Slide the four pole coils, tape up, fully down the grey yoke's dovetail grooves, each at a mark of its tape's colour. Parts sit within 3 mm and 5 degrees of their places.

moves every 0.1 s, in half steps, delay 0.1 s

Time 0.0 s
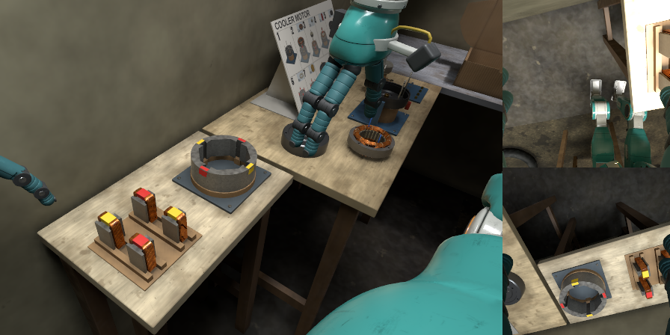C539 R536558351499600500425500434126t500425646i512574647m488574647e609518362 L425588325500600500575499567126t500575645i512426647m488426647e416543251

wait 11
Re503492489
Re506486481
R502502501499500502500t500505500i500495500m500495500
R508512509498500508500t500512500i500488500m500488500e522514504 L498500493
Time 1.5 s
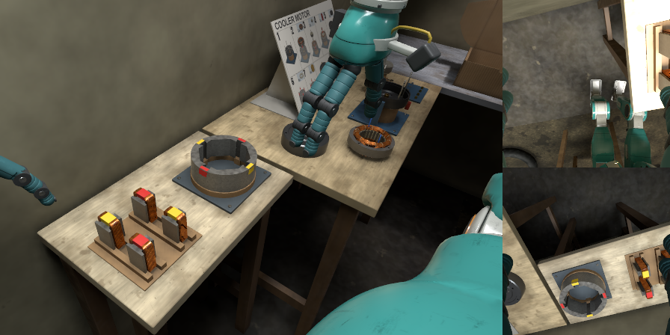C539 R536558351499600500425500434126t500425646i512574647m488574647e609517360 L425588325500600500575499566126t500575645i512426647m488426647e416543251

R516524522493500515500t500511500i500489500m500489500 L493500488
R530540538490498526500t500509499i500490499m500490499 L490500478
R541556550487498536500t500507499i500490499m500490499 L488500471
R538564553485496537500t500506500i500489500m500489500 L487500469
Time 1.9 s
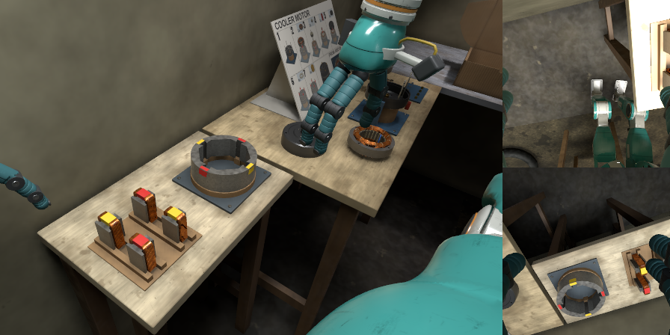C539 R540563356488599496426489434106t500438646i512560647m488560647e618526366 L424588322500600500575499566126t500575645i512426647m488426647e416543249

R529566551487496536500t500506500i500488500m500488500e546688560 L488498471
R520566550489496536500t500507500i500487496m500487496 L486500471
R496576553488494538500t500508500i500488492m500488492 L485500468
R465586554488492540500t500508500i500487485m500487485 L485500466
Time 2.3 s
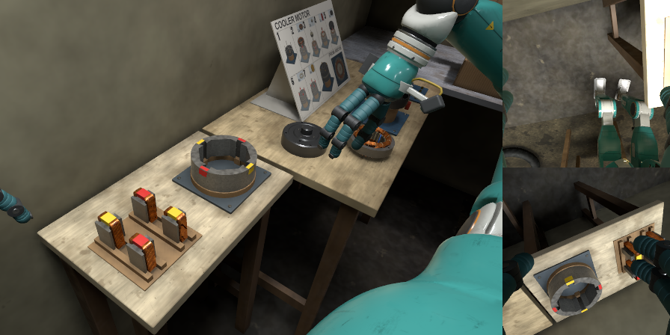C539 R546577367461591486435462434083t500446645i512545646m488545646e630567379 L421588315500600501575499566126t500575645i512426647m488426647e415544242

R426576538492492533500t500509498i500488488m500488488e487592500 L488500471
R394554518497492524500t500509494i500489493m500489493e469520518 L489500480
R395530501501494511500t500509490i500490498m500490498e462462530 L493500489
R416514495504496499500t500512486i500494499m500494499e458442533
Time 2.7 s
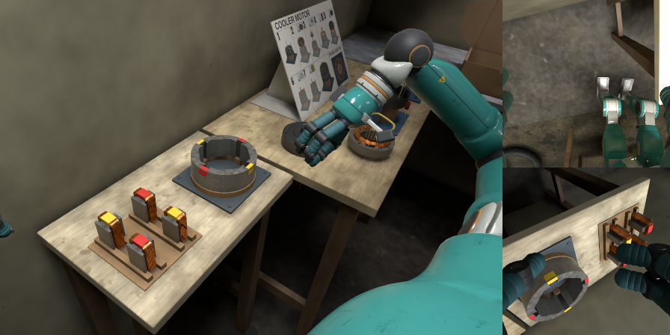C539 R531592375441578477451443434055t500457643i512529631m488529631e628588380 L418588310500600501575499566126t500575645i512426647m488426647e415544236

R430506495508496494500t500511489i500494499m500494499e448442534
R432506496506498494500t500509494e435458535
R433506494507498490500t500506499i500497500m500497500e417480538
R435506495509498484500t500505500
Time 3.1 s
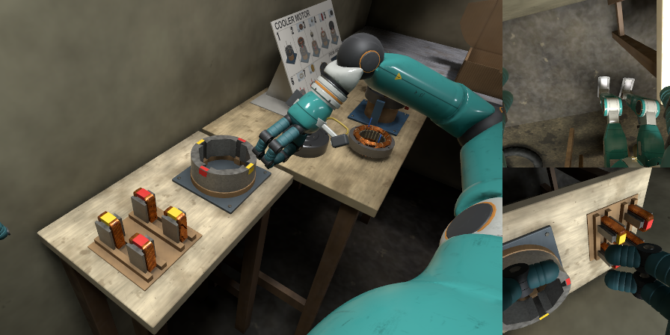C539 R515595374445580478452447430034t500471629i512522630m488522630e616578388 L418588309500600500575499566126t500575645i512426647m488426647e415544236

R437506495512496481500t500504500i500501500m500501500
R435506495512496481500t500505499i500499499m500499499
R419508492514496473500t500504500i500499500m500499500
R395510489520494462500t500503499i500497499m500497499
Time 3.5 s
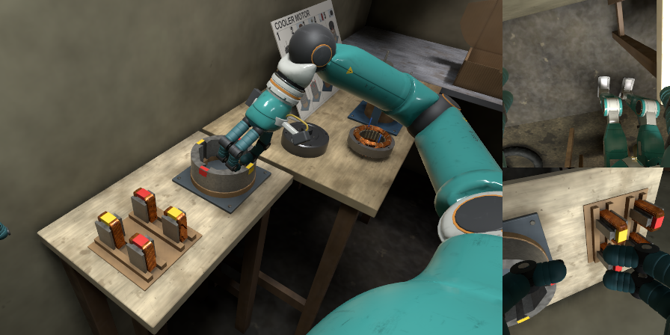C539 R501597373457588482448460425027t500476629i512521630m488521630e592578396 L418588309500600500575499566126t500575645i512426647m488426647e415544236

R375512485522492455500t500501501i500500501m500500501e298454478
R373516484522492456500e317424455 L498502499
R383524487519494464500e349422441
R400536491514496475500e379456438 Le500502500
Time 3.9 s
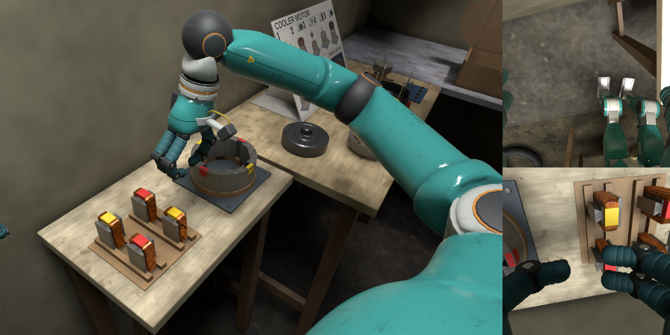C539 R476600371487599494444487418023t500479630i512519631m488519631e552569392 L418588309500600500575499567126t500575645i512426647m488426647e415544236

R425542494508498486500e417492450
R457540497
R485532502
R498512501
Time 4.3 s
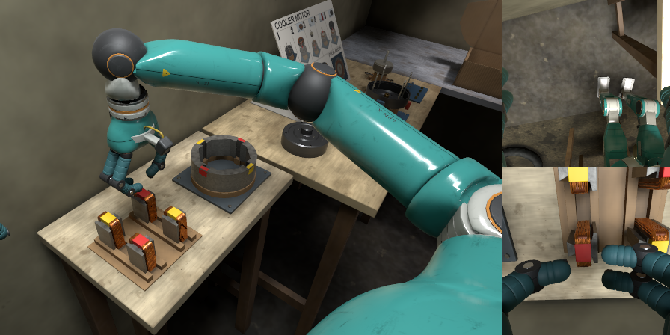C539 R461608370501600500445501417024t500479630i512520631m488520631e532564382 L418588309501600500575499566126t500575645i512426647m488426647e415545236

hold
R500500500
hold
R501506504
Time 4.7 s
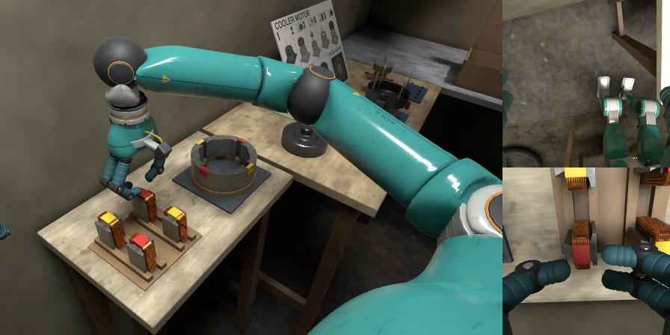C539 R460610370500600500445500417024t500479630i512520631m488520631e532565382 L418588309500600500575499566126t500575645i512426647m488426647e415544236

R501514509
R501524511
R500530506
R499530502t500501499i500499499m500499499
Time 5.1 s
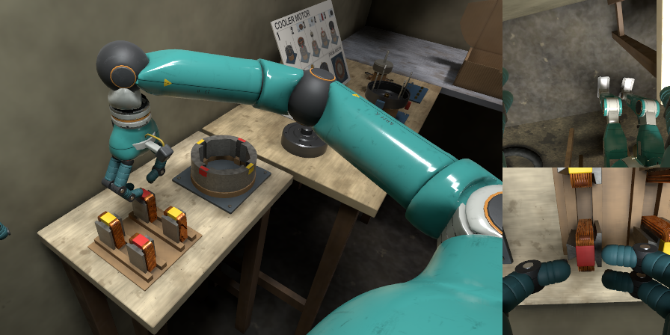C539 R460613371500600500445500417024t500479630i512520631m488520631e533567382 L418588309500600500575499566126t500575645i512426647m488426647e415544236

R500524500t500503498i500497498m500497498
R500518500t500501499i500499499m500499499
R500514500t500503499i500497499m500497499
Rt500505498i500496499m500496499
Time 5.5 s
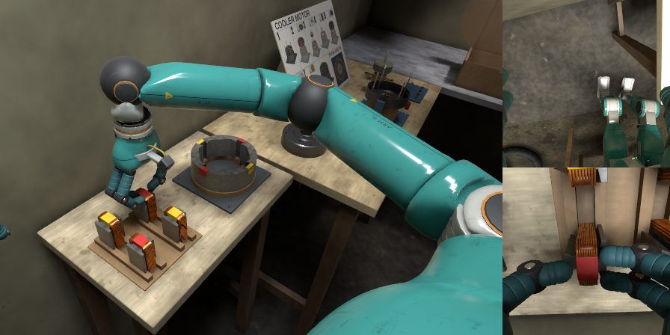C539 R460618372500600500445500417020t500481628i512518630m488518630e533570383 L418588309501600500575499566126t500575645i512426647m488426647e415544236

Rt500506498i500495499m500495499
R500502500t500503499
Rt500506497i500494498m500494498
R500502500t500511494i500491495m500491495
hold
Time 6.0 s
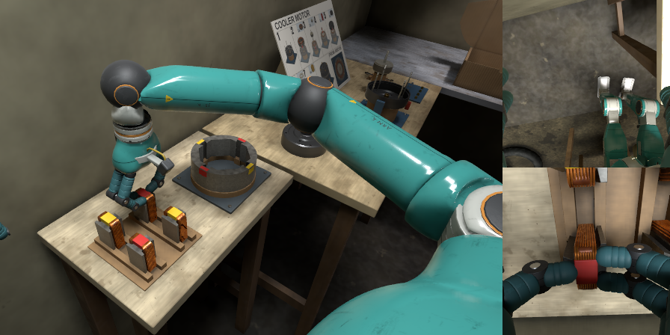C539 R460619372500600500445500417012t500485627i512514629m488514629e533570383 L418588309501600500575499566126t500575645i512426647m488426647e415544236

R500502500t500512494i500489496m500489496
hold
Ri500488495m500488495
Rt500513493
hold
R500502500
R500492500
R500476500
R501442502
R505412506
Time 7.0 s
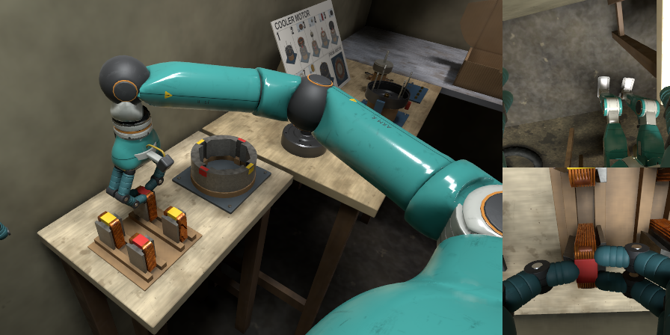C539 R460616372500600500445500417011t500486628i512514630m488514630e533569383 L418588309501600500575499566126t500575645i512426647m488426647e415545236

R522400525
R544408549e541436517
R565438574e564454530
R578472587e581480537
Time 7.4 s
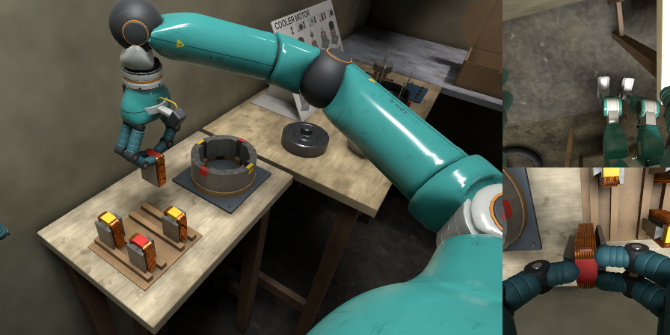C539 R467597379499600500445500417011t500486628i512514630m488514630e537558384 L418588309501600501575499566126t500575645i512426647m488426647e415544236

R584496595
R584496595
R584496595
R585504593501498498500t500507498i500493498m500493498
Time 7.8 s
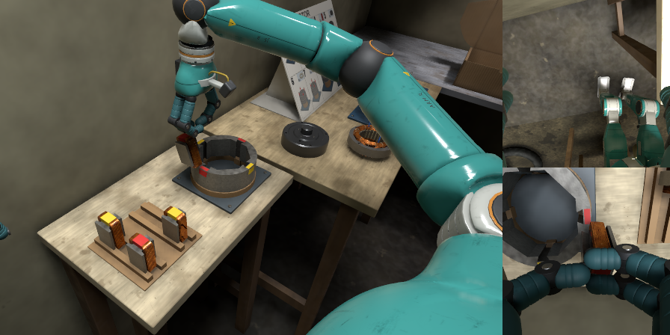C539 R485595399499600500445500417000t500495623i512505625m488505625e555556391 L418588309501600500575499566126t500575645i512426647m488426647e415544236

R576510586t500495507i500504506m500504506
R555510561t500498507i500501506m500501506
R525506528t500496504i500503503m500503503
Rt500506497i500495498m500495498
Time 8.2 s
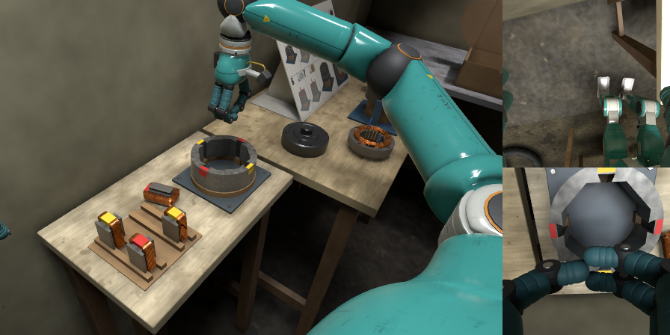C539 R500596414500600500445500416000t500493629i512506630m488506630e568557395 L418588309501600500575499566126t500575645i512426647m488426647e415544236

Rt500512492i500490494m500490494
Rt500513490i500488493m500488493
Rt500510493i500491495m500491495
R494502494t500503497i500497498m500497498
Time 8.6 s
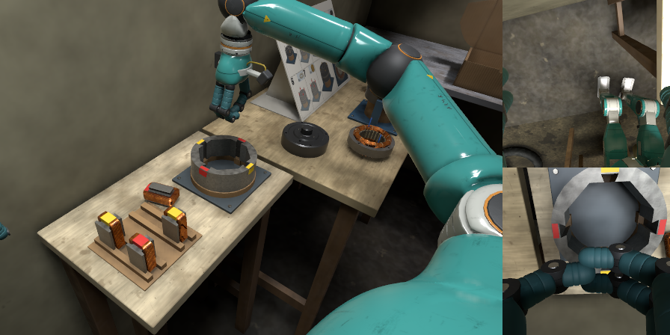C539 R499597414500600500445500416000t500498626i512502628m488502628e569558395 L418588309501600500575499566126t500575645i512426647m488426647e415544236

R482506484500498500500t500487503i500513502m500513502
R473508479498478499500t500476505i500528503m500528503
R468508476499452498500t500473504i500525503m500525503
R470508476499436498500t500478503i500520501m500520501
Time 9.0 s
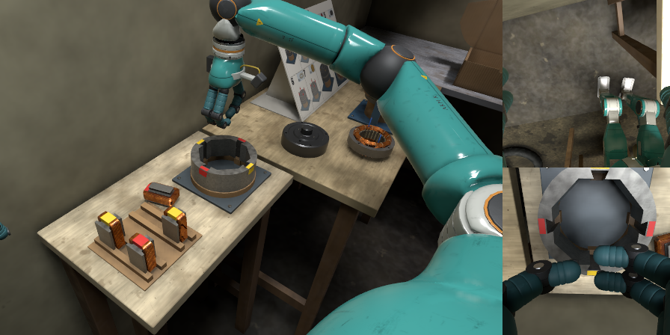C539 R495598411500600500455500411020t500482630i512519631m488519631e566558394 L418588309500600500575499566126t500575645i512426647m488426647e415544236

R475506480497428495500t500488501
R478506483497426495500t500495501i500504500m500504500e473496494
R478506483495424496500e475488492
R478506483495424496500t500500499e475492492
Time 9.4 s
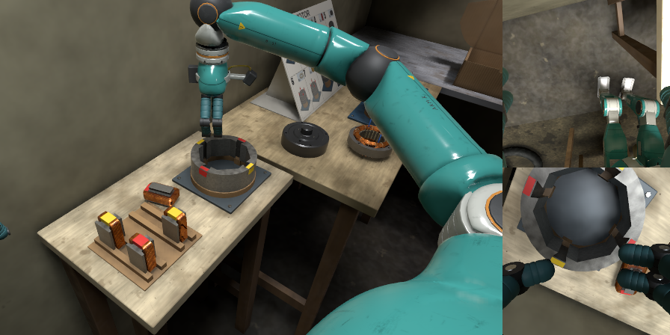C539 R490599407504600499508499400050t500466631i512532631m488532631e559558393 L418588309500600500575499567126t500575645i512426647m488426647e415544236

R480506483495426496500t500501499e475500494
R480508483494426498500e473506494
R478506483492424498500e473500492
R478506483492424498500e472486487 Le500500500
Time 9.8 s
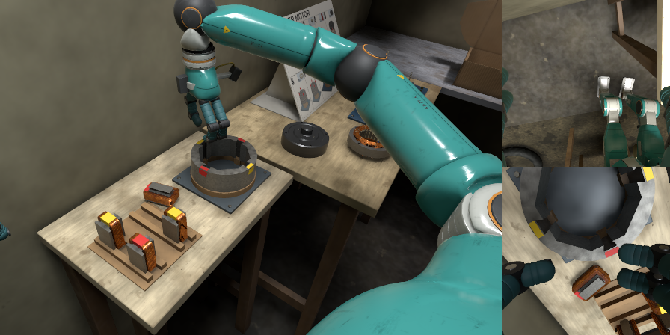C539 R485601403507600498559494420049t500467630i512532631m488532631e554558391 L418588309501600500575499566126t500575645i512426647m488426647e415544236

R478504483492424498500e472488487
R478506483492426498500
R478506483490426497500
R480506483490424497500e472498487
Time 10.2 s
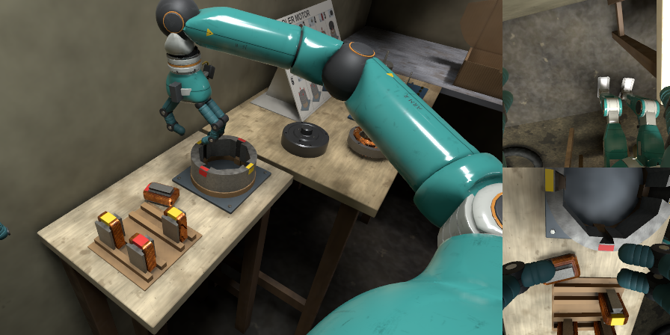C539 R480602399510599497593489464049t500467630i512532631m488532631e547557389 L418588309500600500575499567126t500575645i512426647m488426647e415544236

R480506483490424499500e474488484 Le500500500
R479506481488424498500
R478506483488426498500
R478506483488426498500
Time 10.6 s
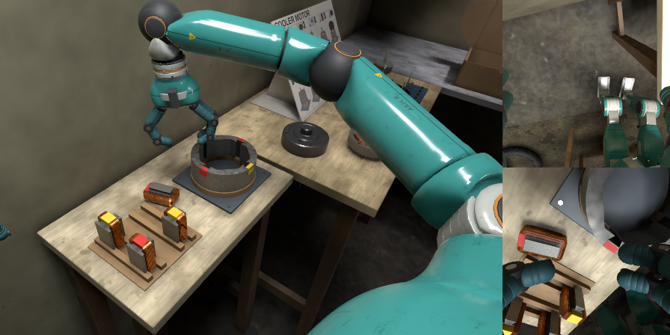C539 R476603396514599495597487521049t500467630i512532631m488532631e541556386 L418588309500600500575499566126t500575645i512426647m488426647e415544236

R480508483488426498500
R480510483487426500500
R479512485485426500500e474496482
R479516485486426498500e469498478
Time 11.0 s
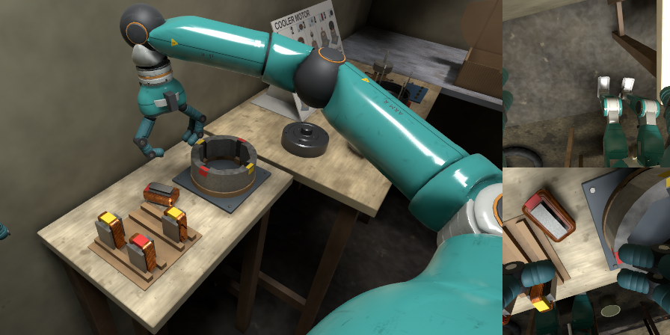C539 R471605392517598495571492570049t500467630i512532631m488532631e535558382 L418588309500600500575499566126t500575645i512426647m488426647e415544236

R478520483485426500500e470508481
R479542481487442500500e475522486
R478564483492464500500
R485566487496482499500
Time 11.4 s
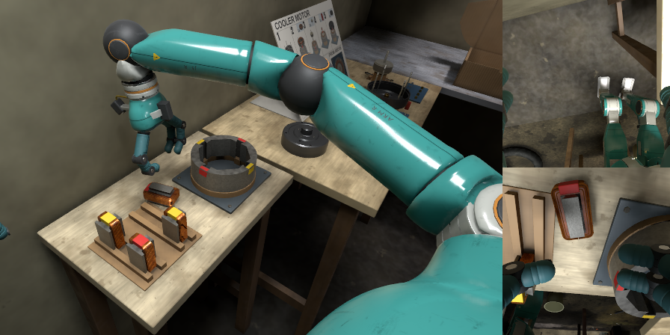C539 R467612389520598494532499595049t500467630i512532631m488532631e529559378 L418588309500600500575499566126t500575645i512426647m488426647e415544236

R494548494
R498526499
hold
hold
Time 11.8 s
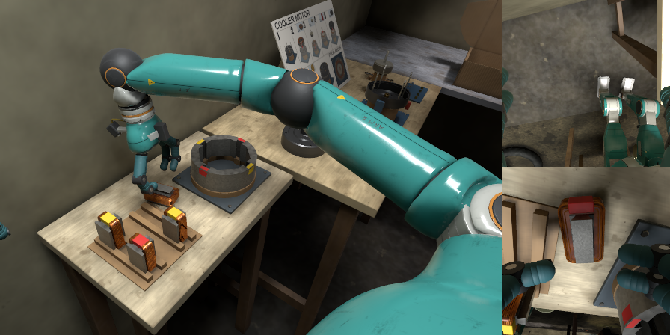C539 R465621387521598494527500596049t500467630i512532631m488532631e526565377 L418588309500600500575499566126t500575645i512426647m488426647e415544236

R499510498
R497522495
R497532495
R498534499
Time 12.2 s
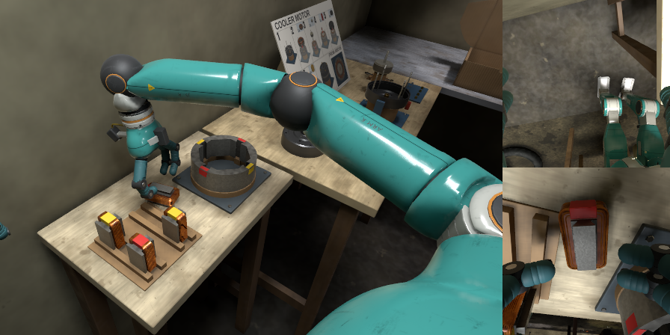C539 R465624387521598494528500596049t500467630i512532631m488532631e526566377 L418588309501600500575499566126t500575645i512426647m488426647e415544236

R500534500
R500528500
R499520498
R500516500
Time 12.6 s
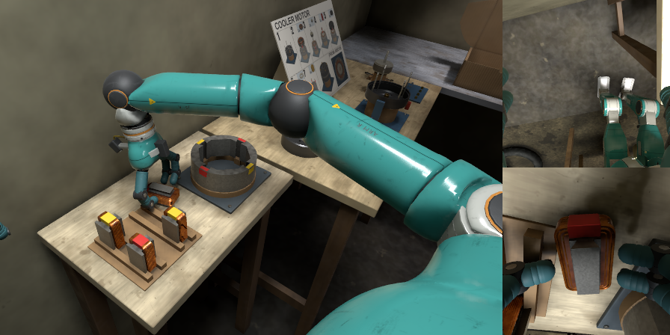C539 R465631387521598494528500596049t500467630i512532631m488532631e526570377 L418588309501600500575499566126t500575645i512426647m488426647e415544236

R500508500
hold
Rt500503500i500496499m500496499
Rt500504500i500495499m500495499
hold
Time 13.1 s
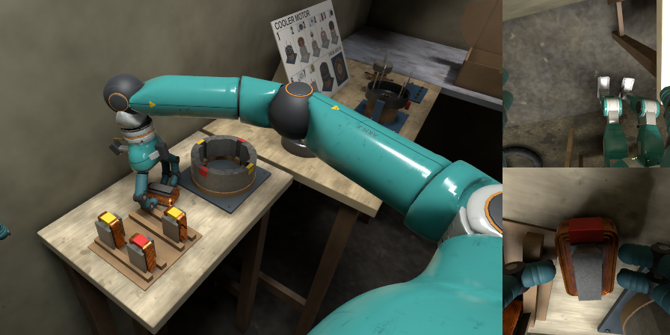C539 R465631387520598494527500596047t500468630i512532631m488532631e526571377 L418588309500600500575499566126t500575645i512426647m488426647e415544236

Rt500506500i500499500m500499500
hold
Rt500499500
Rt500506497i500493497m500493497
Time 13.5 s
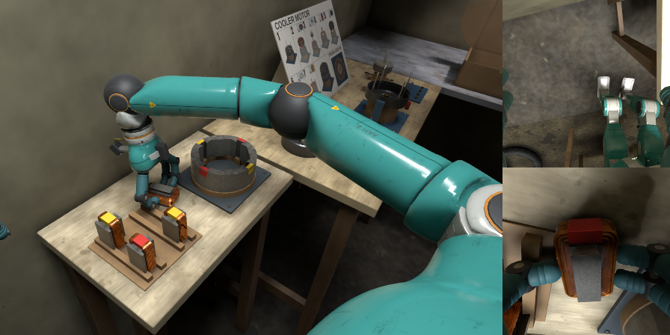C539 R465632387520598494528500596039t500473630i512529631m488529631e526571377 L418588309501600500575499566126t500575645i512426647m488426647e415544236

Rt500513494i500486495m500486495
R500502500t500519491i500483493m500483493
hold
Ri500484494m500484494
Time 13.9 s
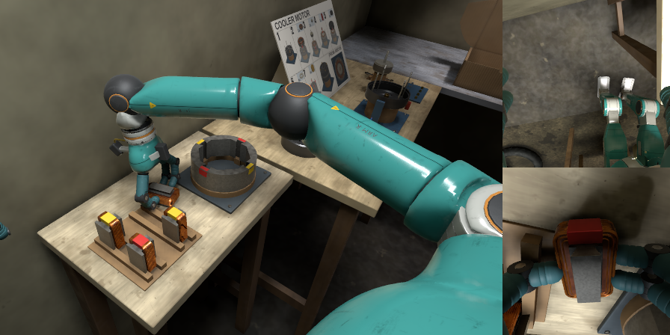C539 R465632387520598494528500596036t500474629i512527630m488527630e526571377 L418588309500600500575499566126t500575645i512426647m488426647e415544236

Rt500517492i500485494m500485494
Rt500514494i500488496m500488496
R500498500t500517492i500486495m500486495
R500486500t500518491i500484494m500484494
R500470500t500517491i500485494m500485494
R500456500t500518491
R500450500501500504500t500519490i500484494m500484494
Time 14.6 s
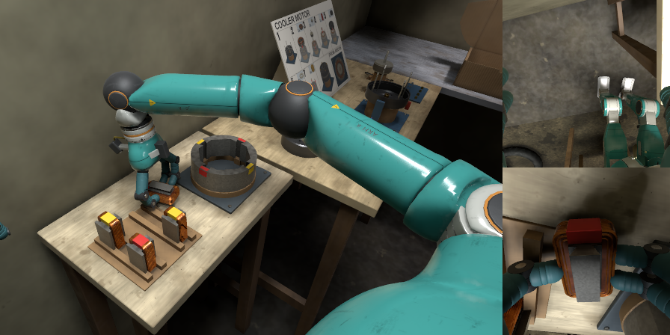C539 R465630387521598494528500596036t500474629i512527630m488527630e526569377 L418588309501600500575499566126t500575645i512426647m488426647e415544236

R500450500505498518500
R502450499509494532500
R509446497509492545500
R514442494510492551500
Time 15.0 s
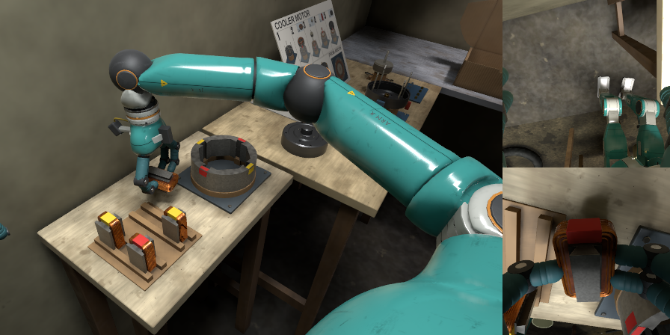C539 R465620387508600498526499597036t500474630i512527630m488527630e534564383 L418588309501600500575499566126t500575645i512426647m488426647e415544236

R525446487511492553500
R536454478510492555500
R549468469509492559500
R557482463509490561500
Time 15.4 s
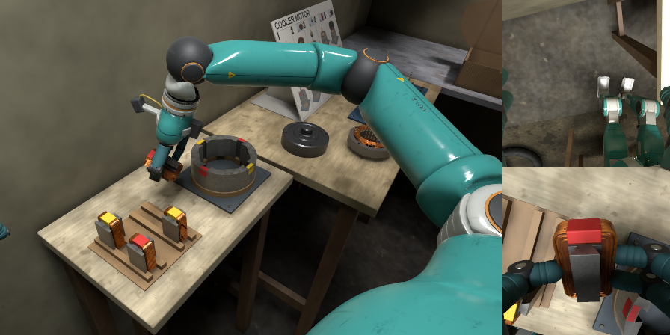C539 R469609385469595507520499598036t500474630i512527630m488527630e560560393 L418588309501600500575499566126t500575645i512426647m488426647e415544236

R560494460506490562500
R560500460505490560500
R553506464505490554500
R545510468504492549500
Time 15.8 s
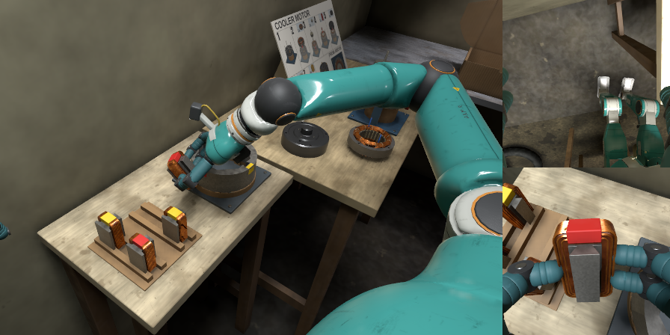C539 R480606377430571510514500599036t500474630i512527630m488527630e591564395 L418588309501600500575499566126t500575645i512426647m488426647e415544236

R535512473502492540500
R522512482503494526500
R511510491501496517500e523512492 Le499500502
R506510495500498513500
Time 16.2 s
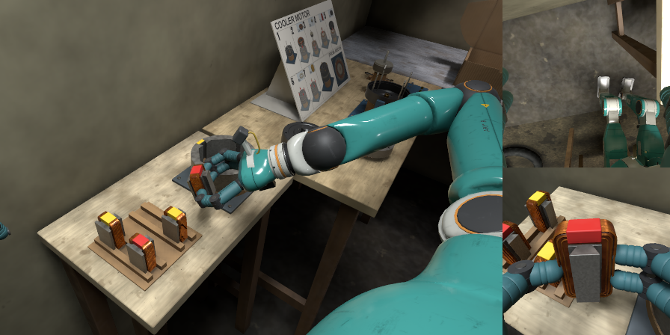C539 R487609371412547508509500600036t500474630i512527630m488527630e608570391 L418588309501600500575499566126t500575645i512426647m488426647e415544236

R507510496500498513500
R509510492500498513500
R506510487500496513500e517556491
R505510491500496513500e528588483
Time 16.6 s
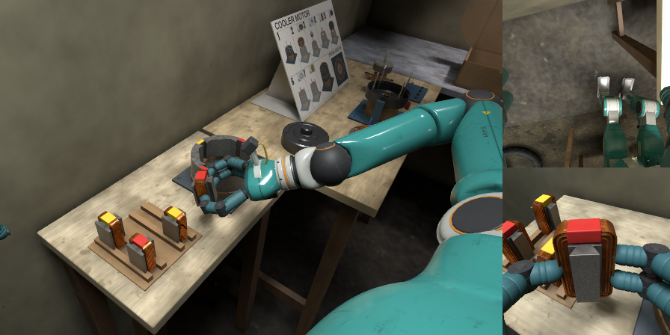C539 R489611370408539507507500600036t500474630i512527630m488527630e611574390 L418588309501600500575499566126t500575645i512426647m488426647e415544236

R509516499500498515500e536608471
R510526501502500520500e543630455
R510538501501502517500e535626446
R506540502e522592455
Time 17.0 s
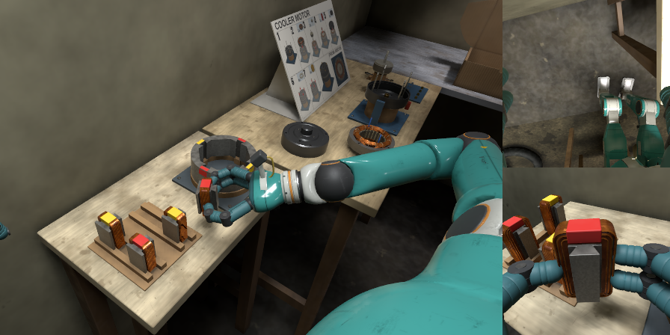C539 R490616369404528504505500600036t500474630i512527630m488527630e618596384 L418588309501600500575499566126t500575645i512426647m488426647e415544236

R502538501501500502500e509558469
R500536500e506544475
R500530500
R501520498
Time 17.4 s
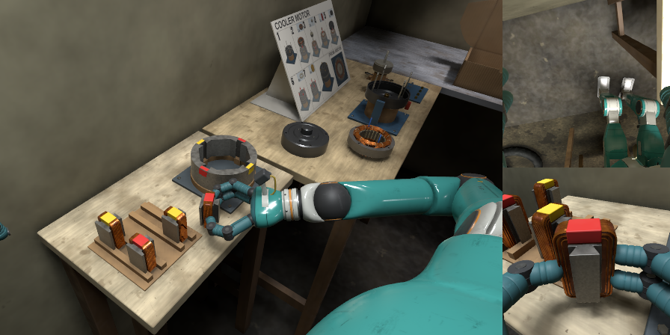C539 R491624369403525505505500600036t500474630i512527630m488527630e622612376 L418588309501600500575499566126t500575645i512426647m488426647e415544236

R501512498
R500504500
hold
hold
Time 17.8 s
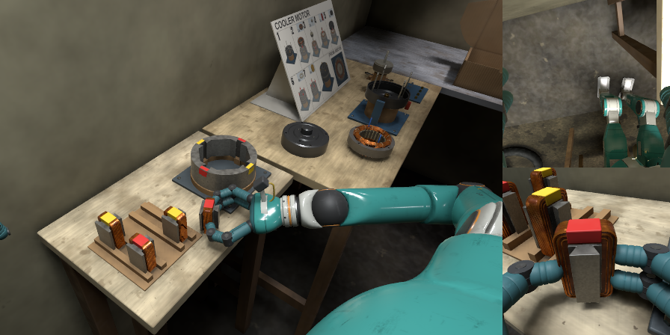C539 R491628369403525505505500600036t500474630i512527630m488527630e622614374 L418588309501600500575499566126t500575645i512426647m488426647e415544236

R502500499501500504500e505522483
R502502499501500509500t500515492i500488496m500488496e508532473
R502502499t500505498i500496499m500496499
Rt500499500i500501500m500501500
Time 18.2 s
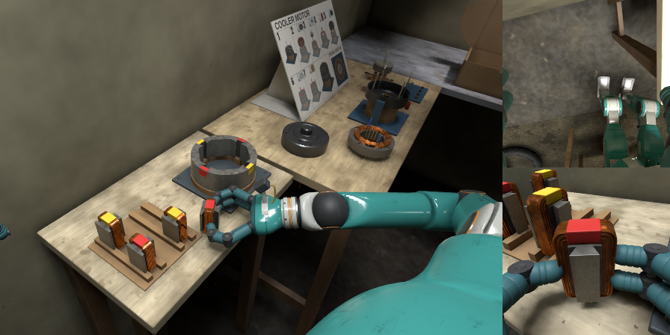C539 R491628369402522505505500600036t500474630i512527630m488527630e623618371 L418588309501600500575499566126t500575645i512426647m488426647e415544236

Rt500498500i500502500m500502500
Rt500497500i500503500m500503500
Rt500496500i500503500m500503500
Rt500493503i500505503m500505503
Rt500495503
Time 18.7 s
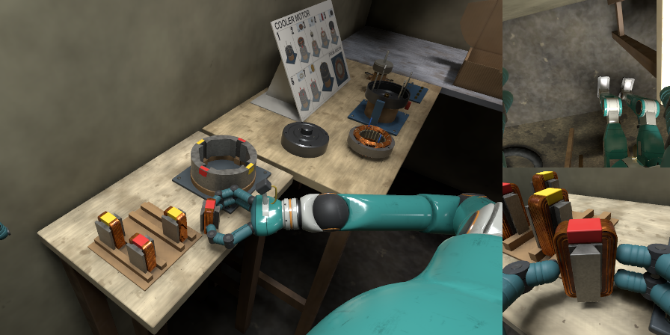C539 R491628369402521505505500600043t500470630i512530631m488530631e623618371 L418588309501600500575499566126t500575645i512426647m488426647e415544236

Rt500497502i500502502
hold
hold
R499490502499500498500
R499476502498500493500
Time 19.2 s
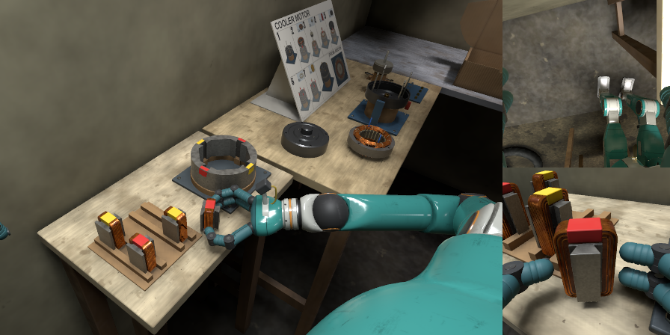C539 R491628369402521505505500600052t500465633i512534634m488534634e623618371 L418588309501600500575499566126t500575645i512426647m488426647e415544236

R498466499499500483500e486464533
R498460499499500475500e475454542
R498456499499500468500e463440552
R498456499500500465500e453424557
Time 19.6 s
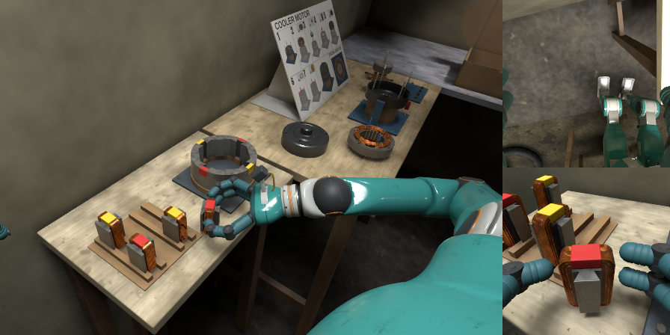C539 R491622369405532505505500600052t500465632i512534634m488534634e620611378 L418588309500600500575499566126t500575645i512426647m488426647e415544236

R498460499500500460500e443420556
R498466499497504455500t500505497i500496497m500496497
R498474499495518455500t500512497i500488497m500488497
R496480499493530454500
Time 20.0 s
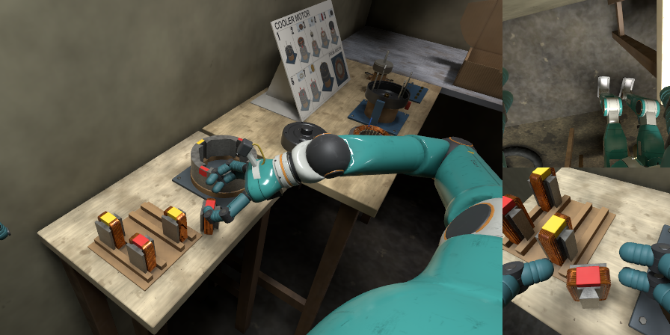C539 R491613369418558506507500600050t500466632i512533633m488533633e608596389 L418588309500600500575499566126t500575645i512426647m488426647e415545236

R494484498491540453500i500494499m500494499
R496484499489548453500t500505500i500495500m500495500
R496484499485554454500t500504499i500498499m500498499e370454508
R496486501482558457500t500499500i500497500m500497500e393424501
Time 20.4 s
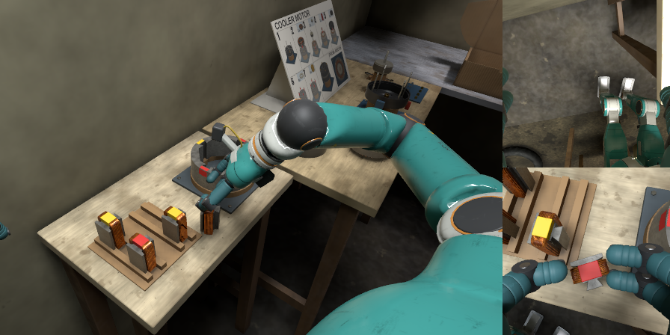C539 R491610369446582519535501594029t500477630i512523631m488523631e581589395 L418588309500600500575499566126t500575645i512426647m488426647e415545236

R496490501478560462500t500500499i500497499m500497499e423406498
R499494502474562467500t500506496i500492497m500492497e448408493
R499500502471564472500t500501500i500498500m500498500e465428491
R499504502471564479500i500502501m500502501e475458492
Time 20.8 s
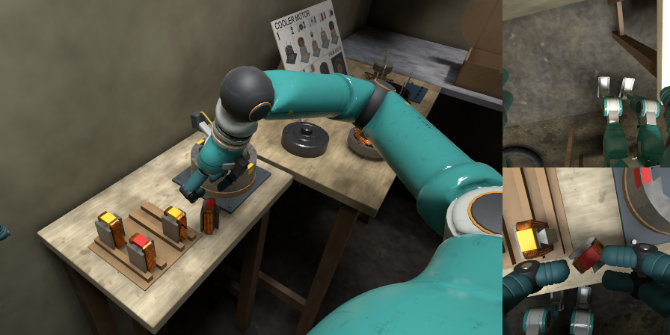C539 R491608369481596520572500569022t500480628i512518629m488518629e563572395 L418588309501600500575499566126t500575645i512426647m488426647e415544236

R501510502474560484500e487472494
R501508502476558489500t500499501m500502501e497482497
R501508502483556495500
R502512501490550499500
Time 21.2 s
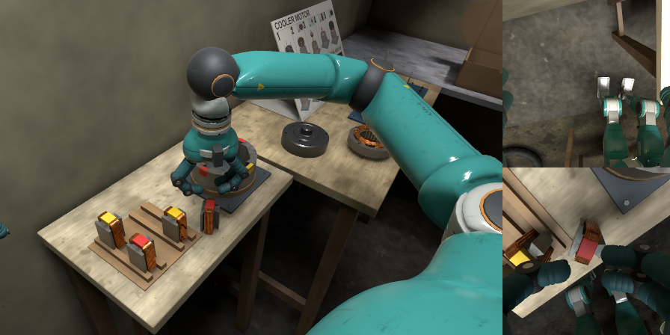C539 R491609369499600504596500529023t500479629i512519630m488520630e560564394 L418587309500600501575499566126t500575645i512426647m488426647e415543236

R502510501498542501500
R502510501500534500500
R502506501500520500500
hold
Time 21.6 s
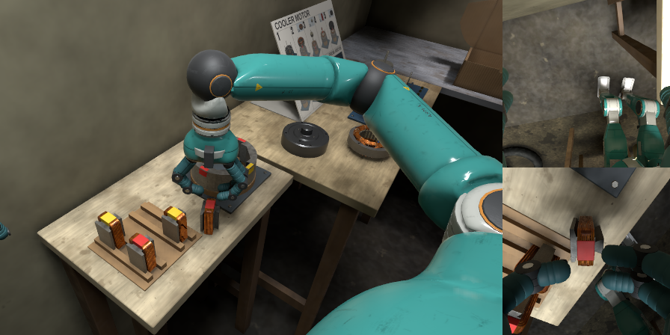C539 R492612369500600500600500497024t500479629i512520630m488520631e561566394 L418588309501600500575499566126t500575645i512426647m488426647e415544236

hold
hold
R500510500
R500520500
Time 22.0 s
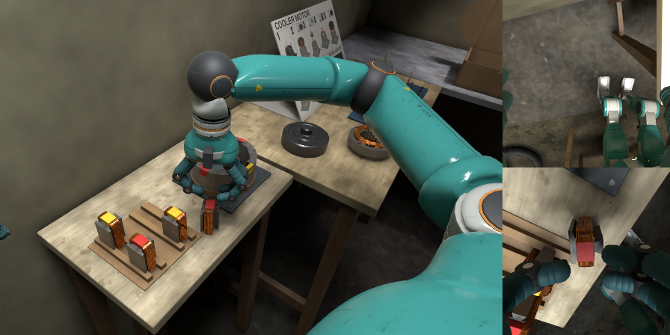C539 R492612369500600500600500494024t500479629i512520630m488520631e561566394 L418588309501600500575499566126t500575645i512426647m488426647e415544236

R500526500
R500528500t500501500
R500526500500502500500t500503499i500499499m500498499
R500520500t500502500i500498500m500498500
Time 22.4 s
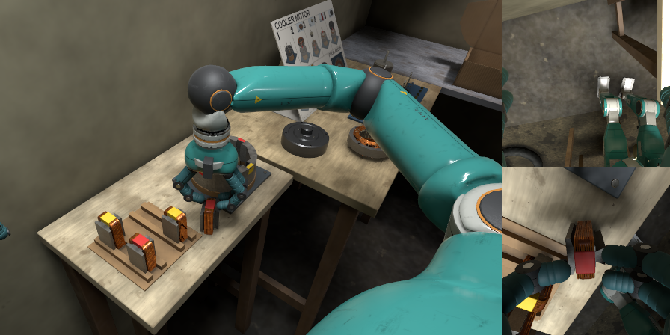C539 R492618369500600500600500494023t500480629i512520630m488520631e561568395 L418588309501600500575499566126t500575645i512426647m488426647e415544236

R498514499t500502499m500498499
R500510500t500504498i500497499m500497499
Rt500506497i500496498m500496498
Rt500498501i500500501m500500501
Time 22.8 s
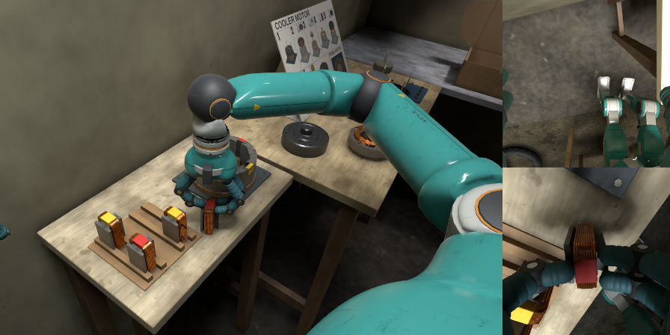C539 R492621369500600500600500493017t500483628i512517629m488517630e561570395 L418588309501600500575499566126t500575645i512426647m488426647e415544236

Ri500498501m500498501
R500500500t500500501i500499500m500499500
R500502500t500508497i500494498m500494498
Rt500515493i500490495m500490495
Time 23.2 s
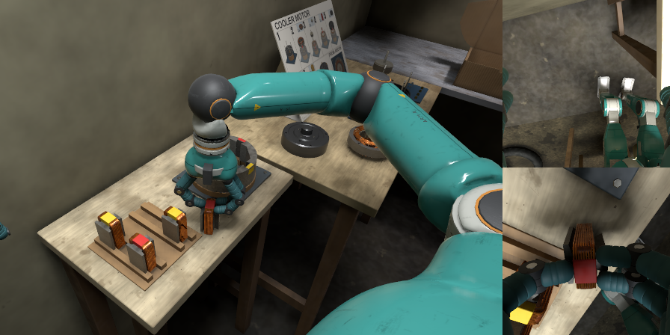C539 R492621369500600500600500493016t500483628i512515630m488515630e561570395 L418588309500600500575499566126t500575645i512426647m488426647e415544236

Rt500514492i500489494m500489494
Rt500513493i500489495m500489495
hold
hold
Rt500513492
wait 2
R500488500
R500472500500502500500
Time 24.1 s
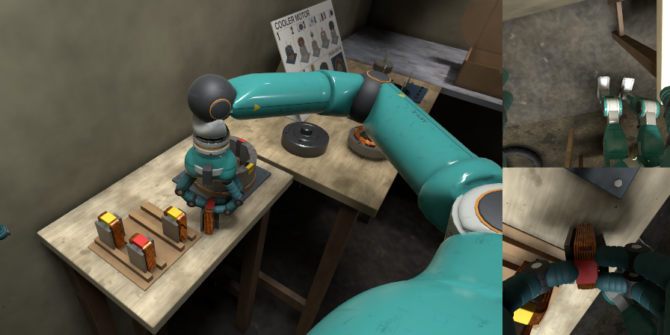C539 R492621369500600500600500493011t500486628i512514629m488514630e561570395 L418588309501600500575499566126t500575645i512426647m488426647e415544236

R498446501500518500500
R499424502502538501500
R499424504502562501500e495452494
R499436510500580500500
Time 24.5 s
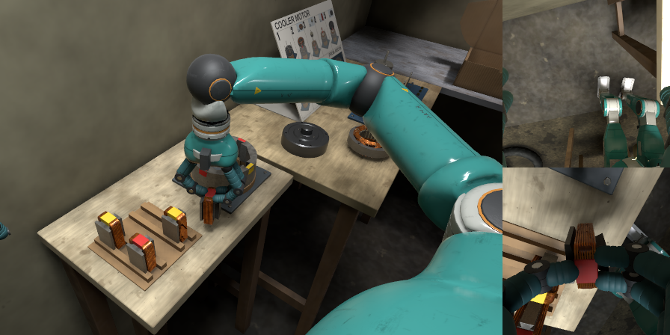C539 R492611369500600500598500480011t500486628i512514630m488514630e561565394 L418588309501600500575499566126t500575645i512426647m488426647e415544236

R498446520500590500500
R498452529500590500500
R497462539500588500500
R494472546500588500500
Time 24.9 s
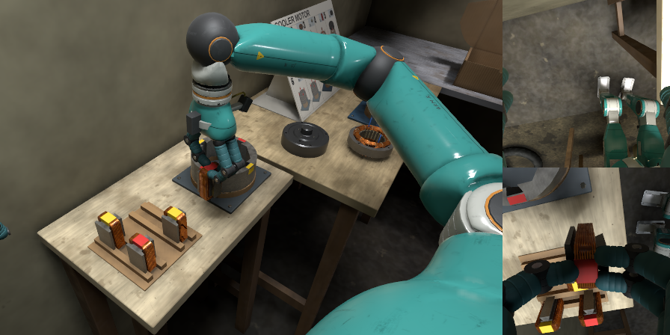C539 R492599373500600500567500425011t500486628i512514630m488514630e561558393 L418588309501600500575499566126t500575645i512426647m488426647e415544236

R494482553500590500500
R494490555502590501500
R495496557502590499500
R495498557502588499500e499490498
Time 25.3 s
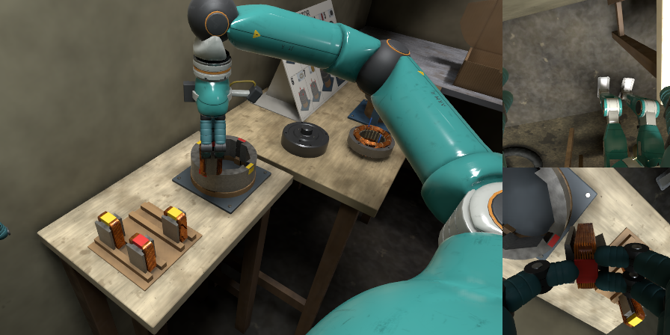C539 R491595384500600500506500400011t500486628i512514630m488514630e562555393 L418588309500600500575499566126t500575645i512426647m488426647e415544236

R493502556502578501500e499490498
R494508553502564501500
R497514539500538500500
R498520520500514500500
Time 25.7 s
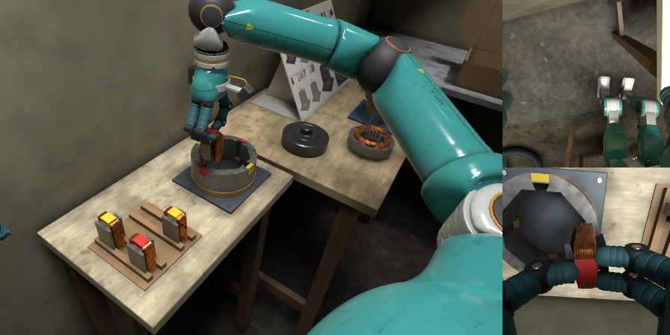C539 R490596396500600500450500413011t500486628i512514630m488514630e562554393 L418588309501600500575499566126t500575645i512426647m488426647e415544236

R500514506
hold
hold
hold
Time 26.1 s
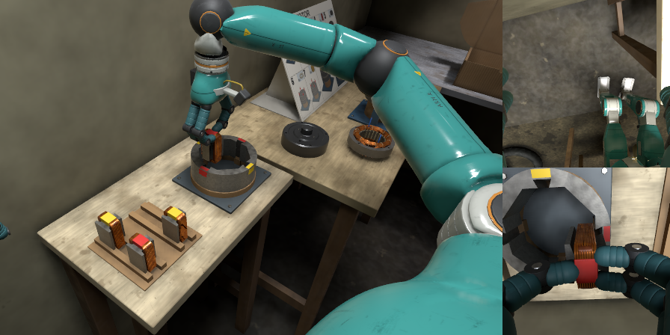C539 R490600399500600500445500417011t500486628i512514630m488514630e562556393 L418588309501600500575499566126t500575645i512426647m488426647e415544236

R501500498499500502500
R502504499499502502500i500488494m500488494
R502510499
R502514499
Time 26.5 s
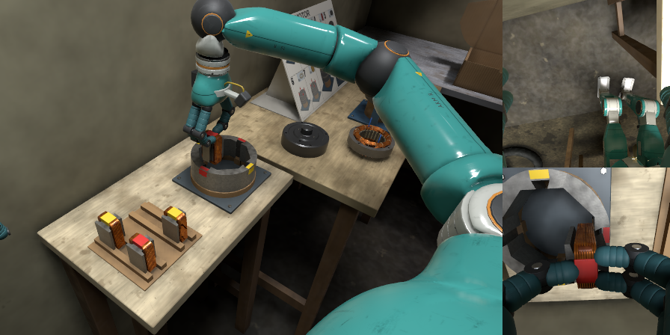C539 R490601399500600500444499417011t500486629i512514630m488514630e563556393 L418588309501600500575499566126t500575645i512426647m488426647e415544236

R501514498
R500510500
R500506500
R500506500
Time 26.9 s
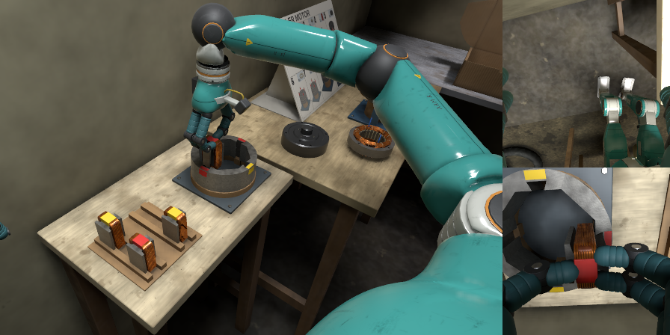C539 R490604399500600500444500417011t500486629i512514630m488514630e563558394 L418588309501600500575499566126t500575645i512426647m488426647e415544236

R501506498
R501506498
hold
hold
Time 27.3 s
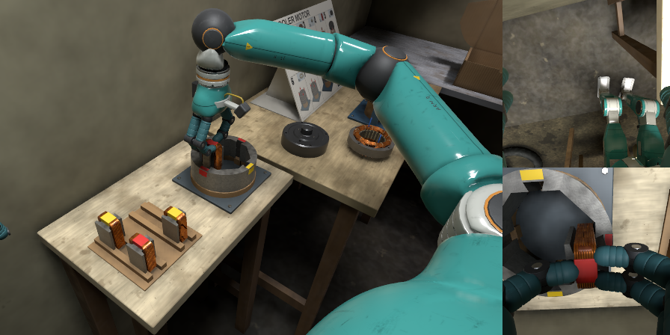C539 R490606398500600500444500417011t500486629i512514630m488514630e564559394 L418588309501600500575499566126t500575645i512426647m488426647e415544236

R500496500
hold
R500498500
R500506500
R501514498
R501524498
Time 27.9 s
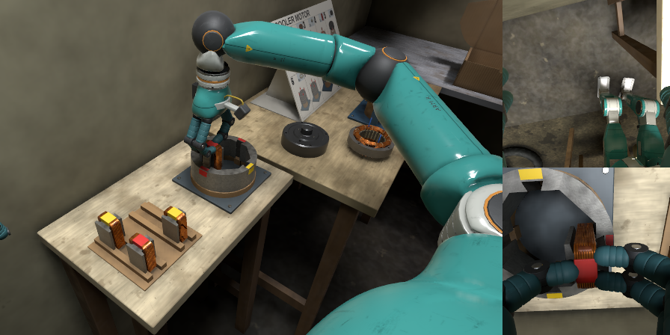C539 R490607399500600500444499417011t500486629i512514630m488514630e564559394 L418588309501600500575499566126t500575645i512426647m488426647e415544236

R500532500
R500534500
R500528500
R501518498
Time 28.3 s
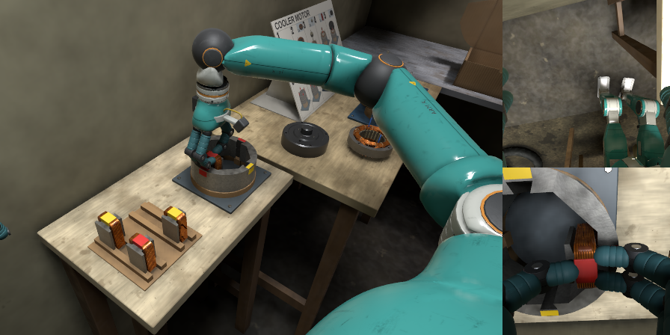C539 R490614399500600500444500417011t500486629i512514630m488514630e564562395 L418588309501600500575499566126t500575645i512426647m488426647e415544236

R501514498t500510494i500491495m500491495
R500508500t500504498i500497498m500497498
Rt500499500i500501500m500501500
Rt500498500i500502500m500502500
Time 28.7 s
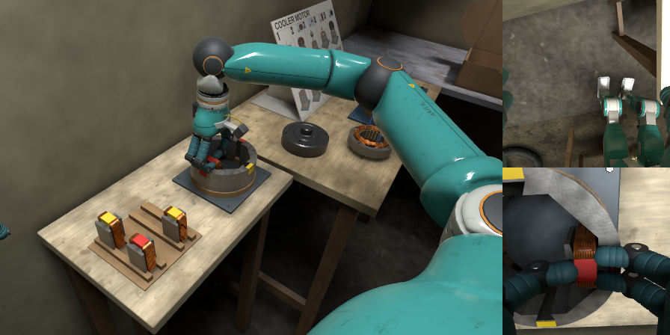C539 R490617398499600500444500417012t500485629i512514630m488514630e564564395 L418588309500600500575499566126t500575645i512426647m488426647e415544236

R500504500t500497499i500503500m500503500
Rt500496499i500505500m500505500
Rt500496500i500506501m500506501
Rt500497501i500506501m500506501
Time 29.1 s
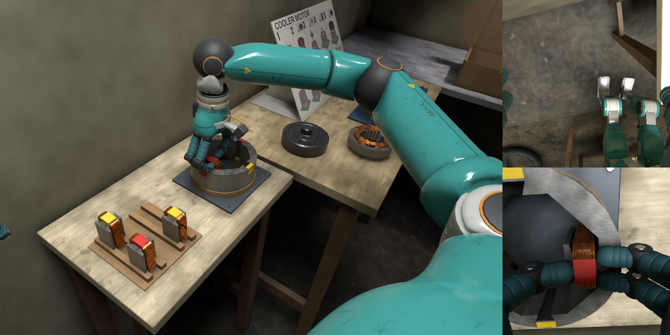C539 R490617399499600500444500417019t500481628i512517629m488517629e564564395 L418588309501600500575499566126t500575645i512426647m488426647e415544236

R500496500t500499501m500505502
R500486500i500504502
R497470489i500501501
R490458470i500499500m500499500
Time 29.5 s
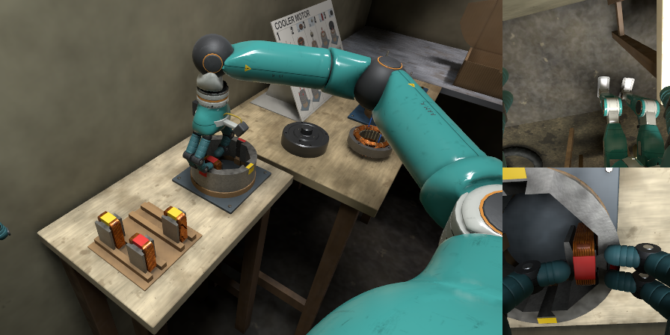C539 R490615398500600500444500417026t500479629i512522631m488522631e564563395 L418588309501600500575499566126t500575645i512426647m488426647e415544236

R480462442m500498499
R470476413
R464490397i500499500
R464498393
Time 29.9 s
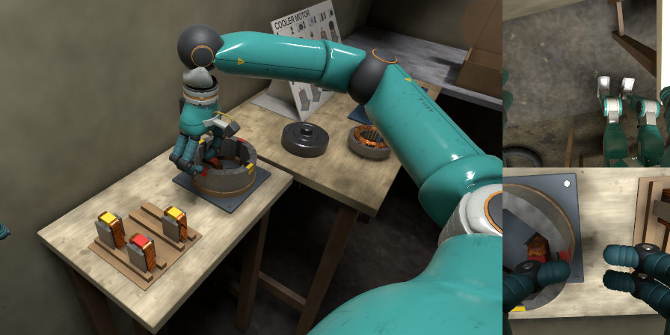C539 R485608384500600500444500417025t500479629i512521631m488521630e559560393 L418588309500600500575499566126t500575645i512426647m488426647e415544236

R466502400e444488479
R471506416e451490481
R479510439500502500500e465502485
R488516465
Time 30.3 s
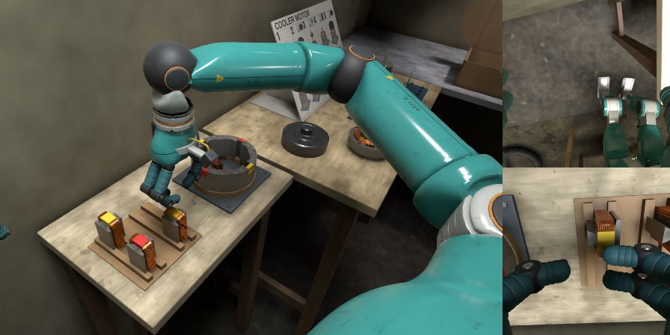C539 R478609364500600500444500417024t500479629i512520631m488520630e548558389 L418588309501600500575499566126t500575645i512426647m488426647e415545236

R495510484
hold
hold
hold
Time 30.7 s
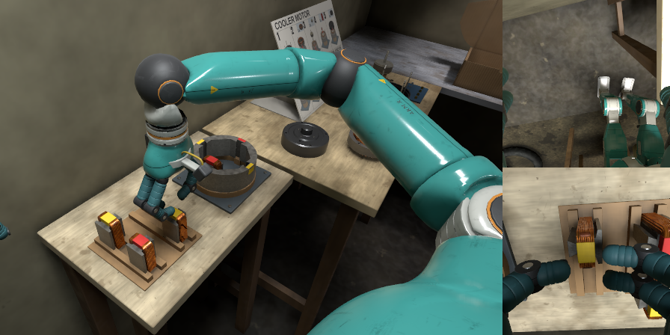C539 R476611361500600500444500417024t500479629i512520631m488520630e545560388 L418588309500600500575499566126t500575645i512426647m488426647e415545236

R500510500
R502520501500498500500
R504526499
R502526501t500502500i500498500m500498500
R500524500t500502499i500498499m500498499
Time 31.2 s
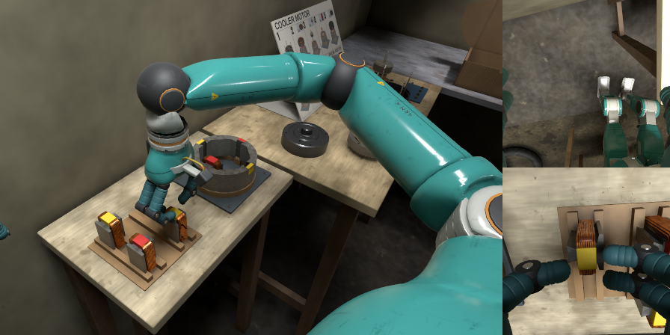C539 R477615361500600500444500417024t500479629i512520631m488520630e545561389 L418588309501600500575499566126t500575645i512426647m488426647e415545236

R500520500t500502500i500498500m500498500
R501514498t500503499i500497499m500498499
R500510500t500499500i500500501m500501500
Rt500501499i500498500m500498500
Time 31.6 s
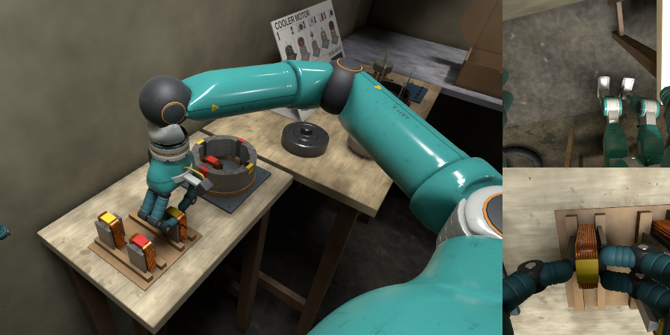C539 R477619361500600500444500417020t500481629i512518630m488518630e545564389 L418588309501600500575499566126t500575645i512426647m488426647e415545236

Rt500503499i500497500m500497500
Rt500505498i500496499m500496499
Rt500509496i500492497m500492497
Rt500512493i500490495m500490495
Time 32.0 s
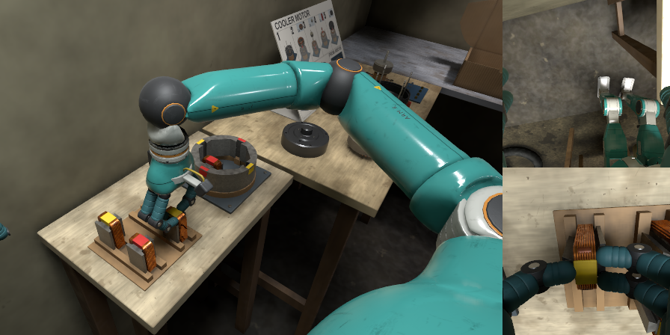C539 R477619360500600500444500417014t500484628i512515629m488515629e545564389 L418588309501600500575499566126t500575645i512426647m488426647e415545236

R502504501500500500500t500511494m500491496
Rt500512494i500489496m500490496
hold
Rt500513493
Rm500489495
hold
R500504500
R500492500
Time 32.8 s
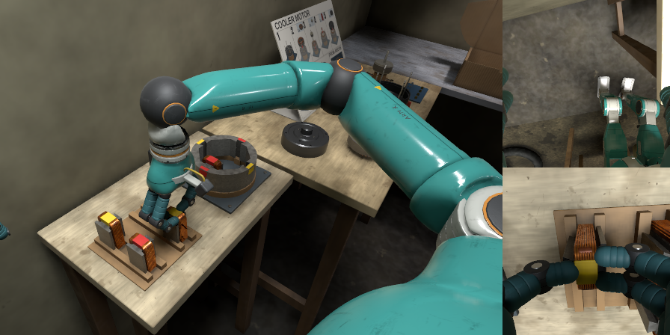C539 R477619361500600500444500417011t500486628i512514629m488514629e545564389 L418588309501600500575499566126t500575645i512426647m488426647e415545236

R502476501500498500500
R501442502500490500500
R500414508500478500500i500488494
R503402530500452500500
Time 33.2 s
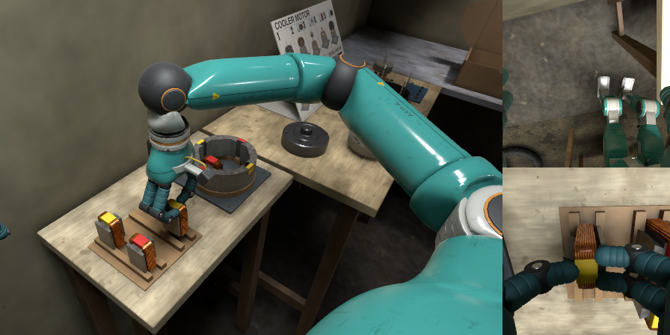C539 R477611361500600500449500414011t500486628i512514630m488514630e546562389 L418588309501600500575499566126t500575645i512426647m488426647e415545236

R510412557500426500500
R514442584500414500500
R518474599500410500500
R519492608500410500500
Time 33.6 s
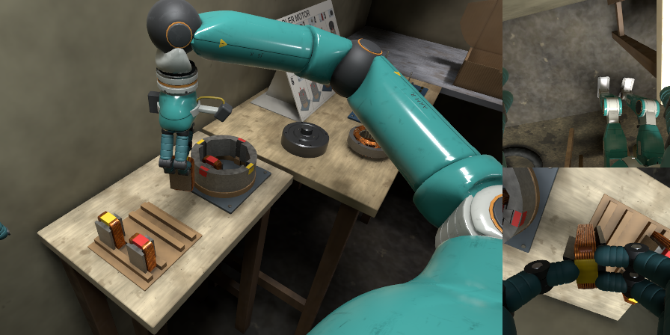C539 R480596375500600500500500400011t500486628i512514630m488514630e550555389 L418588309501600500575499566126t500575645i512426647m488426647e415545236

R521496611500410500500
R519498608500412500500
R520498606502414501500e513502506
R518502599502428501500e508498502
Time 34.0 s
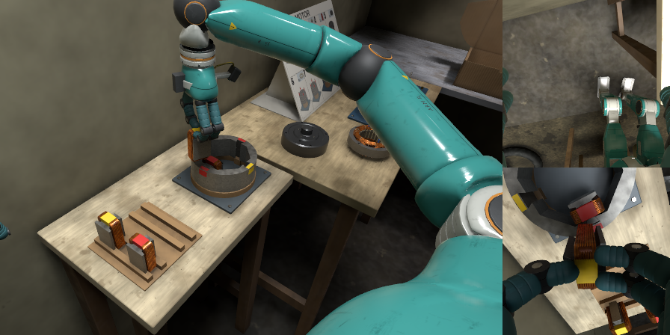C539 R484596398500600499561499421011t500486628i512514630m488514630e555558392 L418588309501600500575499566126t500575645i512426647m488426647e415545236

R516508586502448501500e502500501
R509518553502474501500e501506502
R503518524502490501500
R500510506
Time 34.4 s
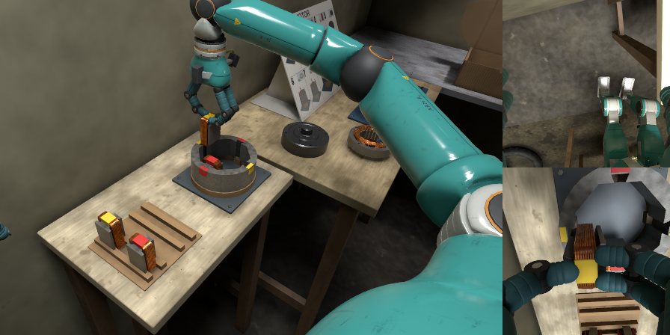C539 R487599414500600499583500444011t500486629i512514630m488514630e557559392 L418588309501600500575499566126t500575645i512426647m488426647e415545236

hold
hold
hold
R498506499
R496514499
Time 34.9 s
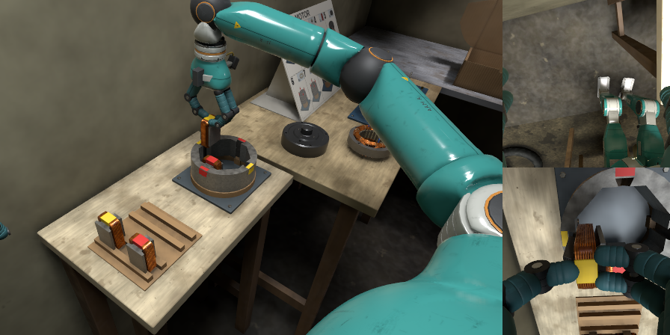C539 R487600414500600500583500445011t500486629i512514630m488514630e557559393 L418588309501600500575499566126t500575645i512426647m488426647e415544236

R498514499
R500510500
R500506500
R501506498
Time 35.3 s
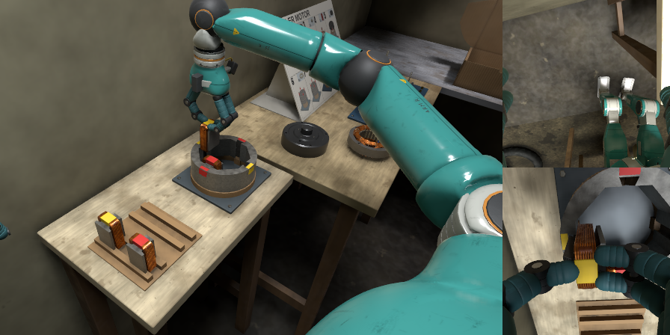C539 R487604414500600500583500445011t500486629i512514630m488514630e557561393 L418588309501600500575499566126t500575645i512426647m488426647e415544236

R501506498
R500506500
hold
hold
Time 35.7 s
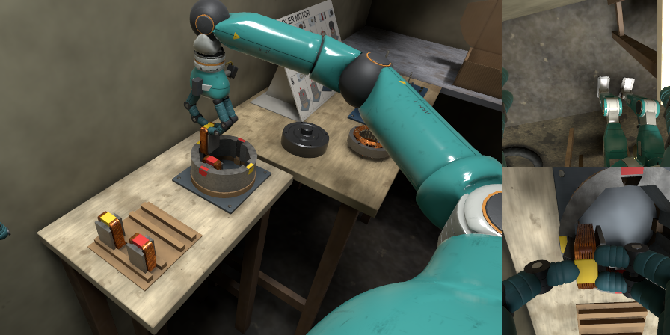C539 R487606414500600500583500445011t500486629i512514630m488514630e557562393 L418588309501600500575499566126t500575645i512426647m488426647e415544236

hold
R501506498
R501516498
R500526500
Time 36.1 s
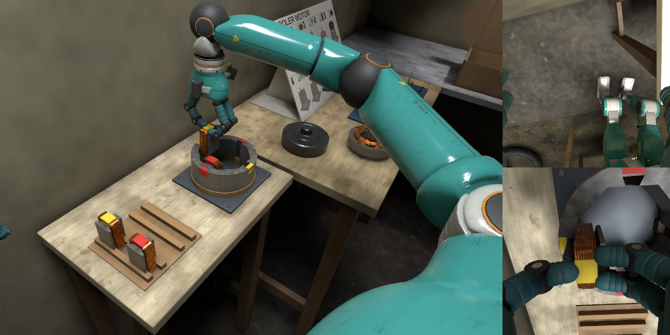C539 R487607414500600500583500445011t500486629i512514630m488514630e557562393 L418588309501600500575499566126t500575645i512426647m488426647e415544236

R500530500
R501532498
R501528498
R499518498
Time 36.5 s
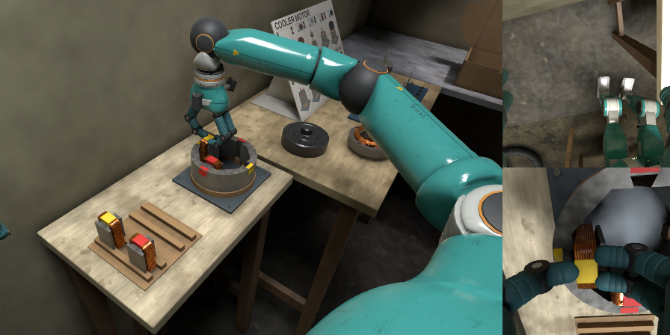C539 R487614414500600500583500444011t500486629i512514630m488514630e558565394 L418588309501600500575499566126t500575645i512426647m488426647e415544236

R501514498t500510494i500491495m500492496
R501508498t500503498i500497498m500497498
R501504498t500499500i500501500m500501500
Rt500498500i500502500m500502500
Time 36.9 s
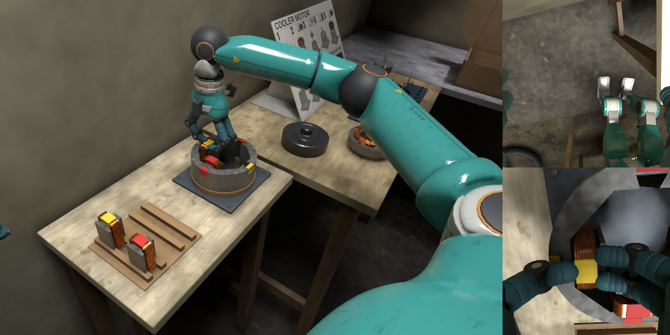C539 R487617414500600500583500444012t500485629i512514630m488514630e558567394 L418588309500600500575499566126t500575645i512426647m488426647e415544236

R498502499t500497500i500503500m500503500
Rt500496500i500504500m500504500
Rt500495500i500505500m500505500
Rt500495501
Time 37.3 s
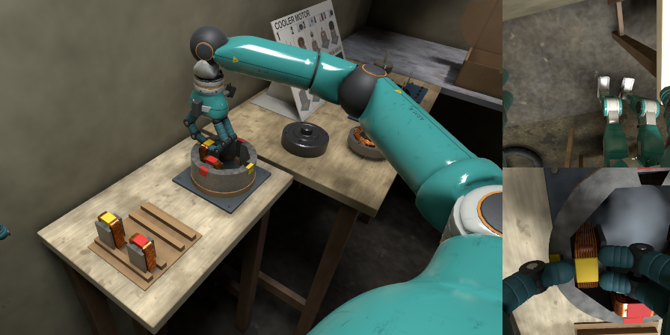C539 R487617414500600500583500445019t500482628i512518630m488518630e558567394 L418588309501600500575499566126t500575645i512426647m488426647e415544236

R502494501i500504501m500502501
R502482501t500497502m500501501
R491468489500494500500t500499501i500500501m500500501
R477458466501482498500t500501500i500499500
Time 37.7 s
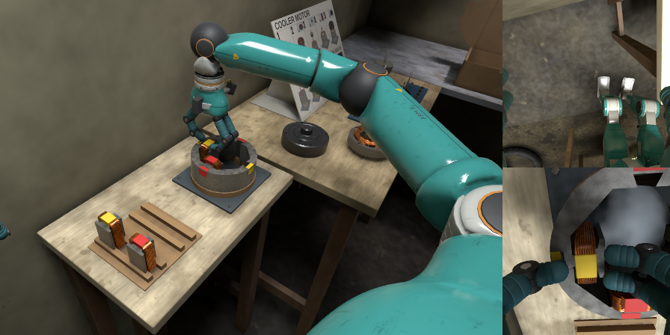C539 R487614414500600500583500445027t500477630i512522631m488521631e558566394 L418588309501600500575499566126t500575645i512426647m488426647e415544236

R460462438501460498500m500499500
R447478415498434499500i500499500
R440494402498418499500t500501500
R439498400500414500500
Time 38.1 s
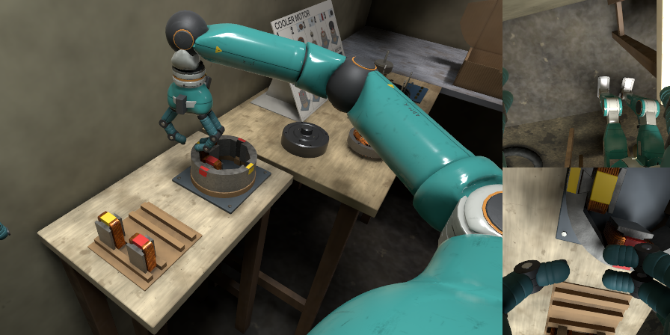C539 R477608399500600500598500479025t500478629i512521631m488520631e551563391 L418588309500600500575499566126t500575645i512426647m488426647e415544236

R439500400500412500500
R439500400498412499500
R437500399498414499500
R437500399499414502500
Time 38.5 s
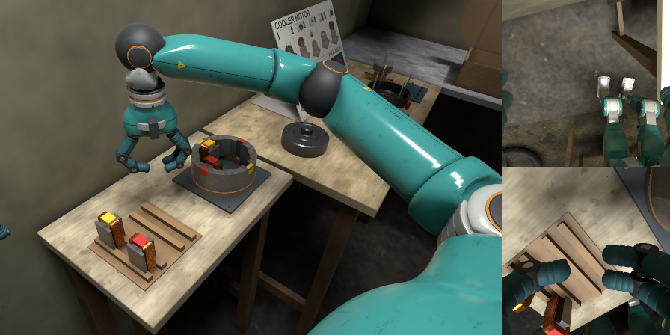C539 R463608378501600500590499544024t500479629i512520631m488520631e538564385 L418588309500600500575499566126t500575645i512426647m488426647e415544236

R443502407499424502500
R450508418500444500500
R460512438500466500500
R478518462
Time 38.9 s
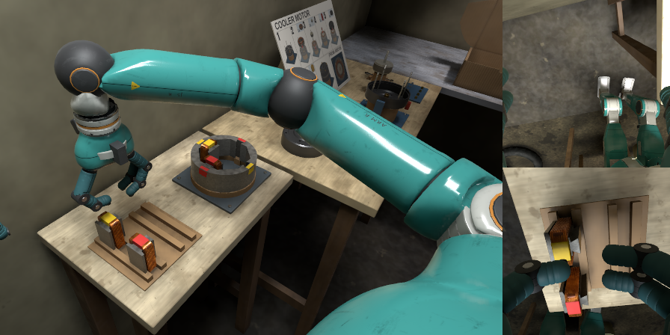C539 R451609358501600501558499581024t500479629i512520631m488520631e524564375 L418588309500600500575499566126t500575645i512426647m488426647e415544236

R490516484498496501500
hold
R500502500
hold
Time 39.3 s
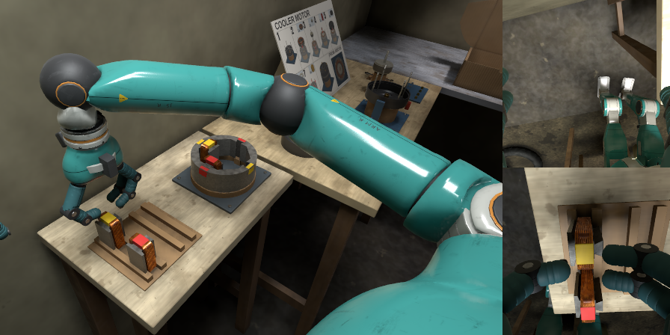C539 R449612355500600500555500584024t500479629i512520631m488520631e521565372 L418588309500600500575499566126t500575645i512426647m488426647e415544236

hold
R501508498
R499516498500502500500
R498522499
R500522500
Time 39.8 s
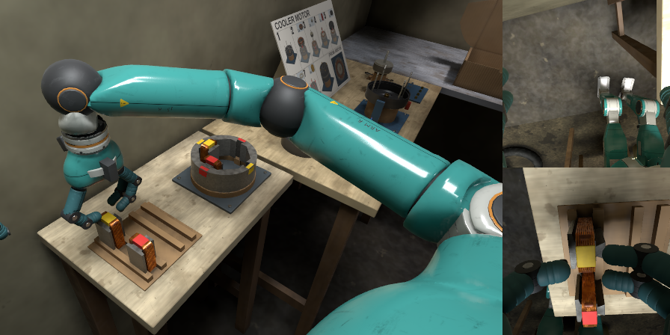C539 R449614355500600500556500583024t500479629i512520631m488520631e521566372 L418588309501600500575499566126t500575645i512426647m488426647e415544236

R500520500t500502499i500498499m500497499
R500518500t500502500i500498500m500498500
R500514500t500503499i500497499m500497499
R500510500t500501500i500499500m500499500
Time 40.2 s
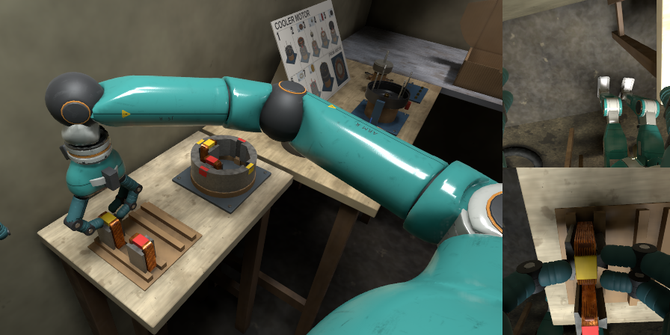C539 R449618355500600500556500583021t500480629i512519630m488518631e521568372 L418588309501600500575499566126t500575645i512426647m488426647e415544236

Rt500502499i500498499m500498499
Rt500499501i500500501m500501501
Rt500504501i500496501m500496501
R500502500i500496501
Rt500504500i500495500m500495500
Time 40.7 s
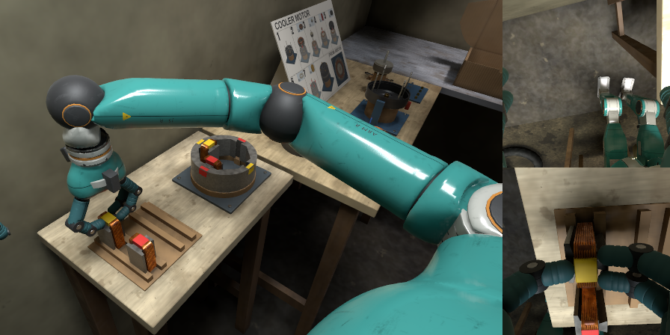C539 R449619355500600500556500583015t500483629i512516631m488516631e521569372 L418588309500600500575499566126t500575645i512426647m488426647e415544236

R500504500t500499500i500499500m500499500
Rt500505497i500496497m500495497
Rt500511494i500491495m500491495
Rt500514491i500488493m500488493
hold
Rt500514491m500486493
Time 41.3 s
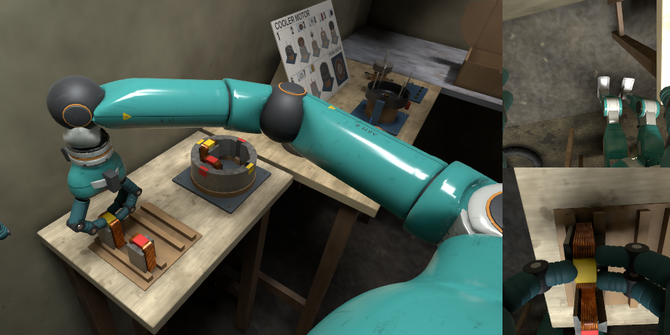C539 R449619355500600500556500583012t500485628i512513630m488514630e521569372 L418588309500600500575499566126t500575645i512426647m488426647e415544236

Ri500489494
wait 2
R498490499
R500474500
R502442501500506500500
R506416506502514501500
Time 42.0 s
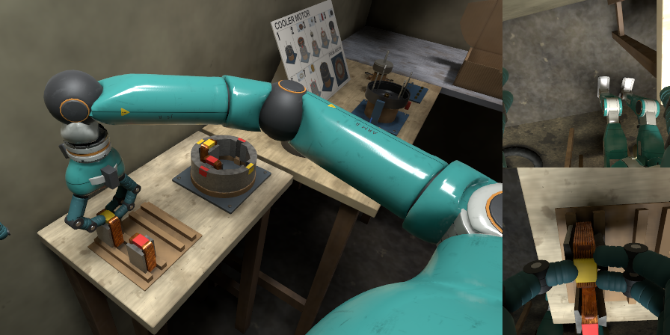C539 R449616355501600500556500583012t500485629i512513630m488514631e521568372 L418588309501600500575499566126t500575645i512426647m488426647e415544236

R527404523502536501500
R549410544500560500500e548442534
R573442564500572500500e574450552 Le500500500
R590476575500576500500e591474563
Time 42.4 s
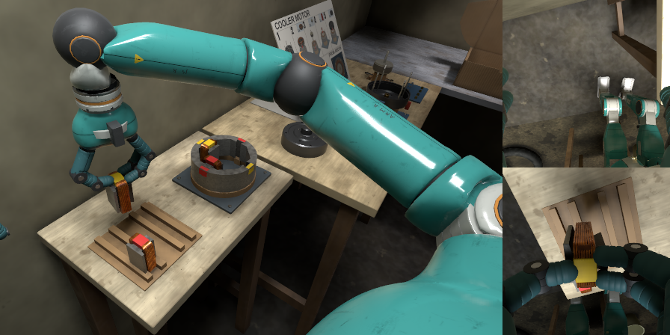C539 R456597361500600500580500560011t500485629i512513630m488514631e525557375 L418588309501600501575499566126t500575645i512426647m488426647e415544236

R596494582500578500500e598494563
R594496581500578500500e599498553
R593498580500578500500e598494542
R594500581499578498500
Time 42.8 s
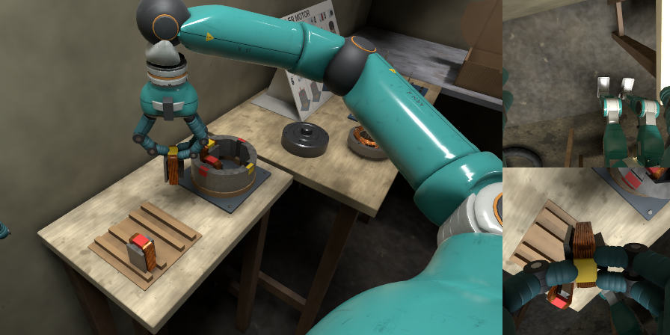C539 R477596379500600500600500507011t500485629i512513630m488514631e546554388 L418588309501600500575499566126t500575645i512426647m488426647e415544236

R593494579500576500500
R593498579501572498500
R583502569501554498500
R567510556500534500500
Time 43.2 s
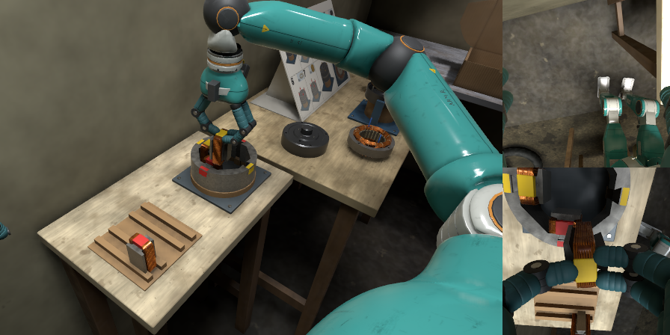C539 R498596396500600500589500454011t500485629i512513630m488514631e568554394 L418588309501600500575499566126t500575645i512426647m488426647e415545236

R541516536500516500500
R518518516
R503510503
R500502500
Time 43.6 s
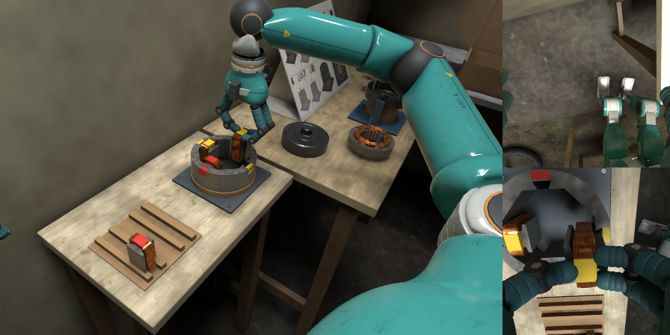C539 R505600402500600500583500444011t500485629i512513630m488514631e578556395 L418588309501600500575499566126t500575645i512426647m488426647e415545236

hold
Ri500489495m500486491
hold
R501500498498500499500
R501504496494502498500
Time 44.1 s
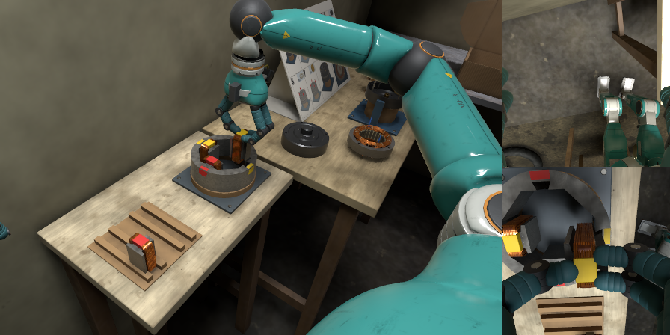C539 R505601402500600500583500445011t500485629i512513630m488513630e578556395 L418588309501600500575499566126t500575645i512426647m488426647e415545236

R501506498
R500506500t500515491i500488494m500486492
R500508500
R501510498
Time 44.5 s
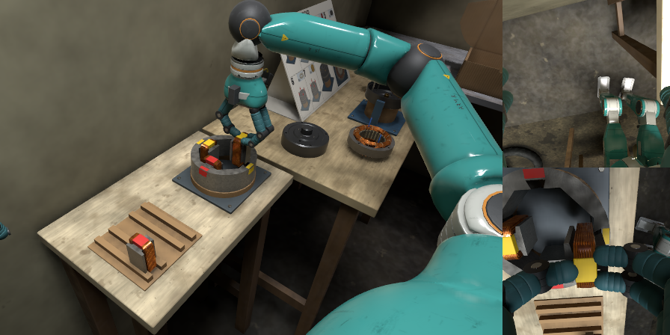C539 R505603402501600497583498444011t500485629i512513631m488513630e578557395 L418588309501600500575499566126t500575645i512426647m488426647e415545236

R502508499
R502506501
R500506500
R500506500
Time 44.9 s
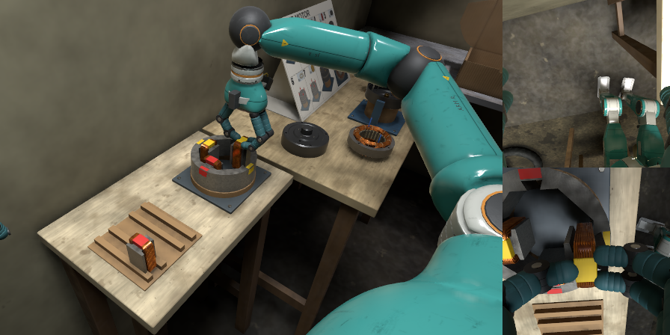C539 R506605402501600497583498444011t500485629i512513631m488513630e578558395 L418588309501600500575499566126t500575645i512426647m488426647e415545236

hold
hold
hold
R501504498
R501516498
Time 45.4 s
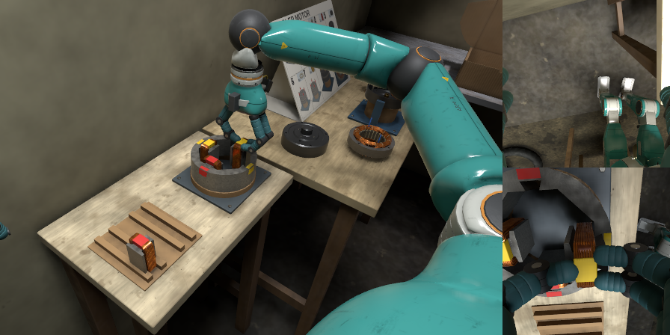C539 R506606402501600497583498444011t500485629i512513631m488513630e578558395 L418588309501600500575499566126t500575645i512426647m488426647e415545236

R501526498
R500532500
R501532498
R501528498e502506501
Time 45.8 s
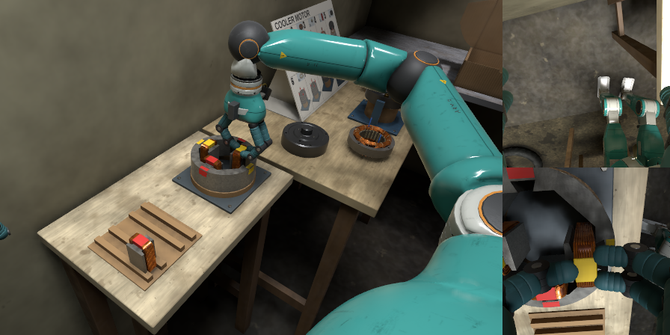C539 R506611402501600497583498444011t500485629i512513631m488513630e579560396 L418588309501600500575499566126t500575645i512426647m488426647e415545236

R501520498e500502500
R501514498t500511493i500491495m500489494e502502501
R500510500t500504498i500497498m500496498
Rt500499500i500501500m500501500
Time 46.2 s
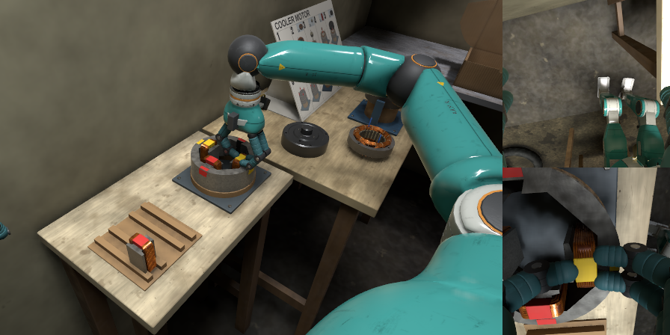C539 R506617402501600498583498444011t500485629i512513631m488513631e579562396 L418588309501600500575499566126t500575645i512426647m488426647e415544236

R500504500t500498500i500502500m500502500
Rt500497500i500503500m500503500
Rt500496500i500504500m500504500
Rt500495500i500506500m500506500
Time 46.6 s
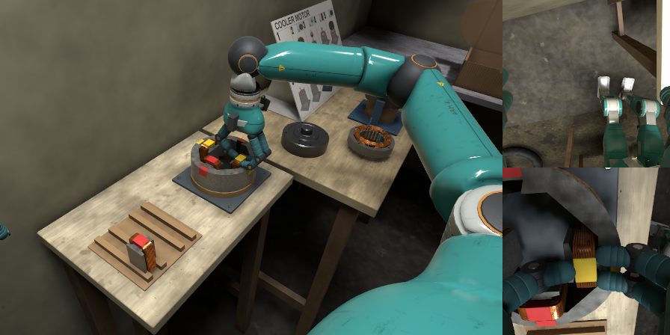C539 R505617402501600498583498444015t500483629i512515630m488515630e579562396 L418588309501600500575499566126t500575645i512426647m488426647e415544236

Rt500495501i500506501m500506501
R500496500t500496501i500506501m500505501
R500484500
R491468487500506500500t500500501i500501500m500501500
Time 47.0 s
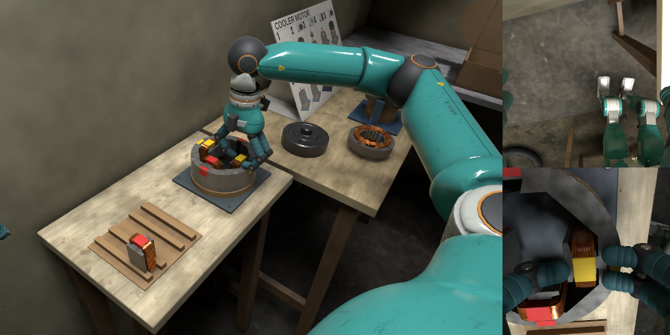C539 R506617401501600497583498444026t500478629i512521630m488521631e579562396 L418588309501600500575499566126t500575645i512426647m488426647e415544236

R477456466500518500500t500502500i500498500m500499500
R460464440501538498500m500498500
R443480418501564498500
R437492405501580498500
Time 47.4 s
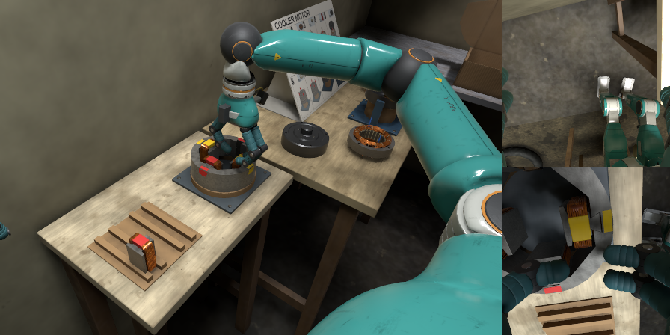C539 R501609394501600497574498432025t500478630i512521631m488521631e574559395 L418588309500600500575499566126t500575645i512426647m488426647e415544236

R434498400502586499500e427484484
R434500400502588501500e419480477
R432500400502588501500
R434500400502588501500
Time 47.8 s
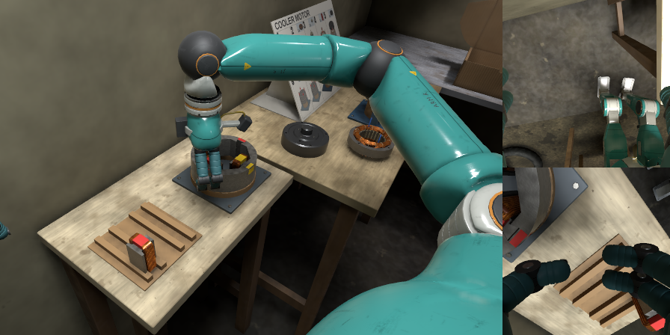C539 R486608374500600498521498402024t500479630i512520631m488520631e558556392 L418588309500600500575499566126t500575645i512426647m488426647e415544236

R434500402502588501500
R438502408502578501500
R445506419502558501500
R458510439500536500500
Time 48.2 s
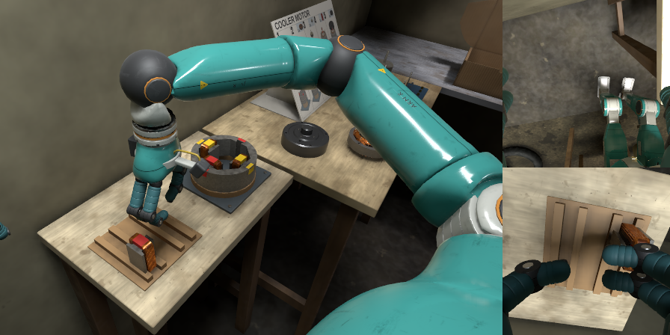C539 R472608353500600500460500408024t500479630i512520631m488520631e539553384 L418588309500600500575499566126t500575645i512426647m488426647e415544236

R474516463
R489514482
hold
hold
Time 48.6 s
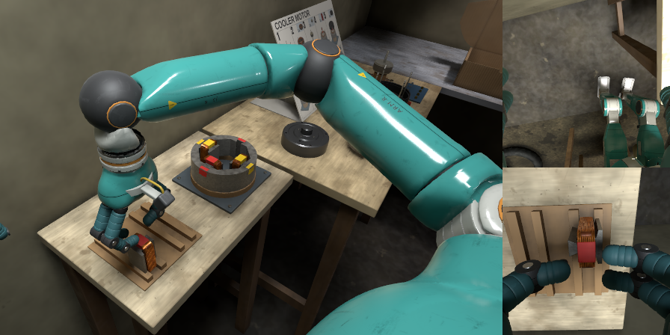C539 R465611344500600500446500416024t500479630i512520631m488520631e531554378 L418588309500600500575499566126t500575645i512426647m488426647e415544236

hold
R501508502500502500500
R503518503500504500500
R501524502
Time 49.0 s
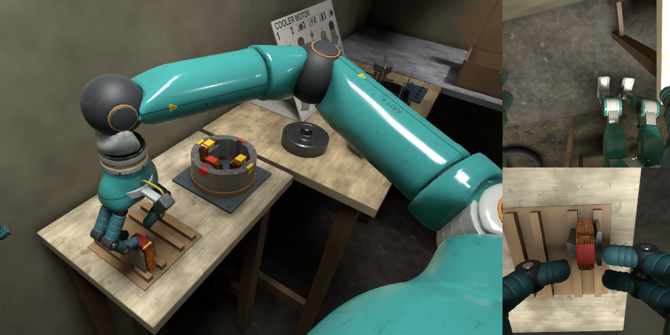C539 R465612344500600500445500416024t500479630i512520631m488520631e531554379 L418588309501600500575499566126t500575645i512426647m488426647e415544236

R500526500t500502500i500498500m500498500
R500524500t500502499i500498499m500497499
R500518500t500502500i500498500m500498500
R500514500t500502499i500497499m500497499
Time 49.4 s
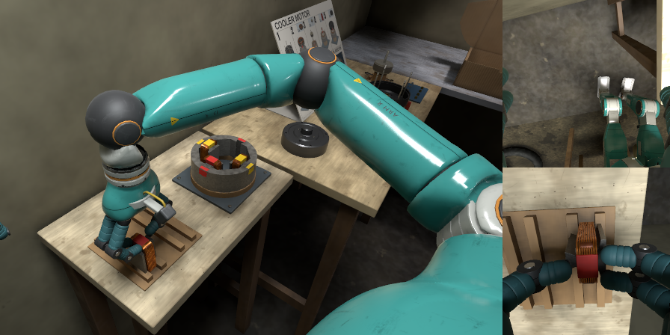C539 R465618344500600500445500417021t500480629i512519630m488518630e531557379 L418588309501600500575499566126t500575645i512426647m488426647e415544236

R501510498t500499500i500500501m500500501
Rt500500501m500501500
Rt500500501i500501501
R502504501t500503501i500497501m500497501
Rt500505500i500496500
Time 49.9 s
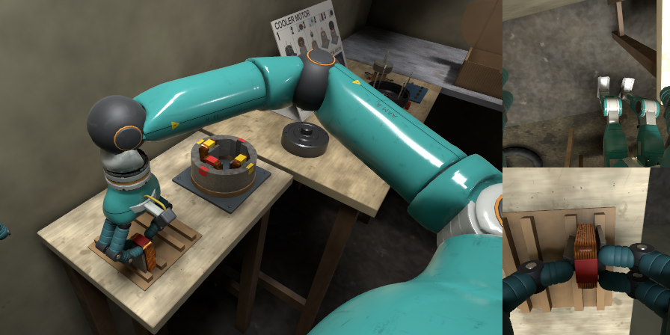C539 R465619344500600500445500417019t500481629i512518630m488517630e531558379 L418588309500600500575499566126t500575645i512426647m488426647e415544236

Ri500495500m500495500
Rt500499500i500495500m500500501
Rt500504497i500496498m500496498
Rt500510494i500492496m500492496
R501506502t500515491i500489494m500488494
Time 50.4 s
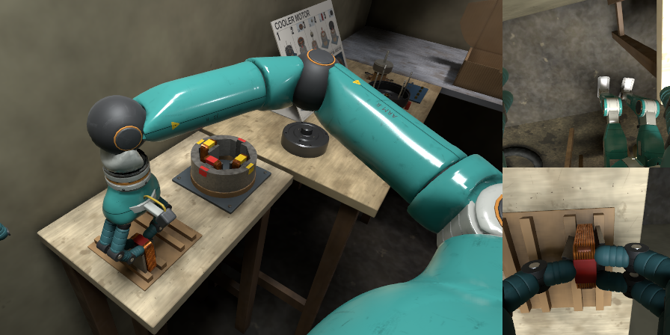C539 R465619344500600500445500417013t500484629i512514630m488514630e531558379 L418588309501600500575499566126t500575645i512426647m488426647e415544236

hold
Rt500514492i500488494m500488494
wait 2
R501492502
R501476502
R499446502
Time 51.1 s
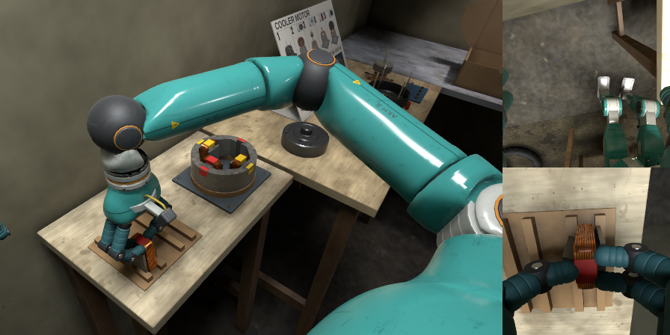C539 R466618344500600500445500417011t500486629i512514630m488514630e531558379 L418588309501600500575499566126t500575645i512426647m488426647e415544236

R503422505
R511406526
R522408551
R536436580
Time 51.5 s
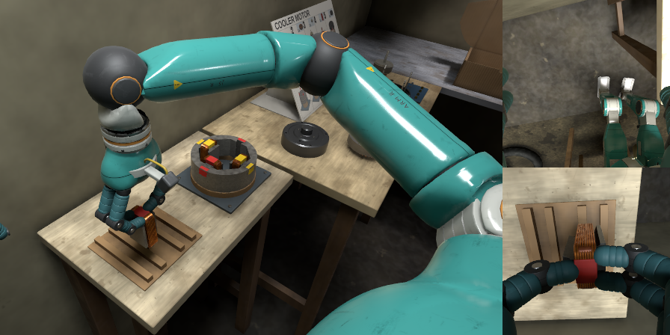C539 R467602348500600500445500417011t500486629i512514630m488514630e533551379 L418588309501600500575499566126t500575645i512426647m488426647e415544236

R547470598
R553492608e574502539
R551496607e570500532
R551498607
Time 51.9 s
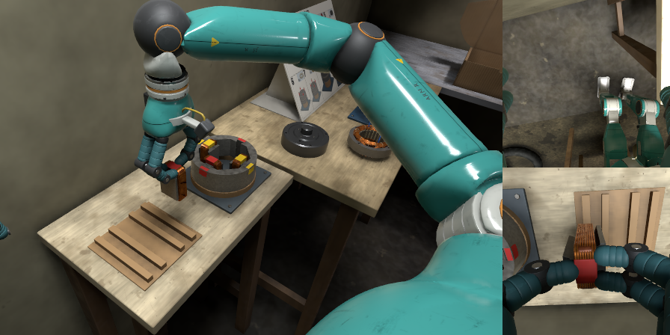C539 R478596369500600499445499417011t500486629i512514630m488514630e547548386 L418588309501600500575499566126t500575645i512426647m488426647e415544236

R551498607
R551496607
R551496606
R551498606
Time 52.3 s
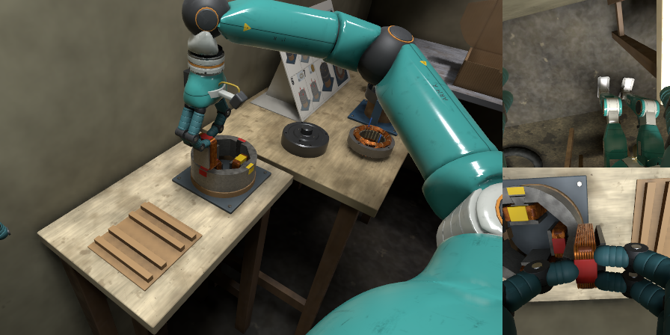C539 R489596392500600499445499417011t500486629i512514630m488514630e561550392 L418588309501600500575499566126t500575645i512426647m488426647e415544236

R551498606
R545504593
R536510574
R520516544
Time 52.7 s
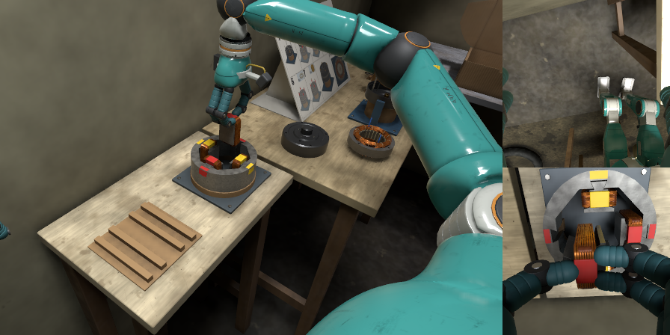C539 R500597413500600499445499417011t500486629i512514630m488514630e570552394 L418588309500600500575499566126t500575645i512426647m488426647e415544236

R509516519
R503510505
hold
hold
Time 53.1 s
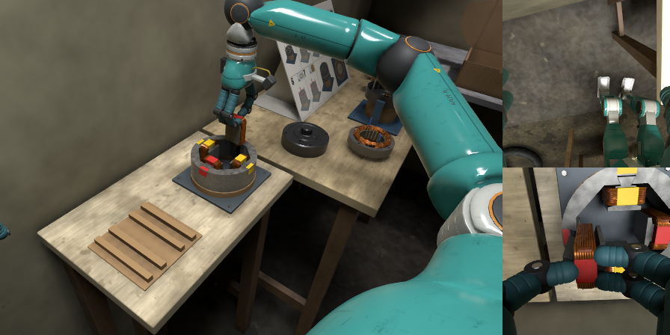C539 R502600417500600500445500417011t500486629i512514630m488514630e572554394 L418588309501600500575499566126t500575645i512426647m488426647e415544236

hold
hold
hold
R499496498
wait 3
R501504498
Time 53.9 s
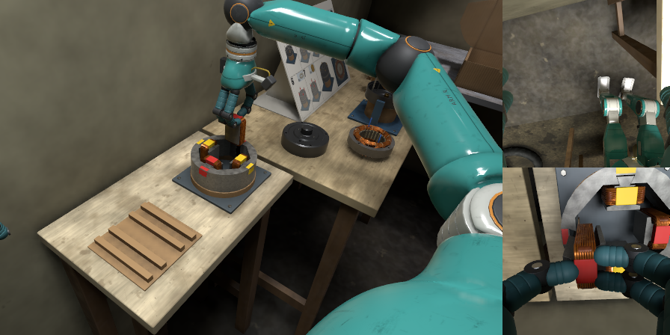C539 R502600417500600500445500417011t500486629i512514630m488514630e572554394 L418588309501600500575499566126t500575645i512426647m488426647e415544236

R503512497499500502500
R503514497
R502510499
R500508500
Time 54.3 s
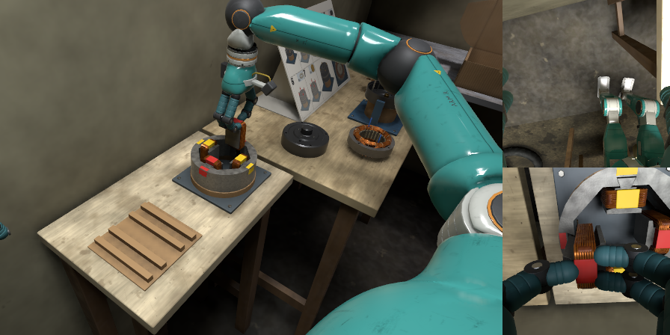C539 R502603417499600500445499417011t500486629i512514630m488514630e573555395 L418588309501600500575499566126t500575645i512426647m488426647e415544236

R500506500
R500506500
R501504498
R501502498
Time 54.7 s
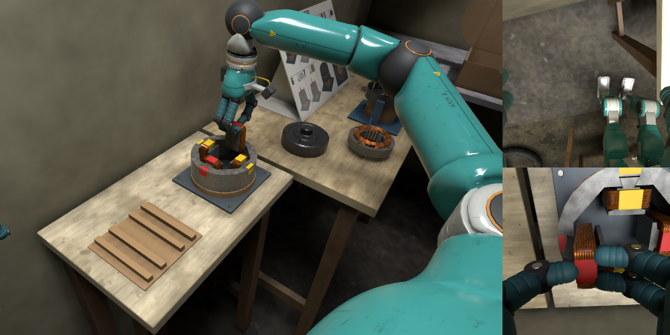C539 R502605417499600500445499417011t500486629i512514630m488514630e573556395 L418588309501600500575499566126t500575645i512426647m488426647e415544236

hold
hold
hold
R500506500
R500516500
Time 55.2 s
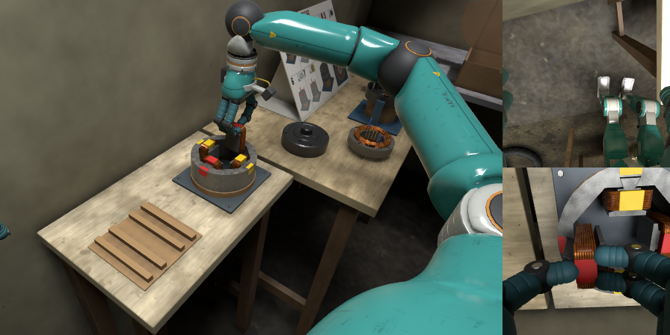C539 R502606417499600500445499417011t500486629i512514630m488514630e573556395 L418588309501600500575499566126t500575645i512426647m488426647e415544236

R501526498e504506501
R499532498e504506501
R499532498
R499528498
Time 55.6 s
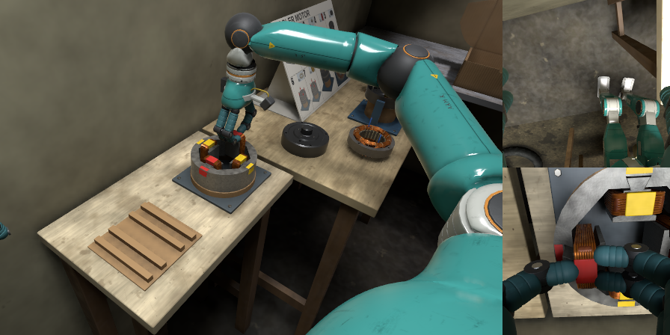C539 R502612417499600500445500417011t500486629i512513630m488513630e574557395 L418588309500600500575499567126t500575645i512426647m488426647e415544236

R499522498
R499516498t500511494i500491495m500491495
R499510498t500504498i500497498m500497498
R499504498t500499500i500501500m500501500
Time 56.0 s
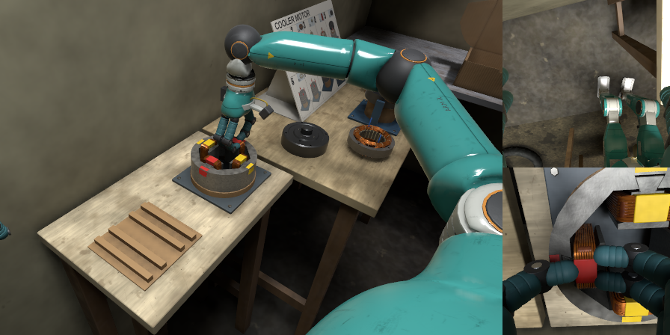C539 R502617417499600500445499417011t500485629i512513630m488513630e574560396 L418588309501600500575499566126t500575645i512426647m488426647e415544236

Rt500498500i500502500m500502500
Rt500497500i500503500m500503500
Rt500496500i500504500m500504500
Rt500496500i500504500m500504500
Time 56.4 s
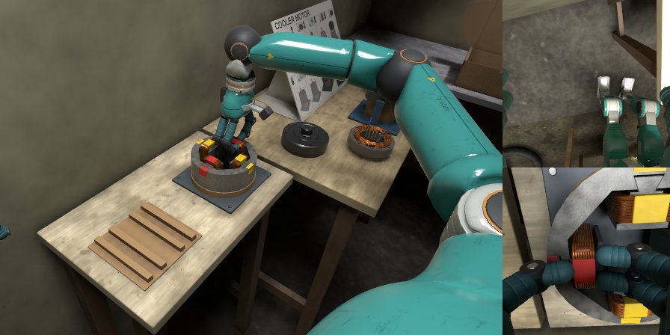C539 R502617417499600500445499417017t500482629i512516630m488516630e574560396 L418588309500600500575499566126t500575645i512426647m488426647e415544236

Rt500496500i500503500m500503500
Rm500502500
R501502502
R503502503
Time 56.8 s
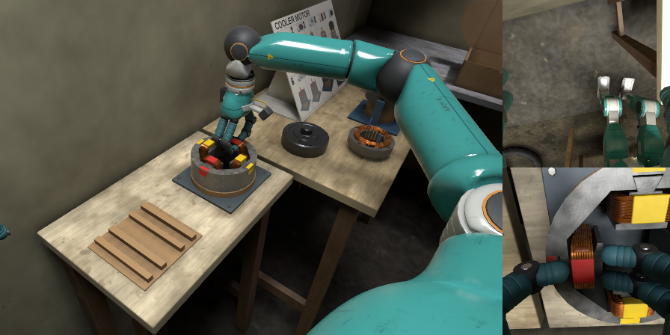C539 R502617417499600500445499417024t500478629i512519631m488520630e574560396 L418588309501600500575499566126t500575645i512426647m488426647e415544236

hold
R502502501t500500501
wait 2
R500488500t500500501
R502470499t500495501i500505500m500505500
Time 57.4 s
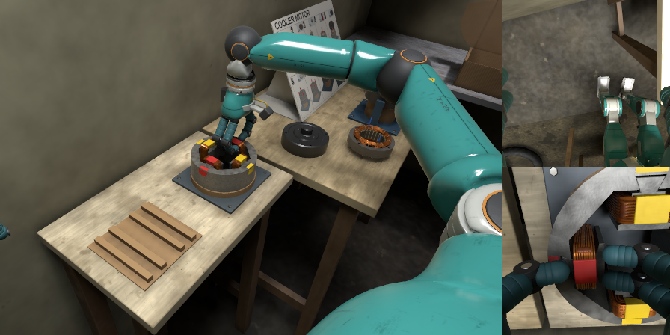C539 R502617417499600500445499417025t500478629i512520631m488520631e574560396 L418588309501600500575499566126t500575645i512426647m488426647e415544236

R509442492t500490500i500511500m500511500
R519420479i500510500
R542420452i500506500m500506500
R563432429
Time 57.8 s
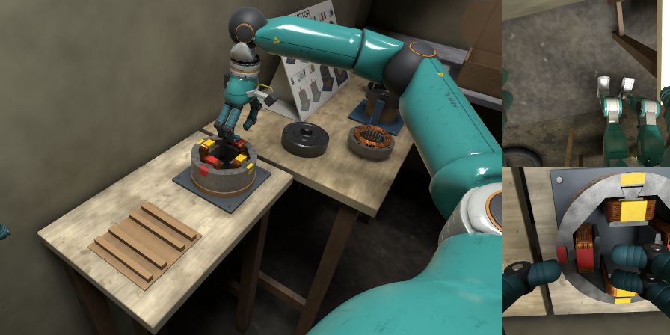C539 R505605415499600500445499417041t500470630i512528631m488529631e576555395 L418588309501600500575499566126t500575645i512426647m488426647e415544236

R578450415
R582466410e585476482
R576476416e575478479
R566480428
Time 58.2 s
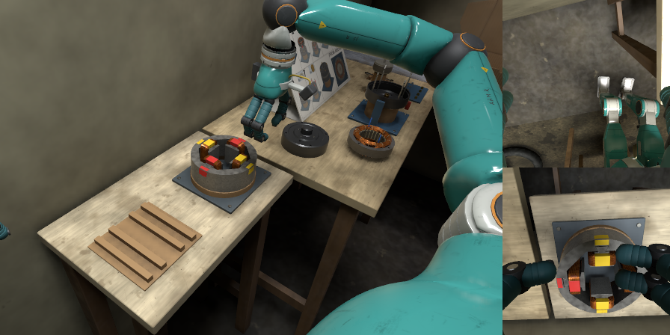C539 R520594398499600501445500417045t500468629i512530631m488530631e593549392 L418588309501600500575499566126t500575645i512426647m488426647e415544236

R547486448
R529492467
R513496485
hold
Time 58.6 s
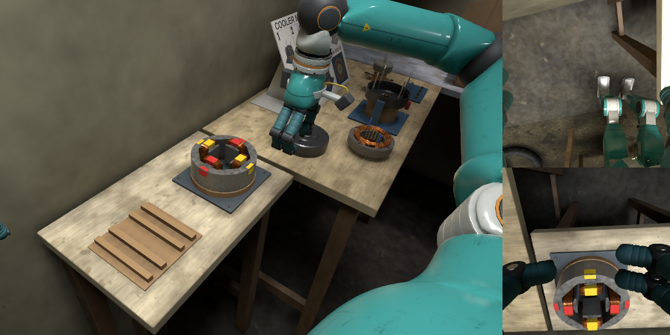C539 R530591386499600500445500417045t500468629i512530631m488530631e604547389 L418588309501600500575499566126t500575645i512426647m488426647e415544236

hold
hold
hold
hold
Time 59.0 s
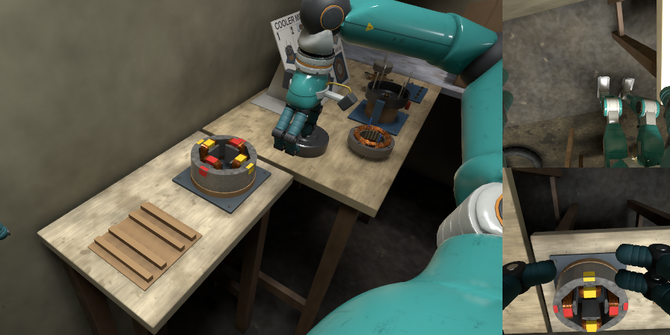C539 R531591385499600500445499417045t500468629i512530631m488530631e604547388 L418588309501600500575499567126t500575645i512426647m488426647e415544236

hold
hold
hold
hold
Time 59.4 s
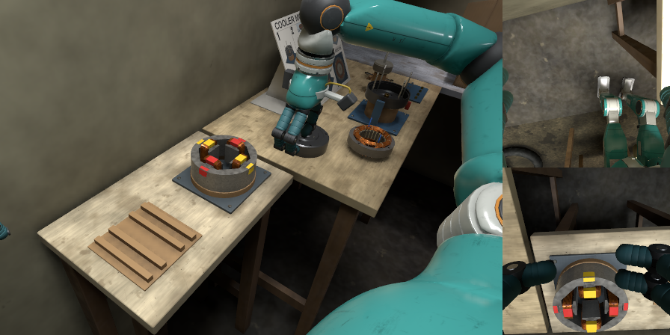C539 R531591385499600500445499417045t500468629i512530631m488530631e604547388 L418588309501600500575499566126t500575645i512426647m488426647e415544236

hold
hold
hold
hold
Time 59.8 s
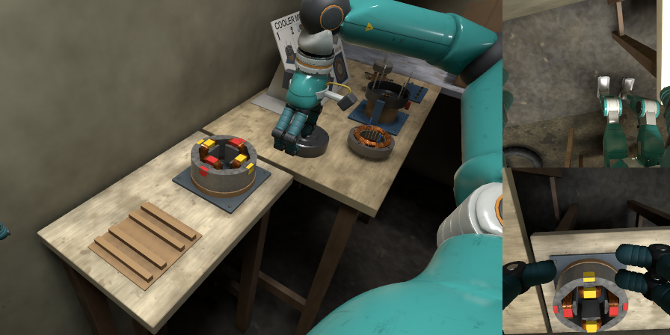C539 R531591385499600500445499417045t500468629i512530631m488530631e604547388 L418588309501600500575499566126t500575645i512426647m488426647e415544236

done
